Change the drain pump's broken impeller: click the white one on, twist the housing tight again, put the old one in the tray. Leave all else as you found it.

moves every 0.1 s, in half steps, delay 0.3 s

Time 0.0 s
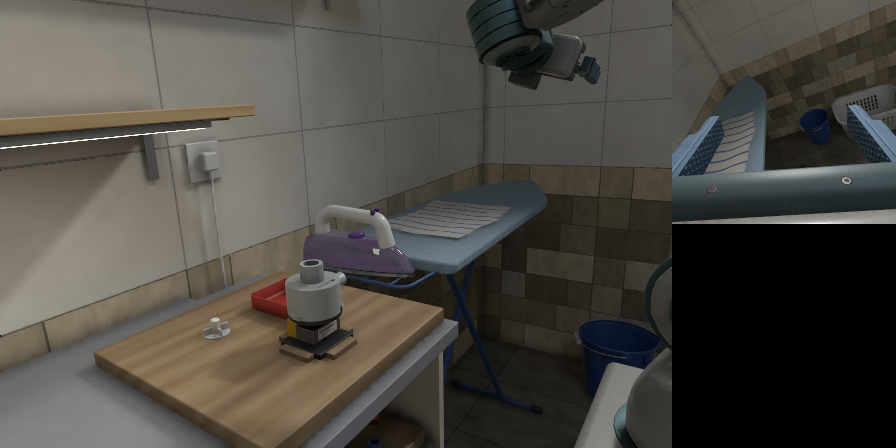C514 R585486441561518577572528436110e603450331

hold
R497500500
R490500502499498499500
R477502503499496496500
R460506503497492494500e479494507
R443510506494488492500e468494510
R431514505493486490500e463492517
R418522506491484489500e459492524
R408532505489482486500e456492530
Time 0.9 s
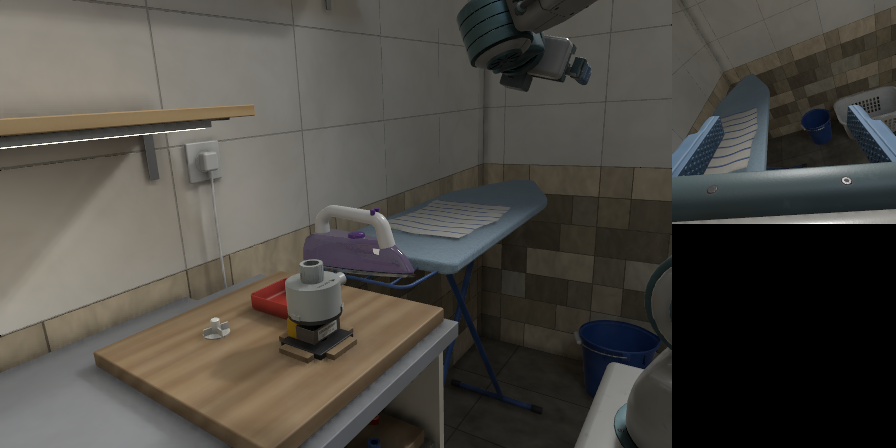C514 R580486441559517579574526438110e601450332

R397540502486478486500e455494534
R391550500483476489500e455494540
R388560494480474489500e457496544
R387566487479472490500e458498548
R388572480477472492500e461500551
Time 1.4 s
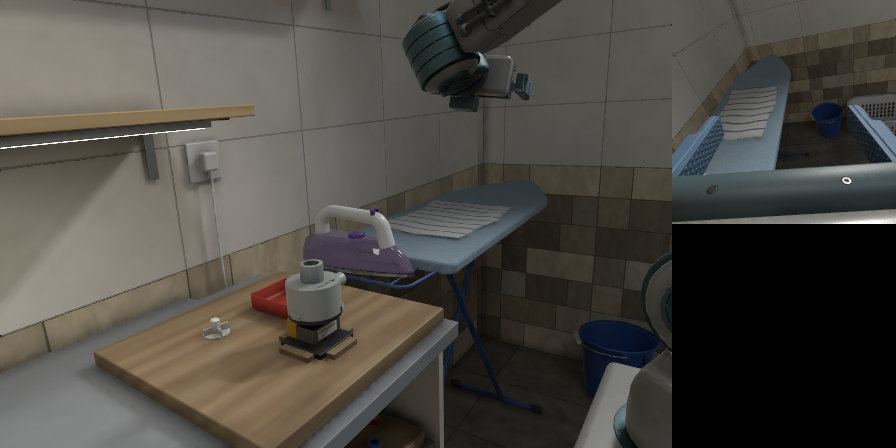C514 R556493442548519586586511449110e590447340

R392572473474472495500
R398572467473472496500
R403566458472470497500e479506555
R412558453472472500500e488506555
R422548451473476504500e493508552
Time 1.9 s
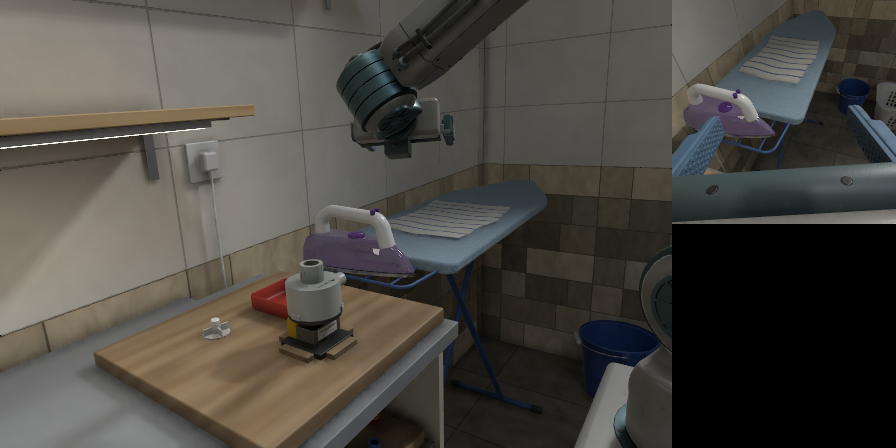C514 R526511438528534590596495472110e579447354

R427540448475476506500e496508550
R437530450476478507500e500508545
R450518454479480507500e503508540
R459512459482484507500e506508534
R467506465486488506500e506508528
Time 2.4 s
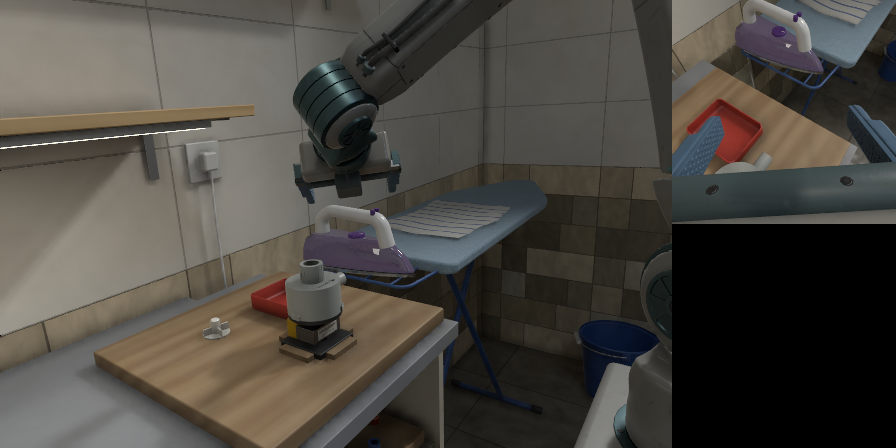C514 R502526425506556583600492498110e575449369

R476502473489490506500e504506521
R484500482493492504500e506502514
R491500492496496501500
hold
R500500500
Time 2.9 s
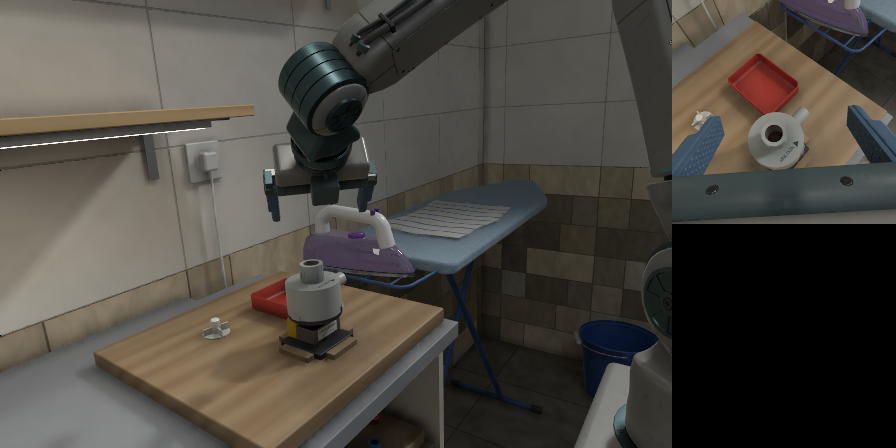C514 R492529415491568573599499513110e576451378

hold
hold
R494528511500500500460
R490556521500500500460
R486568526500500500460
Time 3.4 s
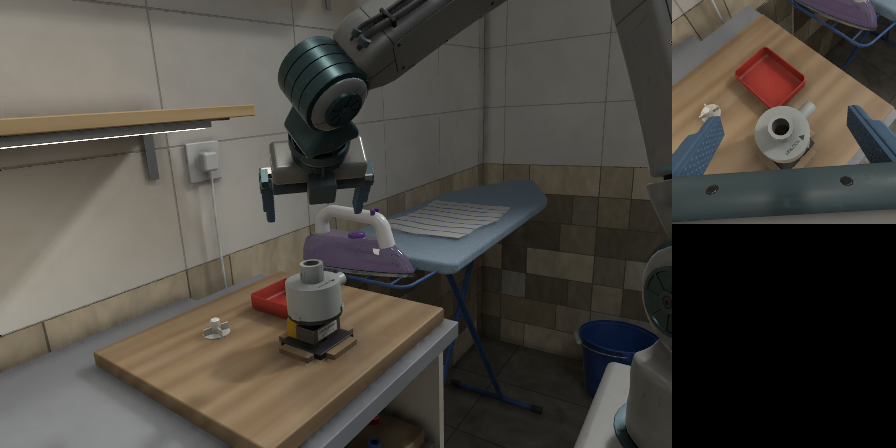C514 R491529414489569571599500515110e576451379

R487566524500500500482e461532557
R493566516e461534554
R496566510e464530543
R497546503e475522526
R500524500
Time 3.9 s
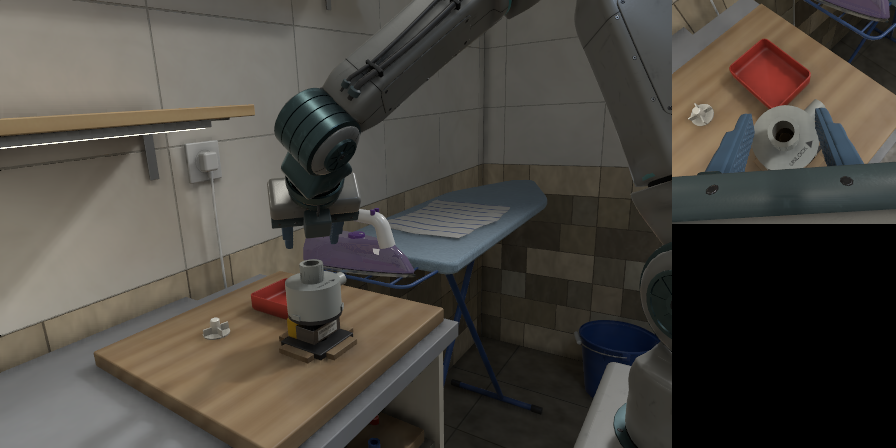C514 R488543419490569572599500515052e569457390

hold
hold
R500500500500500500460
R500500500500500500460
R500500500500500500460
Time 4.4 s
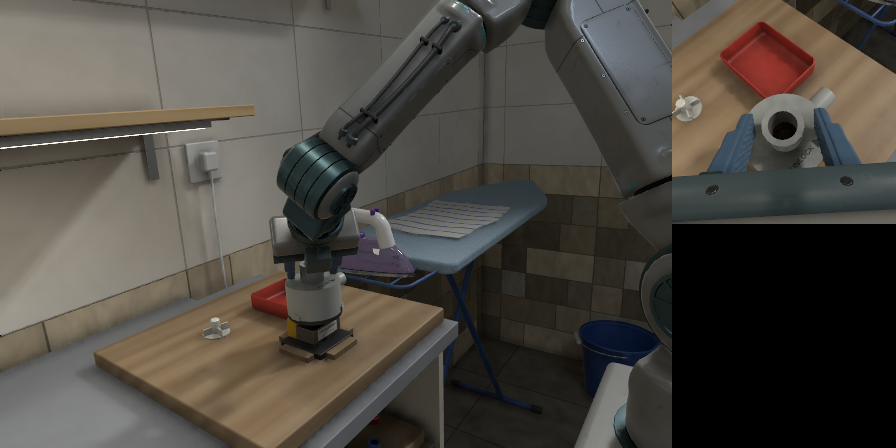C514 R487553420489569572599500515052e563462397

hold
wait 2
R500500500500484500500
R499500499500468500500
R499500499500462500500
R499500499500460500500e545486494
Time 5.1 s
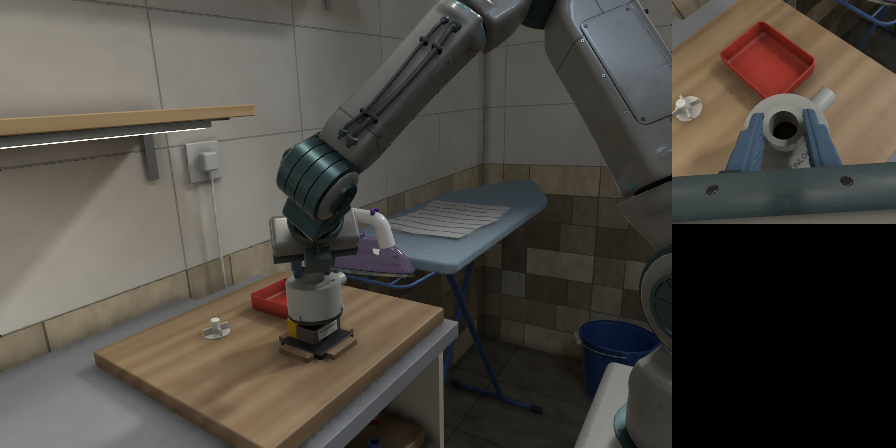C514 R487553420489569572599500515032e563462397

R499500499500460500500
R499500499500460500500
R499500496500462500500
R500500497500462500500e545498500
R500500497499462499500
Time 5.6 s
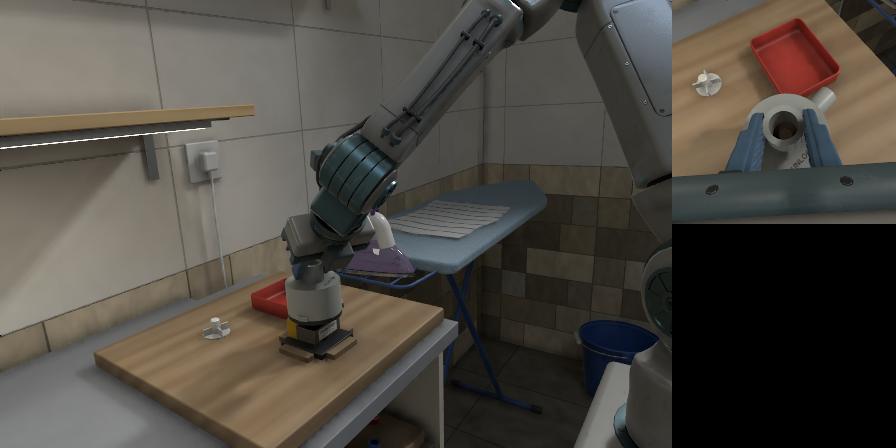C514 R487553420467569565589500546032e574458394

R500500497499462499500
R500500494500462500500
R500500494500462500500
R500500494499462499500e540510514
R500500494499462499500
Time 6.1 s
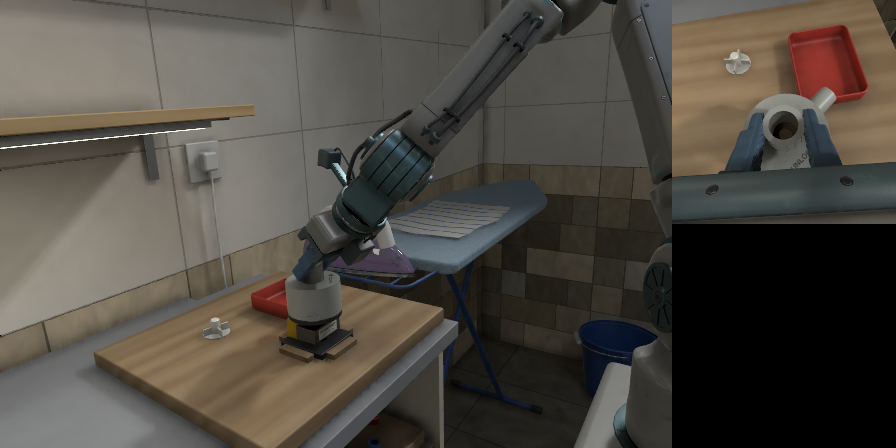C514 R486553420447569549567500574032e586457394

R500498494500460500500
R500498494500460500500
R501498496499462499500
R501498496499462499500
R503498494500462500500
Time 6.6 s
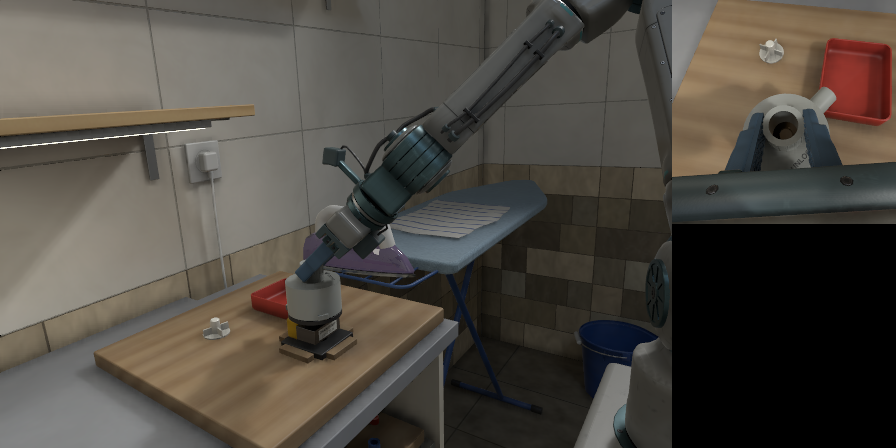C514 R486553419433569527537499593032e595460398

R503498494500462500500
R503498494499464499500
R503498494499464499500
R503498494500462500500
R503498494497464500500
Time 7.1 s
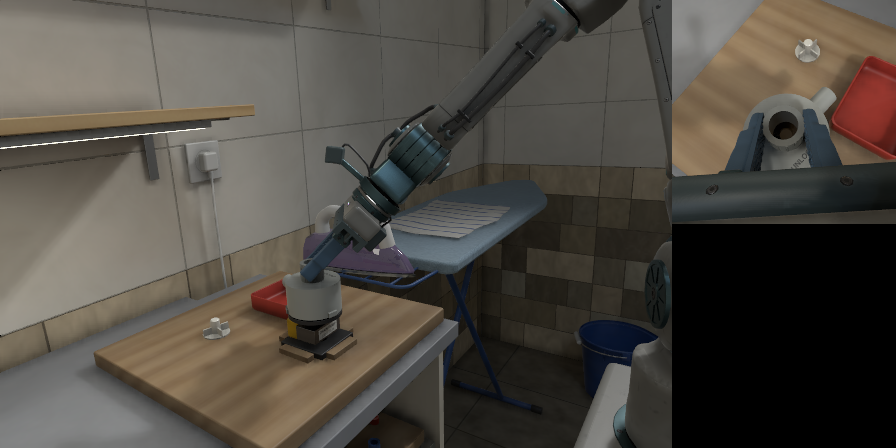C514 R485553418428569502502499600032e591456392

R501492496499478499500
R501488496
R500490497
hold
hold
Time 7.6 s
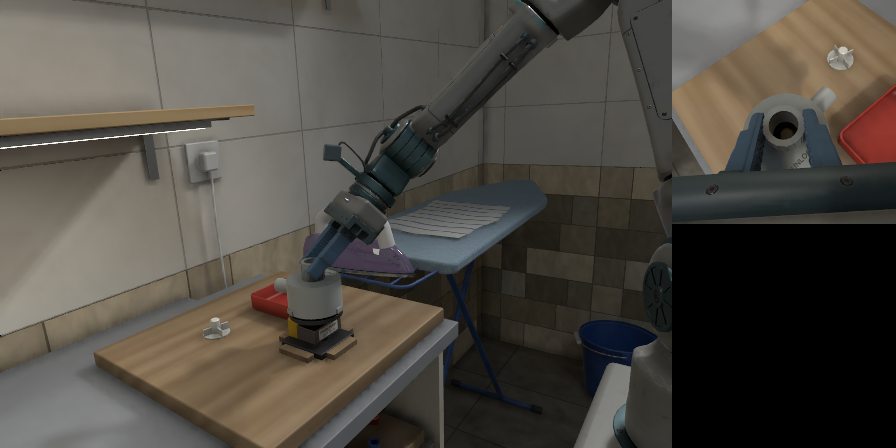C514 R486552418431570480472500596032e588458396

R500500497499500501500
Re507504510
hold
hold
R500478497
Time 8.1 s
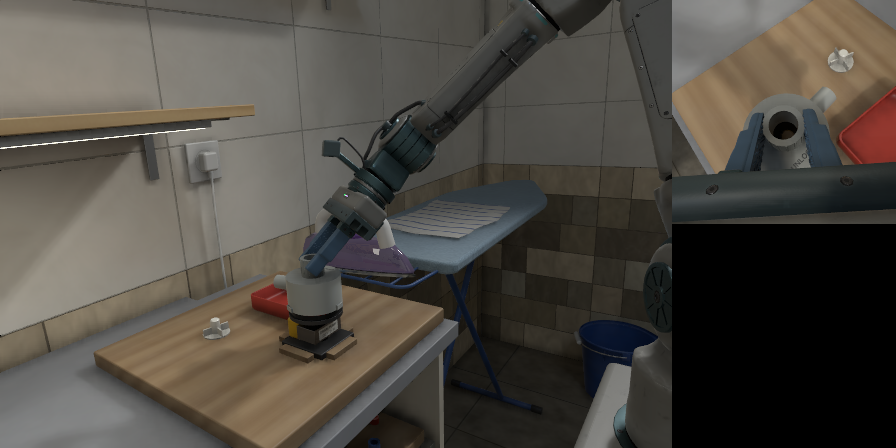C514 R486551418431570480472499596032e588457395

R499456496
R491440486500508500500
R480438472500516500500
R467460445500518500500
R457488427500516500500
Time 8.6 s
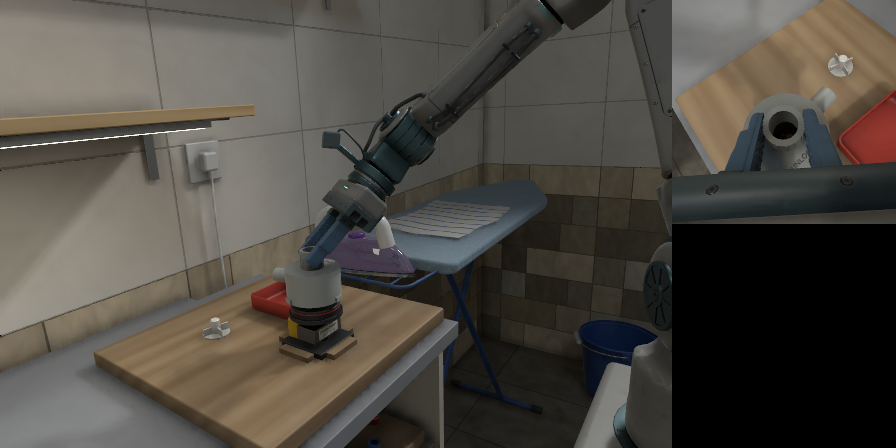C514 R486548417431569480472500596032e588456391

R453502420500516500500
R453506420500518500500
R457522424500520500500e484498493
R461542437500520500500e486510543
R476564462500520500500
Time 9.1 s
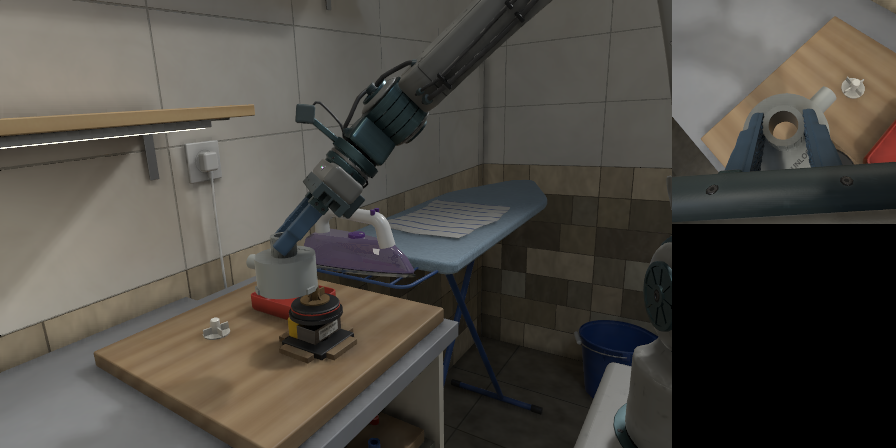C514 R477538404429570489485500599032e582449371

R490576482500518500500e487556653
R499584496500516500500e475580666
R499590501500514500500e459592647
R497574500500510500500e461578602
R500542500e478552557
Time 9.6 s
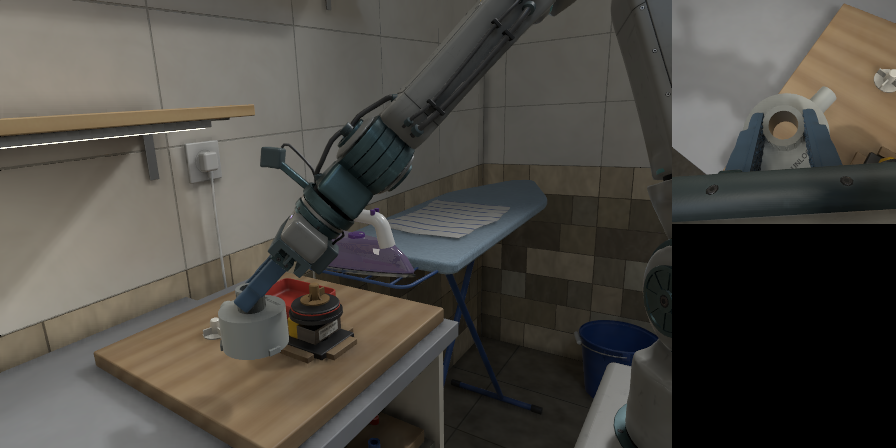C514 R468552388429570504505500600032e578455390

R503516500e492524526
hold
hold
R500500500500502500520
hold
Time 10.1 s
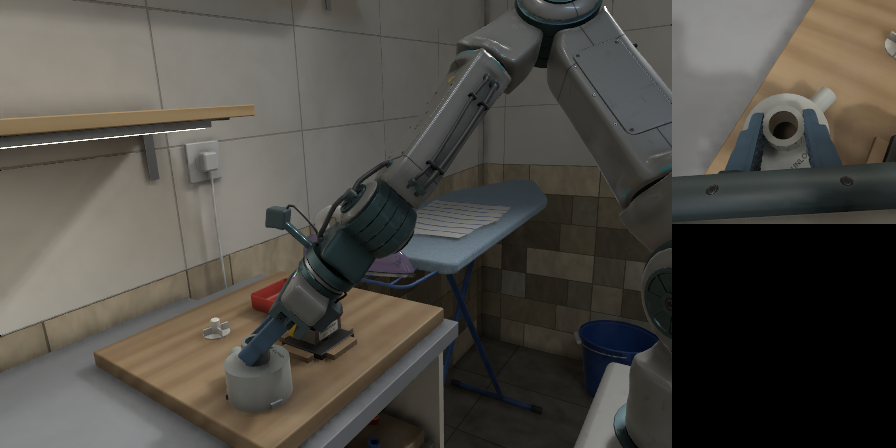C514 R467567388429570509512500599032e571472414

hold
hold
hold
hold
hold
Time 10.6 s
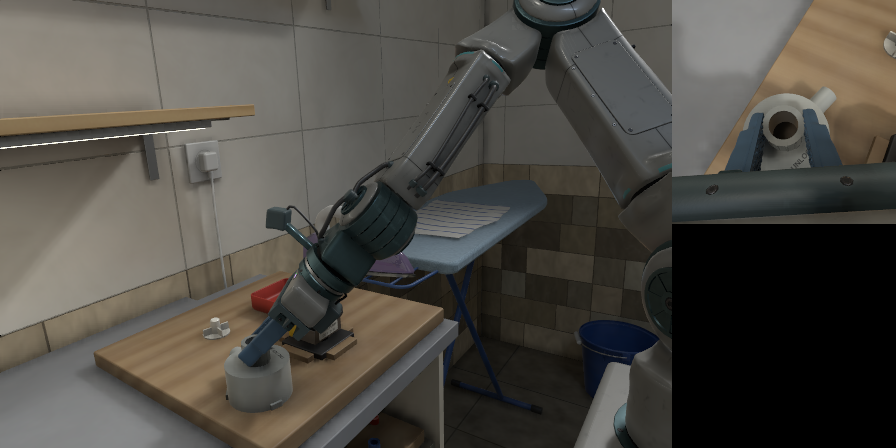C514 R467567388429569510513500599032e571472414

R501468504500508500500
R504424513500520497500
R520418531500530497500
R536444560499534499500e549440405
R549476590497532497500e546468442
R556492600499530496500e539482466
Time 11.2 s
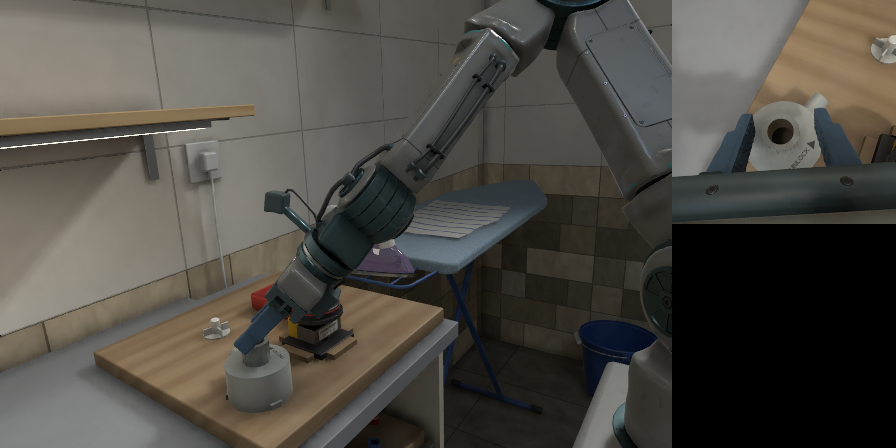C514 R468559389430570515520500598052e574464404

R556502594500528497500e531492486
R555510590499528499500
R539510563499522499500
R516506524
hold
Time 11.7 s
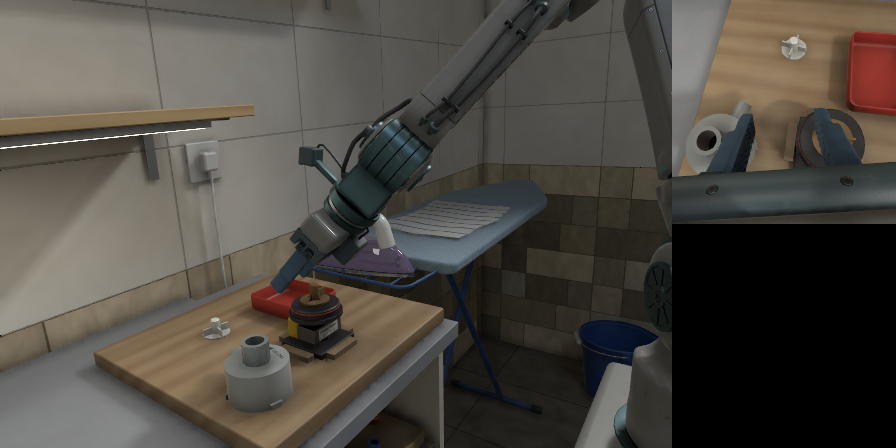C514 R481552411439572533548500588052e585454388

R500500500
R501500501501500499480
R499510501
R497526500
R499530501
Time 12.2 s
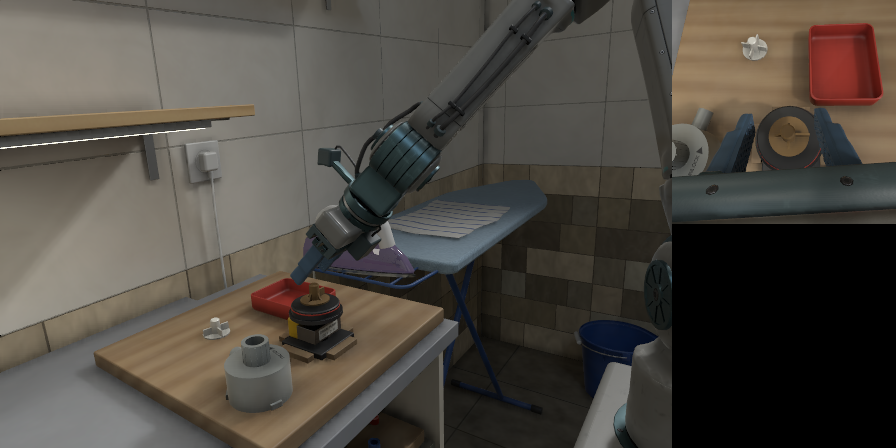C514 R486553419443573538556501583052e587454389

R499520501
R500508500
hold
hold
R501500499500500500468
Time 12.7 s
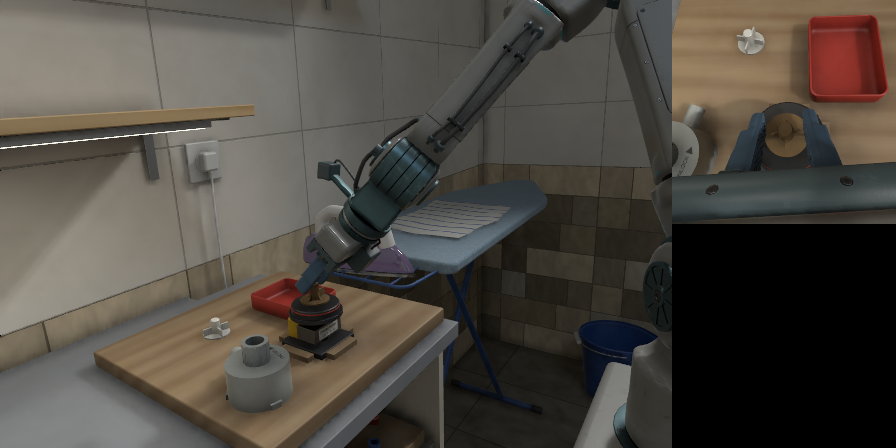C514 R486558419443573539556500583032e586458397

hold
R500500500
hold
hold
hold
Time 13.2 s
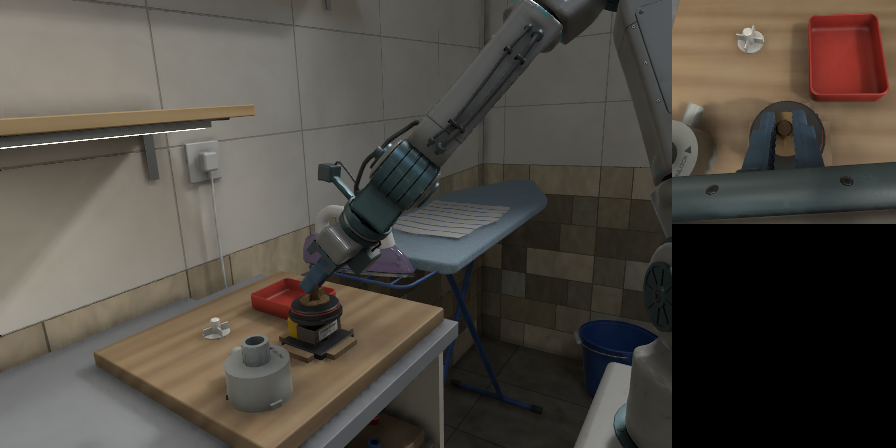C514 R486559419443573539556500583014e586458397

R500496500500516500500
R501494501500530500500
R501490501500536500500
R501488501500536500500e472496486
R501494501500522500500e483500497
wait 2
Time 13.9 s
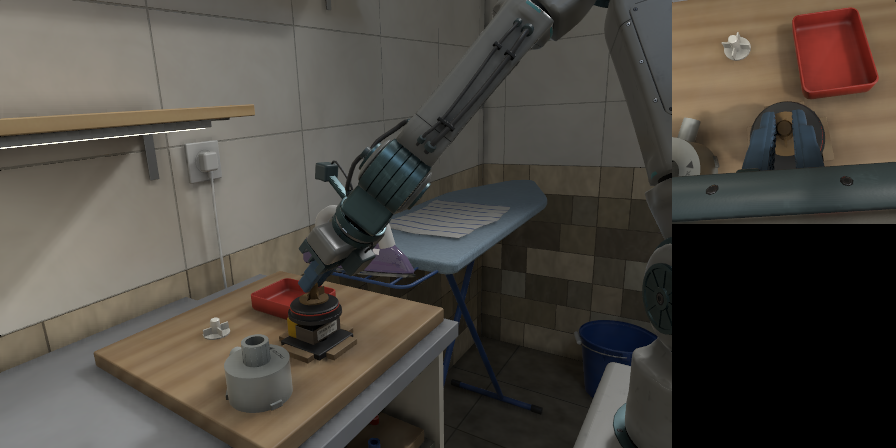C514 R486558419451573548570500572014e581457394

hold
R500484500
R497466506
R489466531500498500500
R479478561500496500500
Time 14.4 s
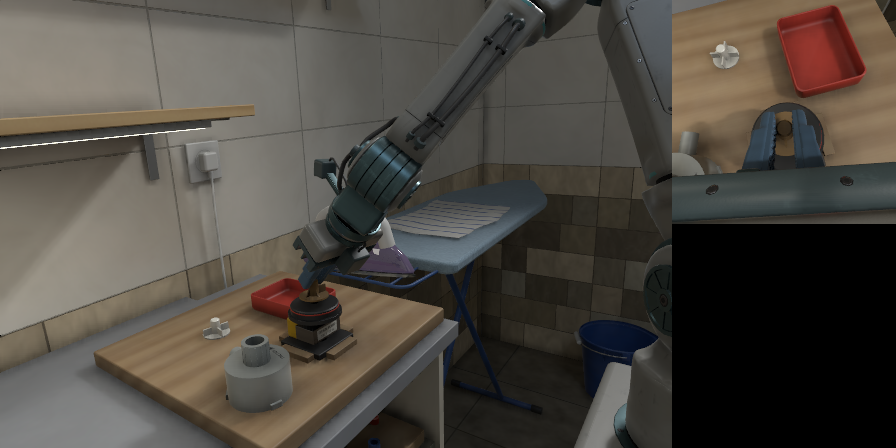C514 R486557420455573552576500565014e579457394

R472490579500494500500e506526554
R470496585501492501500
R468498587501492501500
R470502585501494501500
R474520578501494501500e492546562
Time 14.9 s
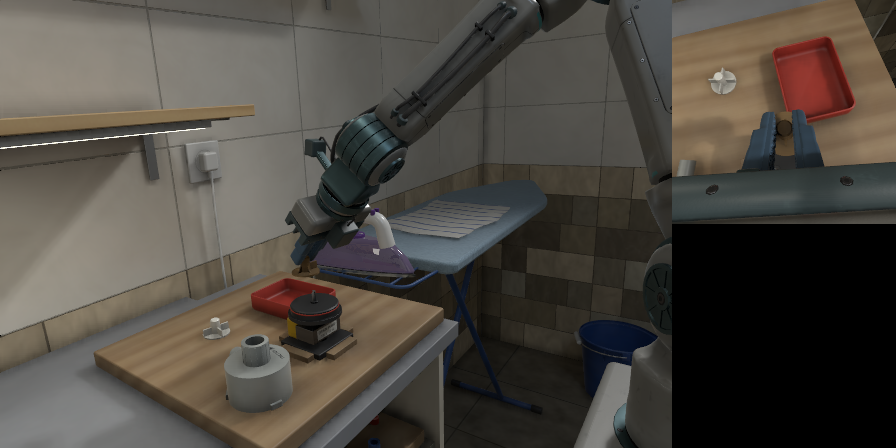C514 R483551431455573551575500567014e582458396

R478540565501492501500e491552564
R486566540500492500500e488550558
R494576511500494500500e488546550
R499552499
hold
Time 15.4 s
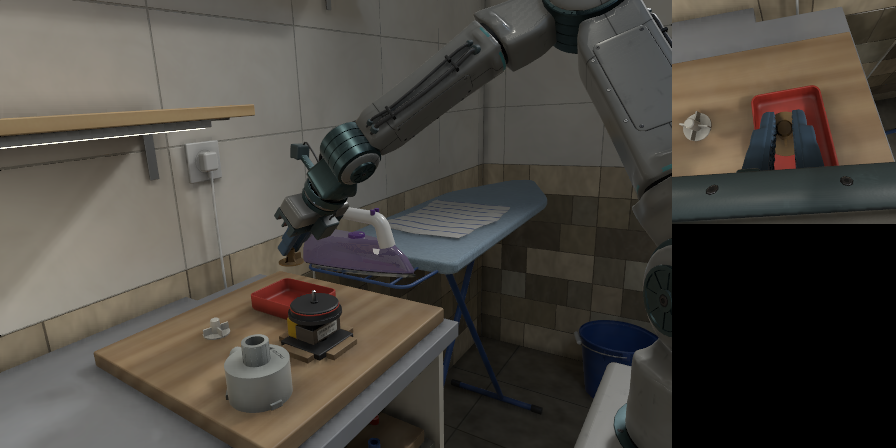C514 R475555453451573548570500572014e580470413

hold
R500500497500498500500
hold
hold
R501528499
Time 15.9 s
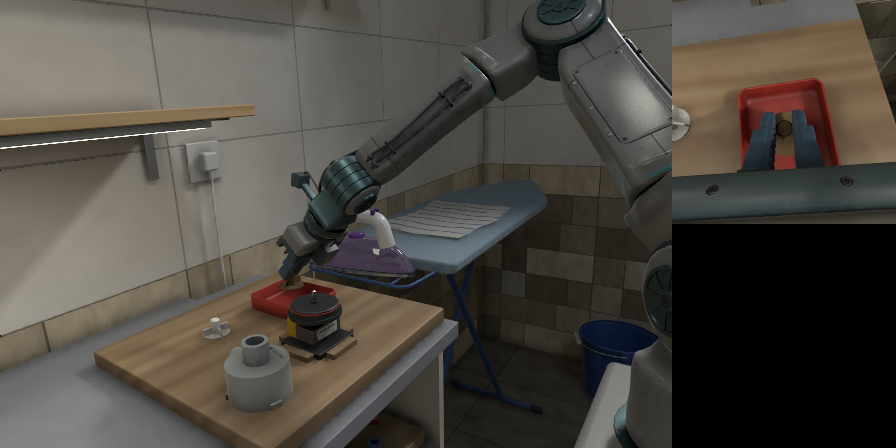C514 R474566454450572547568500573014e578476420

R503554500
R500548500
R500526500
R501510499
hold
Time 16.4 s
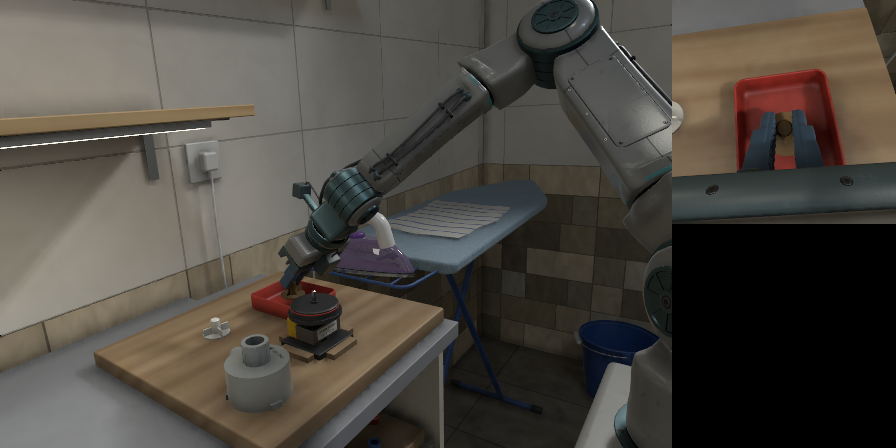C514 R475572454449573547567500574014e577480423

hold
R500500500500500500526
hold
hold
hold
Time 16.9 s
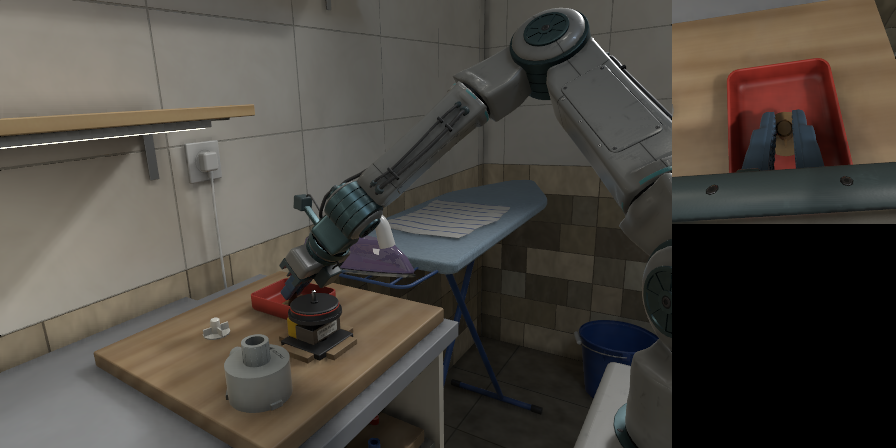C514 R475575454449572547567500574014e577482425

R497480497
R491444494501496504500e512468473
R473434482503492506500e504468473
R449460464504492504500e476490487
R427486451504494504500
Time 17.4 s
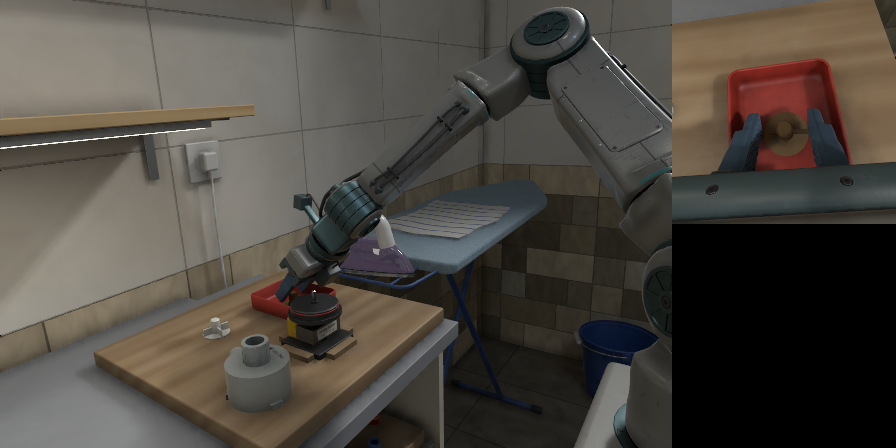C514 R474574454449572547567500574040e577481424

R422496446504494504500
R425496446504492504500
R425500446503492506500e442524505
R432514453503494506500e446536512
R449536464503494506500
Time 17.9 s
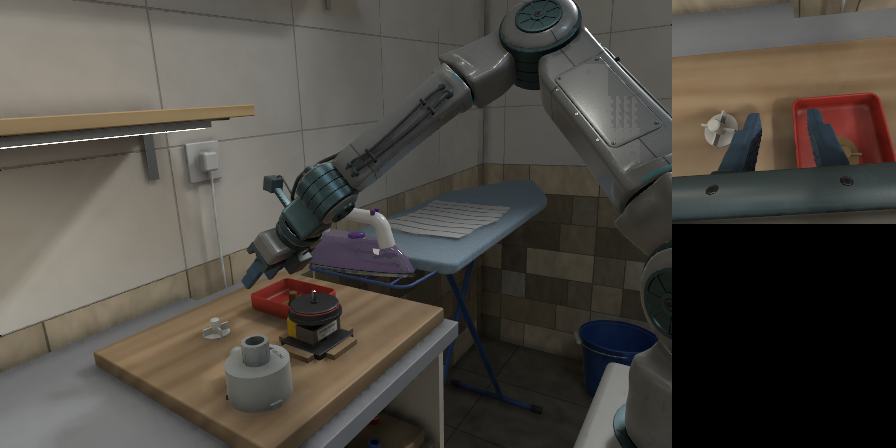C514 R462565445444569546563500578040e569479420

R469540478504494504500
R487522490
hold
hold
hold
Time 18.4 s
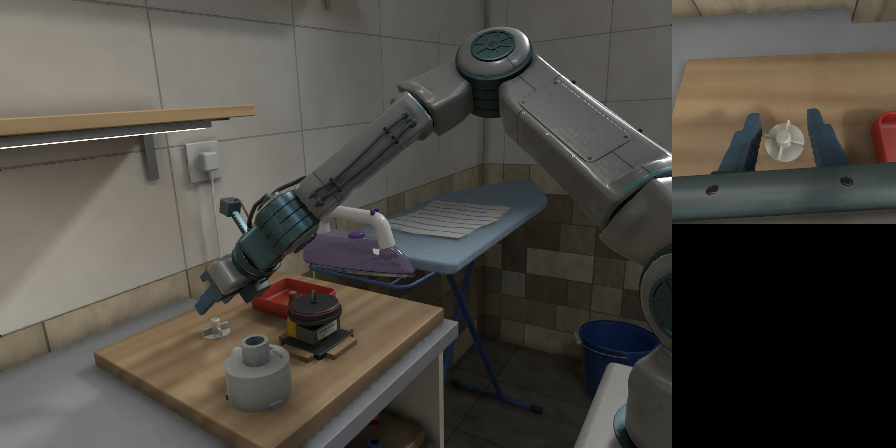C514 R444570433437564544557500582040e555488423

R501516499500500500492
R501530499
R500528500
R500514500
R501506499
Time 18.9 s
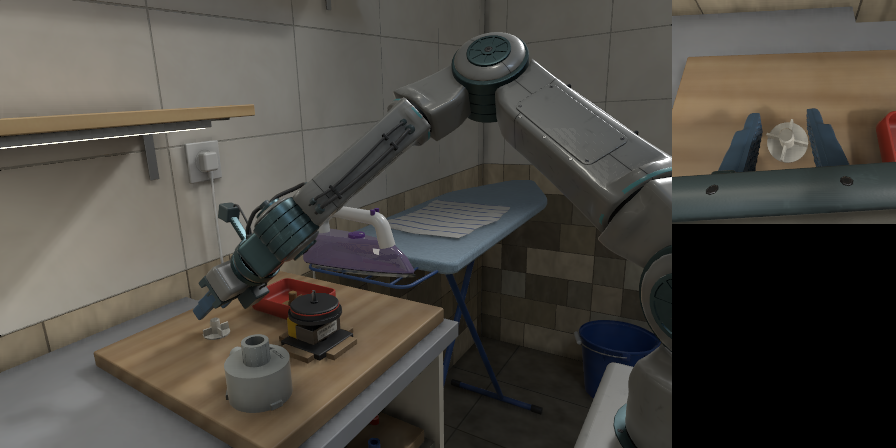C514 R444572432437564544557500582032e554489424

hold
hold
R500500500500500500468
hold
hold
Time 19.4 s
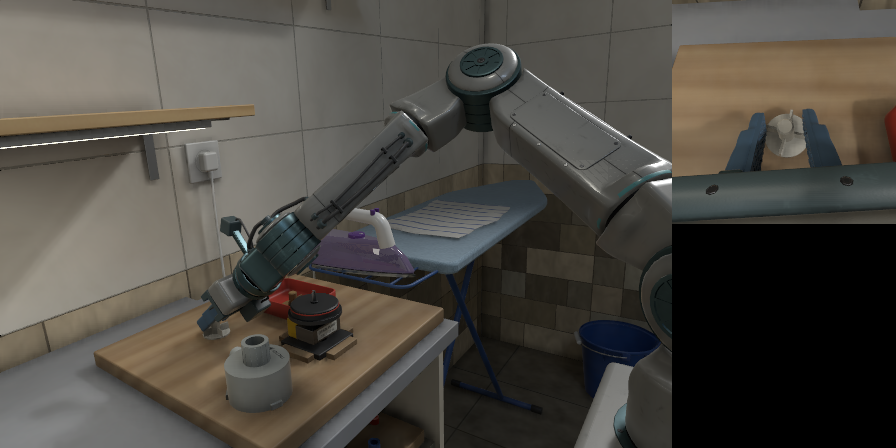C514 R444576432437564544557500582032e553492425

hold
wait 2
R500454500500494500500e520472489
R501410499500490500500e537440471
R510394496499488501500e546424459
R520402491499488501500e552428456
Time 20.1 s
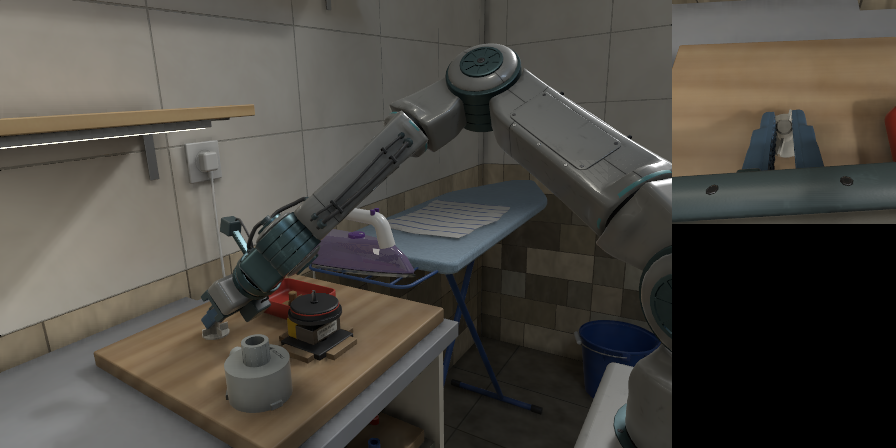C514 R444576432437564544557500582014e553492425

R547424484500486500500e567432457
R576450477500486500500e582438460
R593476471499486499500e589450464
R600494469499488499500e589462467
R600502469500490500500e589472469
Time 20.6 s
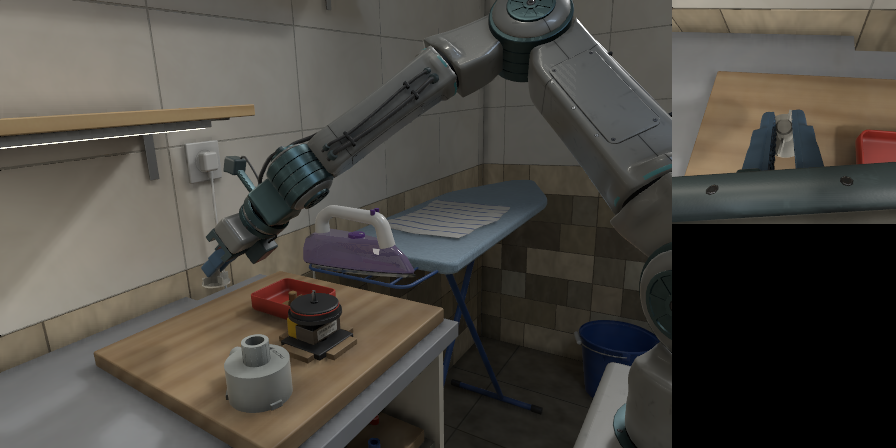C514 R449552430432564537548500588014e567474415

R600506469500488500500e590480474
R592516472499488499500e585498491
R576526477499490499500e574514508
R542520485500494500500
hold
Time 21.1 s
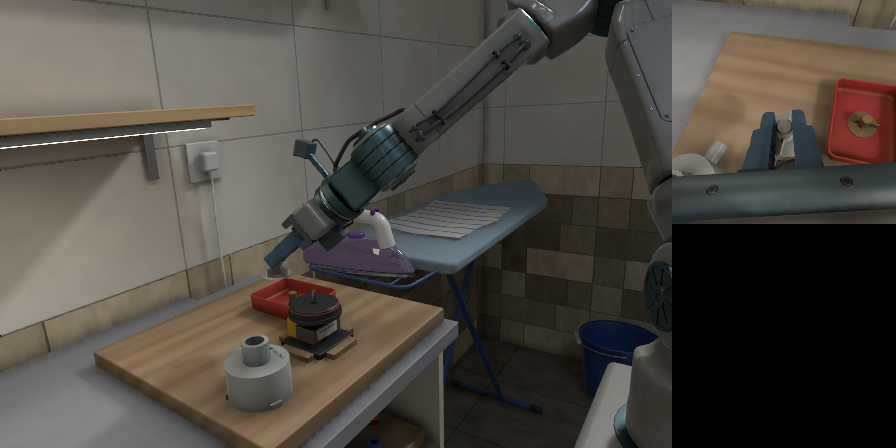C514 R475549422429564529537500593014e591464406

hold
hold
R503504503
R501510504
R500514503
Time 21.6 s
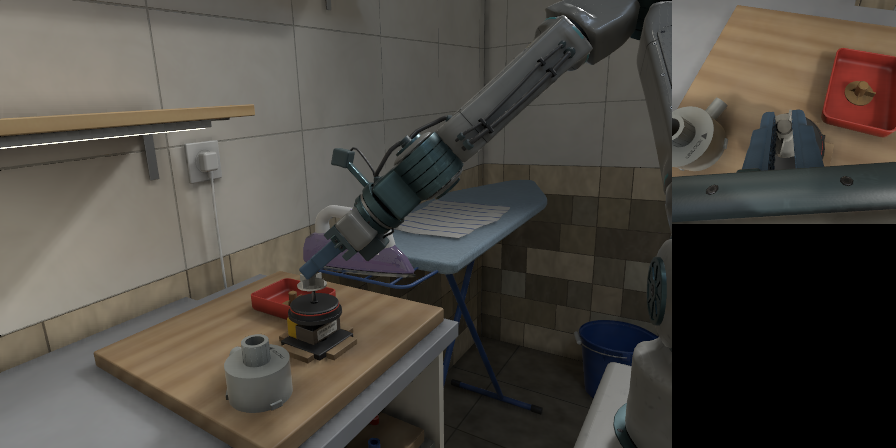C514 R486553418428564525533500594014e601466407

R500518500
R501522499
R501524501
R501524501
R500524500
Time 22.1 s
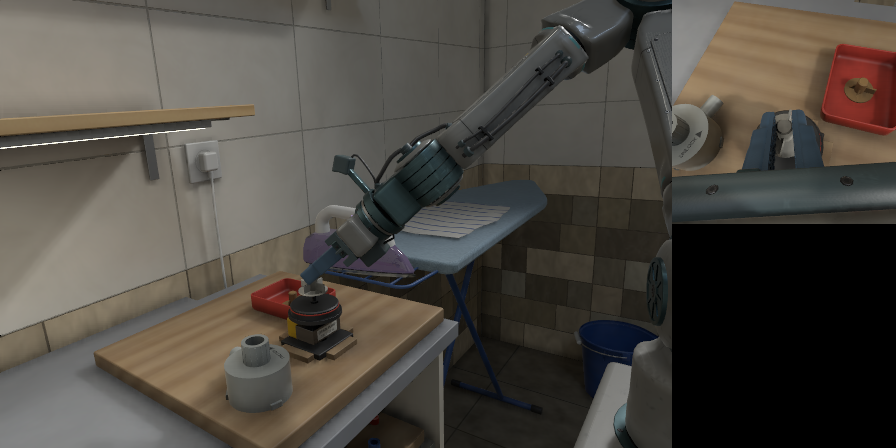C514 R486556419428564525533500594014e601469411

hold
hold
R500518500497500494500
hold
hold
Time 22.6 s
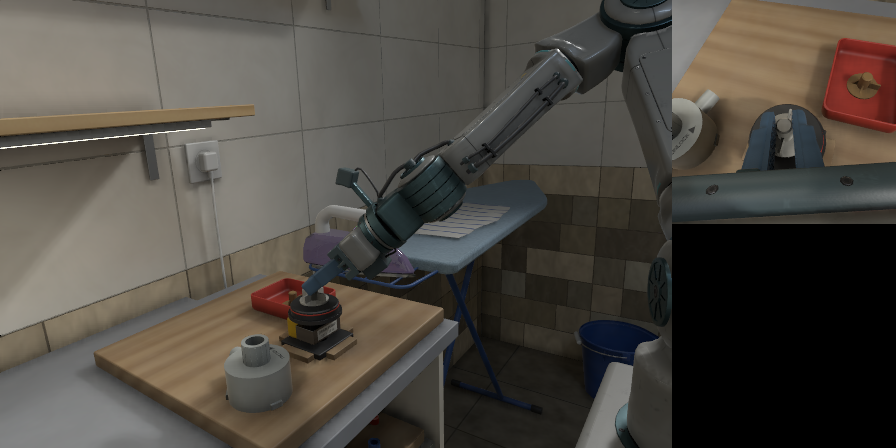C514 R486559419426562526533499595014e602475418

R501508501
R500500500
R500498500
hold
hold
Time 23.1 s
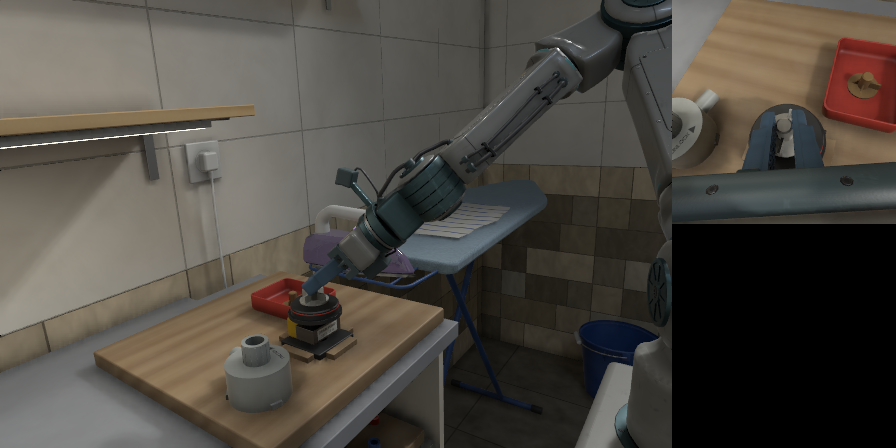C514 R486559419427563525532499595014e602474417

R500498500500500500540
R499496499500498500540
R491470483500494500525
R478446462500490500500
R461458431500488500500
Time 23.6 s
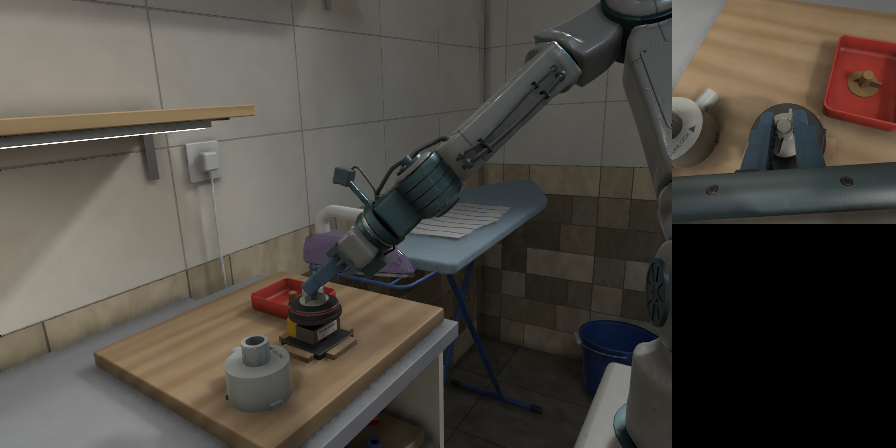C514 R486559419428564525532500595031e601472415

R448486413500486500500
R444500409500486500500
R445504407500488500500
R455528423499488501500
R467550445499486501500
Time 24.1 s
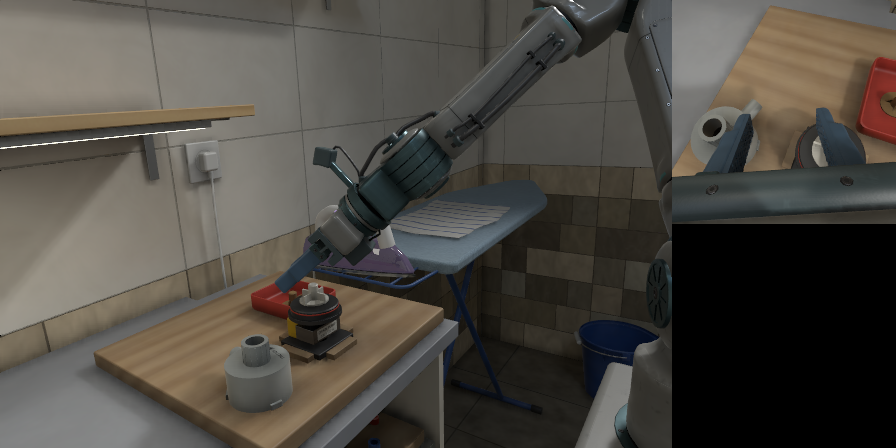C514 R478551406426565518524500597056e594464406

R484538473
R497512489
hold
hold
R499500501
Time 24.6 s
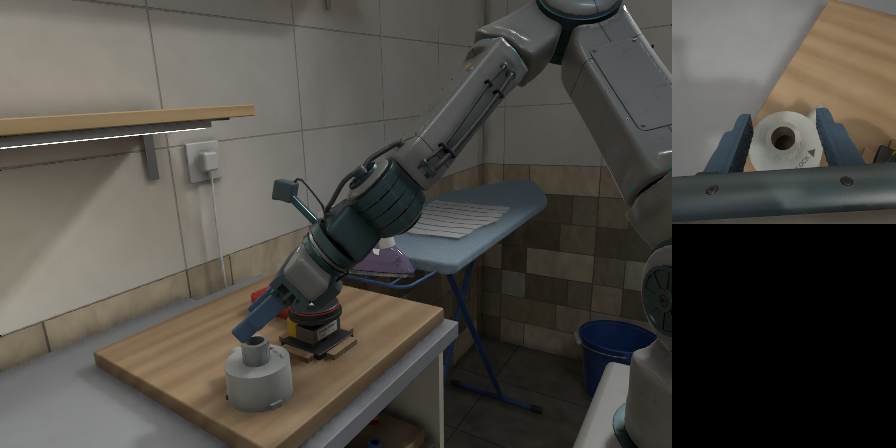C514 R467558389424564510513500599056e577472415

hold
R500514500500500500494
R497540500501500499500
R497550500
R499534499
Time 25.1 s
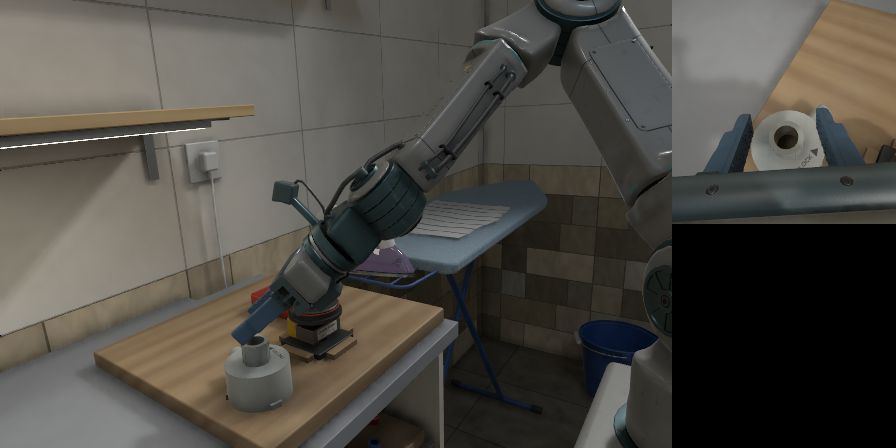C514 R467558388424564510513500599056e577472415

R503516500
R503506500
hold
hold
R500498500501500501460
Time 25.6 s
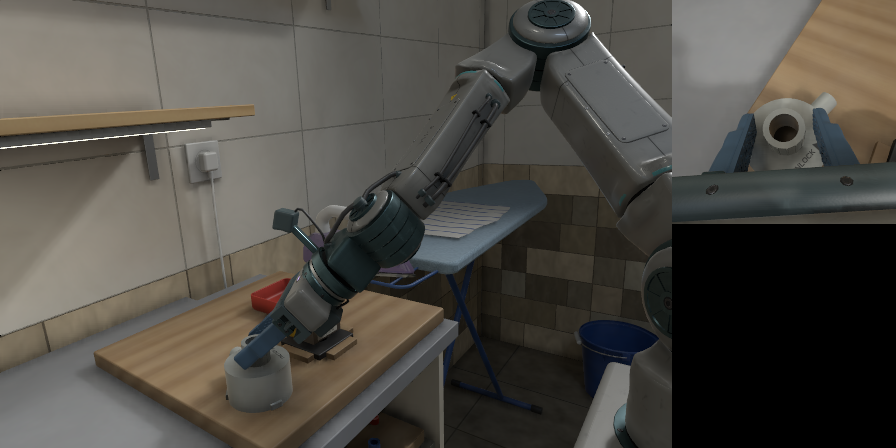C514 R467567388424564510513499599050e572479422

R500500500501500501460
R500500500500500500464
hold
hold
hold
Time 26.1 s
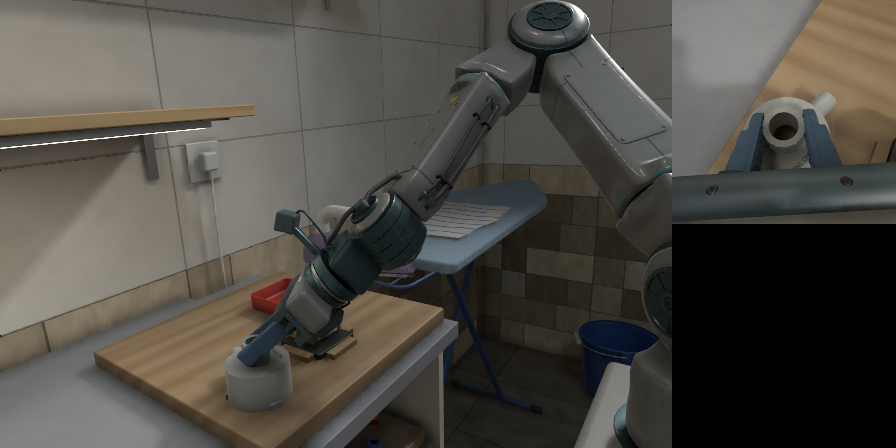C514 R467567388424564511513499599032e572480422

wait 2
R500460500500494500500e527466473
R501418499500490500500e553426434
R504400499500488500500e561404400
R504406507500486500500e555404375
R516420530500486500500e550414361
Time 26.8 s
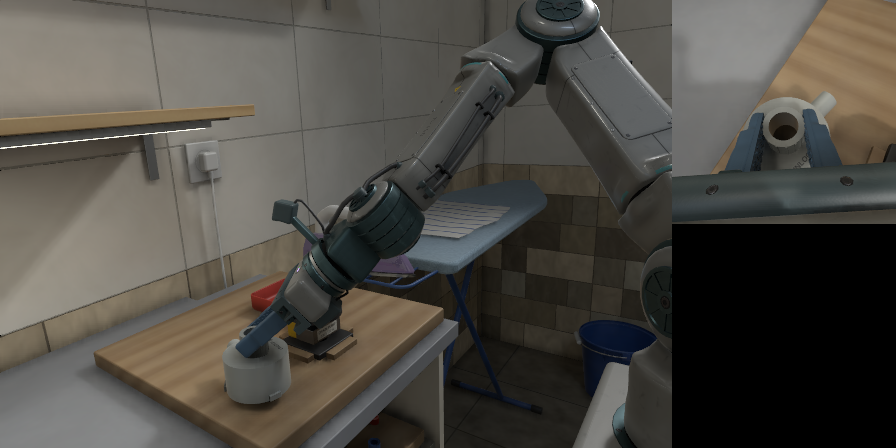C514 R467561388424564508510499599032e574477420

R530436549499486501500e536434364
R539460566499484501500e525464415
R545484577500486500500e521490473
R547498583500488500500
R549502579500488500500
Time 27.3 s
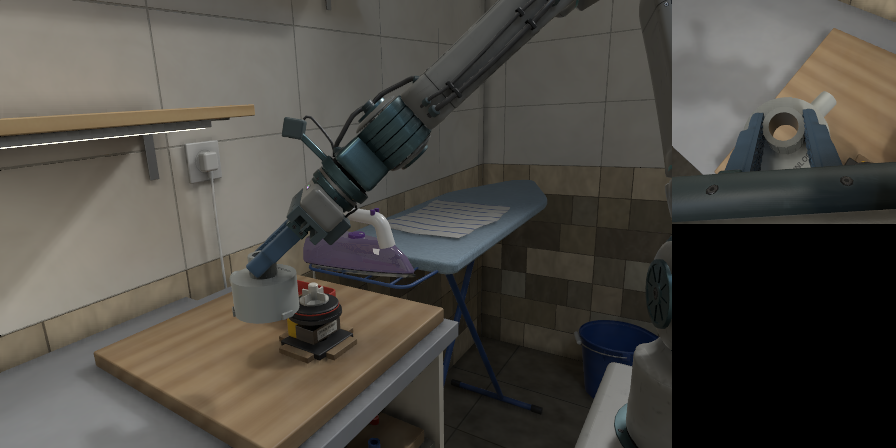C514 R472540395423564499498499600032e588453386

R543516567500488500500
R534530556500488500500
R520544534
R506546511
R499530499
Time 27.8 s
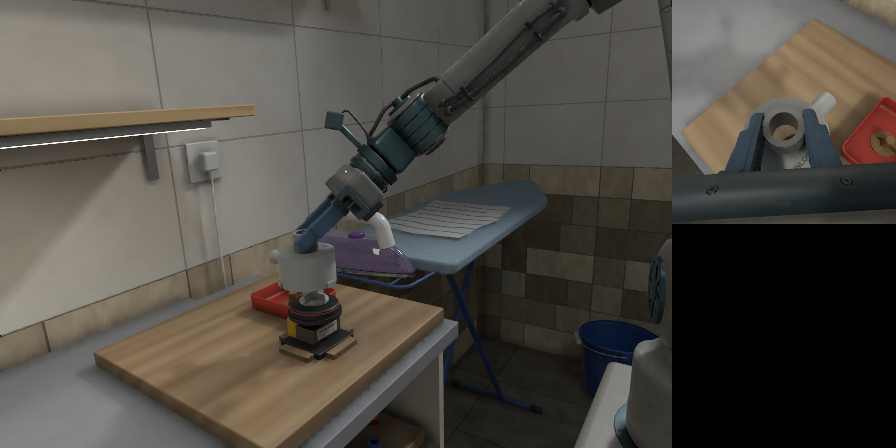C514 R484541415424564489485499599032e594454387

hold
R501500499
hold
hold
R494500500
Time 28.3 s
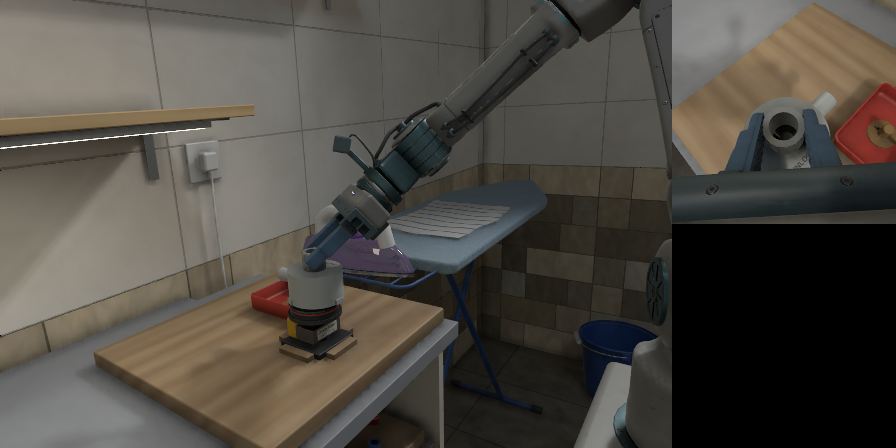C514 R486549418424564488484499599032e596459398

R490502499
R493510499
R497516500
R501518501
R500516500
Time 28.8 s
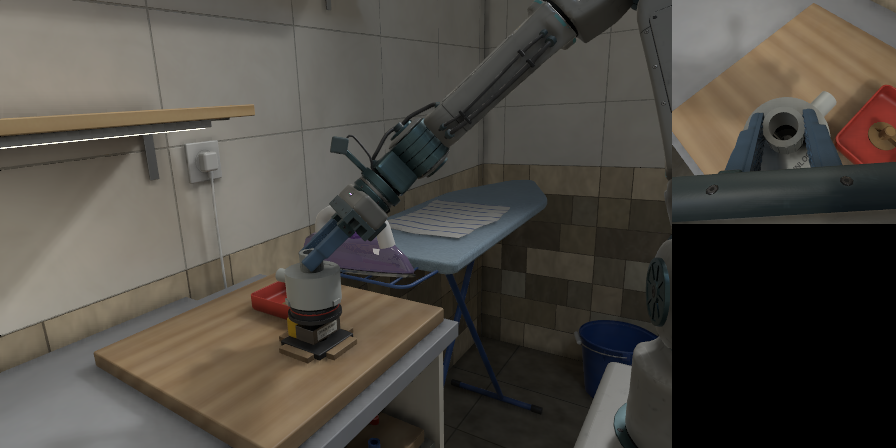C514 R485549418424564488484499599032e595459398

R500510500
hold
hold
R500502500500508500500
R499502501500524500500
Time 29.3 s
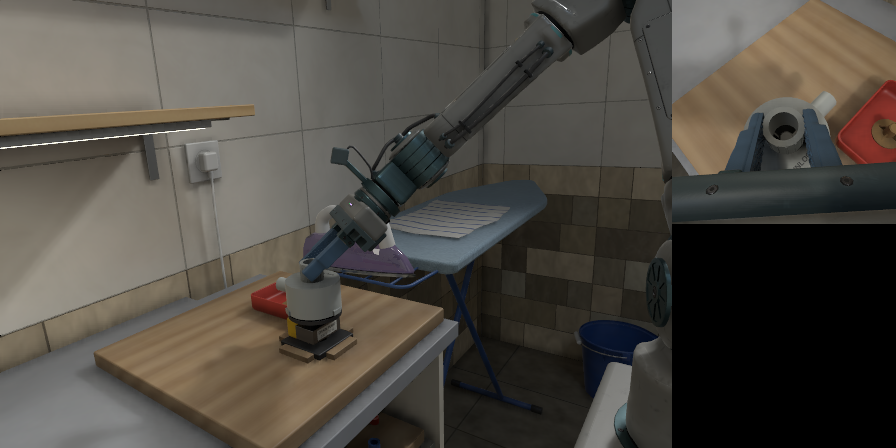C514 R485553418424564488484499599032e596462403

R497504503500534500500
R497502503500538500500
R499502504500538500500
R499502504500538500500
R499502504499538501500
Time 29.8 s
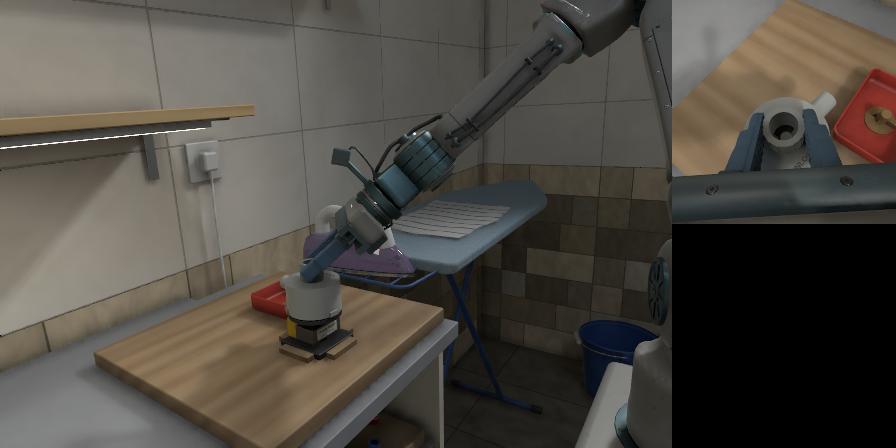C514 R485553418423564500499499600032e599463404

R499502504499538501500
R499502504499538501500
R500502503499538501500
R500502503499538501500
R500502503499540501500
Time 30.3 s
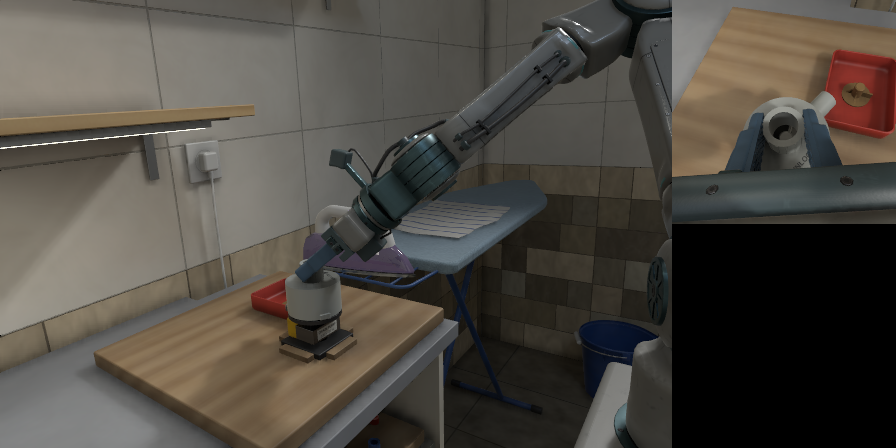C514 R485553419429564530538499593032e603471413

R500502503499540501500
R500502503499538501500
R500502503499538501500
R500502503499538501500
R500502503499538501500
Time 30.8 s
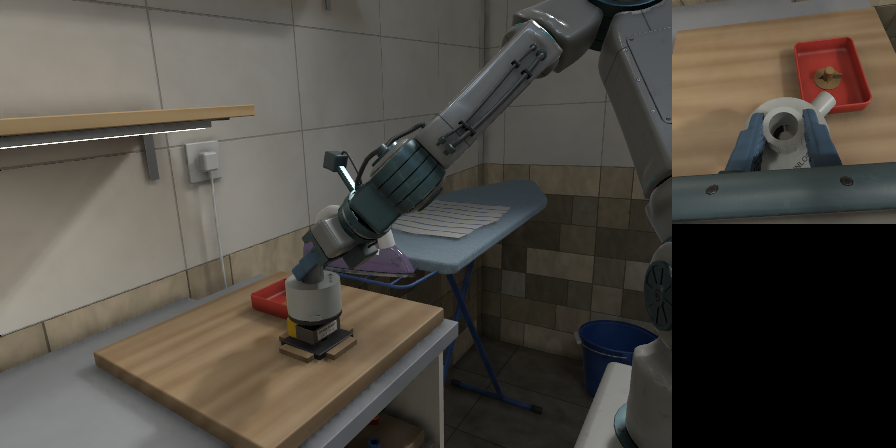C514 R486553420443564551566499575032e590468412

R500502503499538501500
R500502503499540501500
R500502503499540501500
R500502506499538501500
R500502506500538503500
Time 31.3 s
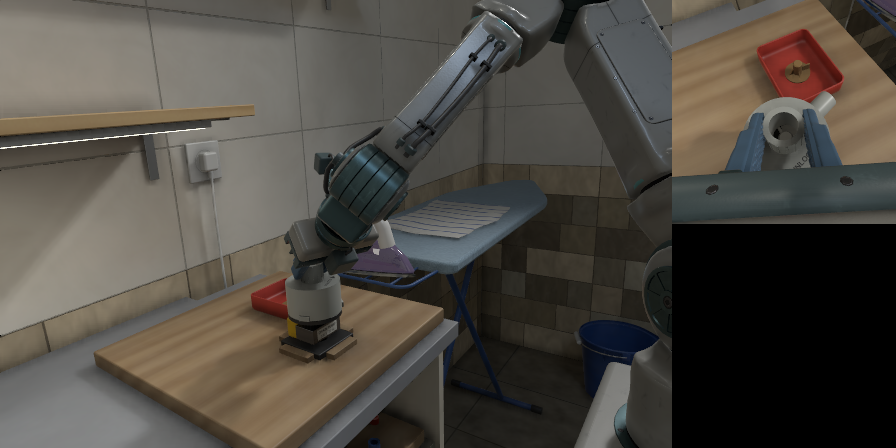C514 R486553421467564570590499544032e575465407

R501502504500538503500
R500502503500536503500
R500502503500528503500
hold
hold
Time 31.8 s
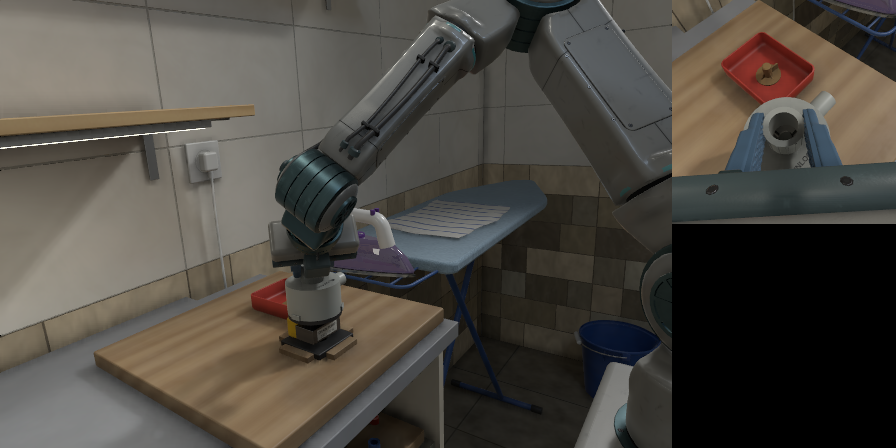C514 R487553421492564577599499511033e561467405

R500500500500500500500
hold
hold
hold
R500500500500500500537
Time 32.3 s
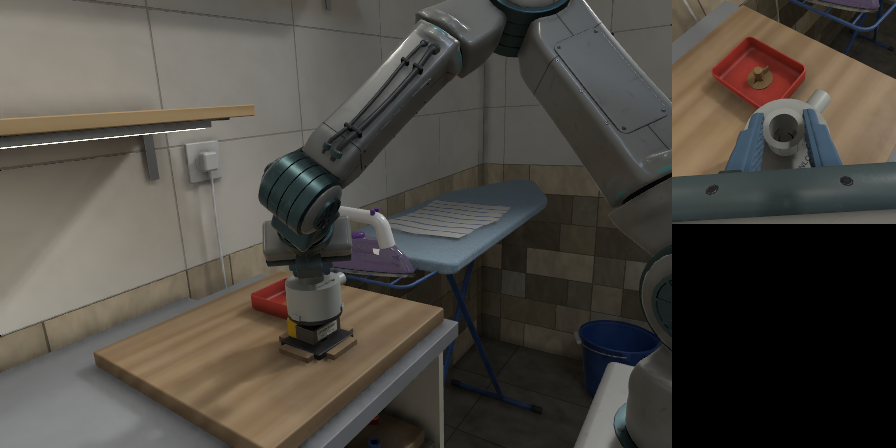C514 R487553421498563577600500503033e557468404

hold
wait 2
R500498500
R500470500
R500436500500496500500e538470476
R504422499500486500500e561460470
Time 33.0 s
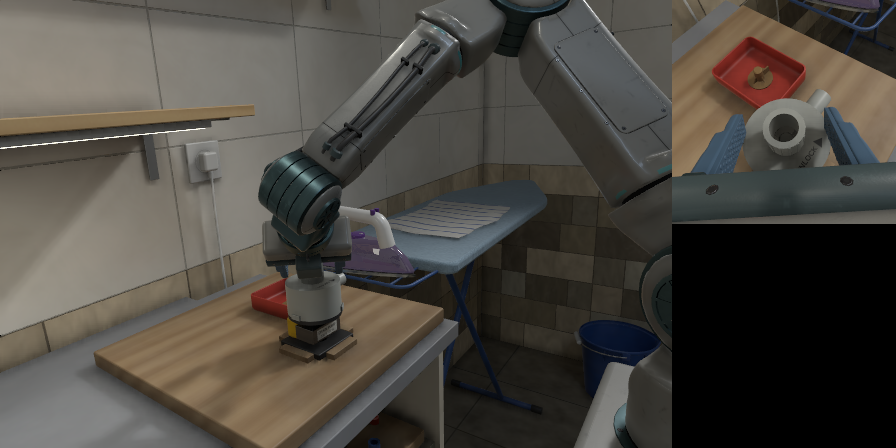C514 R487553421498563577600500503070e557468404

R506426500500474500500e577458464
R507430499500468500500e586460461
R508432497500468500500e586470467
R506452497500480500500
R503482500500492500500
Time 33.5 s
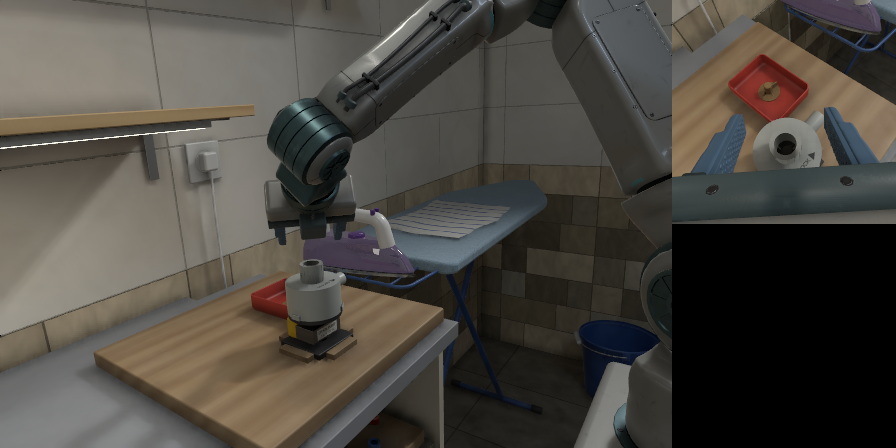C514 R488538421490564576599500513070e569460397

hold
hold
hold
hold
hold
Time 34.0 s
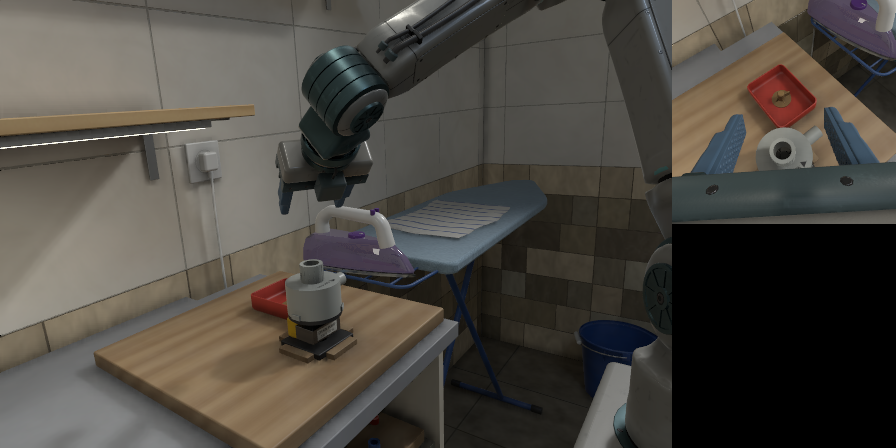C514 R489528420478564574596500529070e582456393

hold
hold
hold
hold
hold
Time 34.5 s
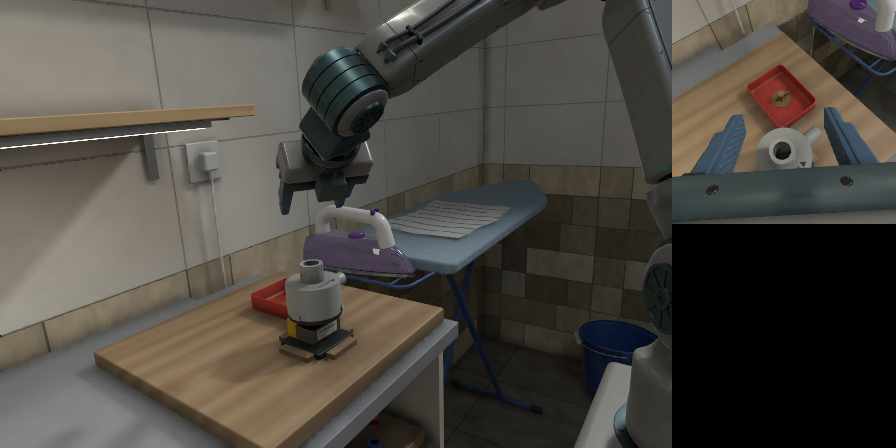C514 R489528420478564574596500529070e582456393

hold
hold
hold
hold
hold
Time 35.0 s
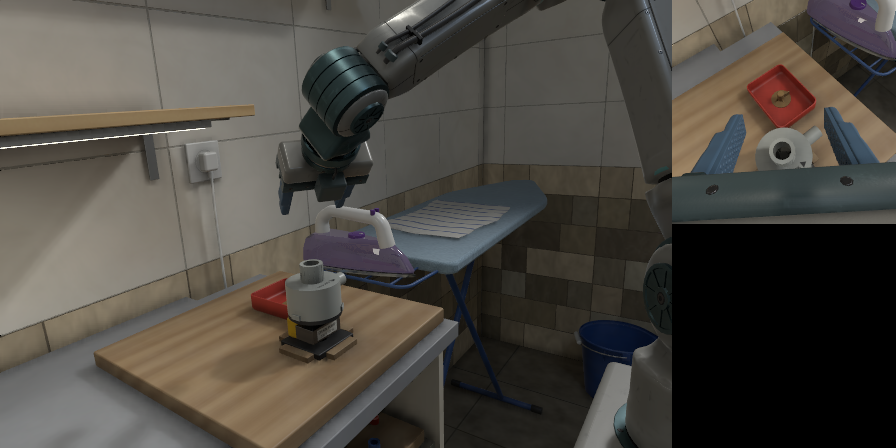C514 R489528420478564574596500529070e582456393

done
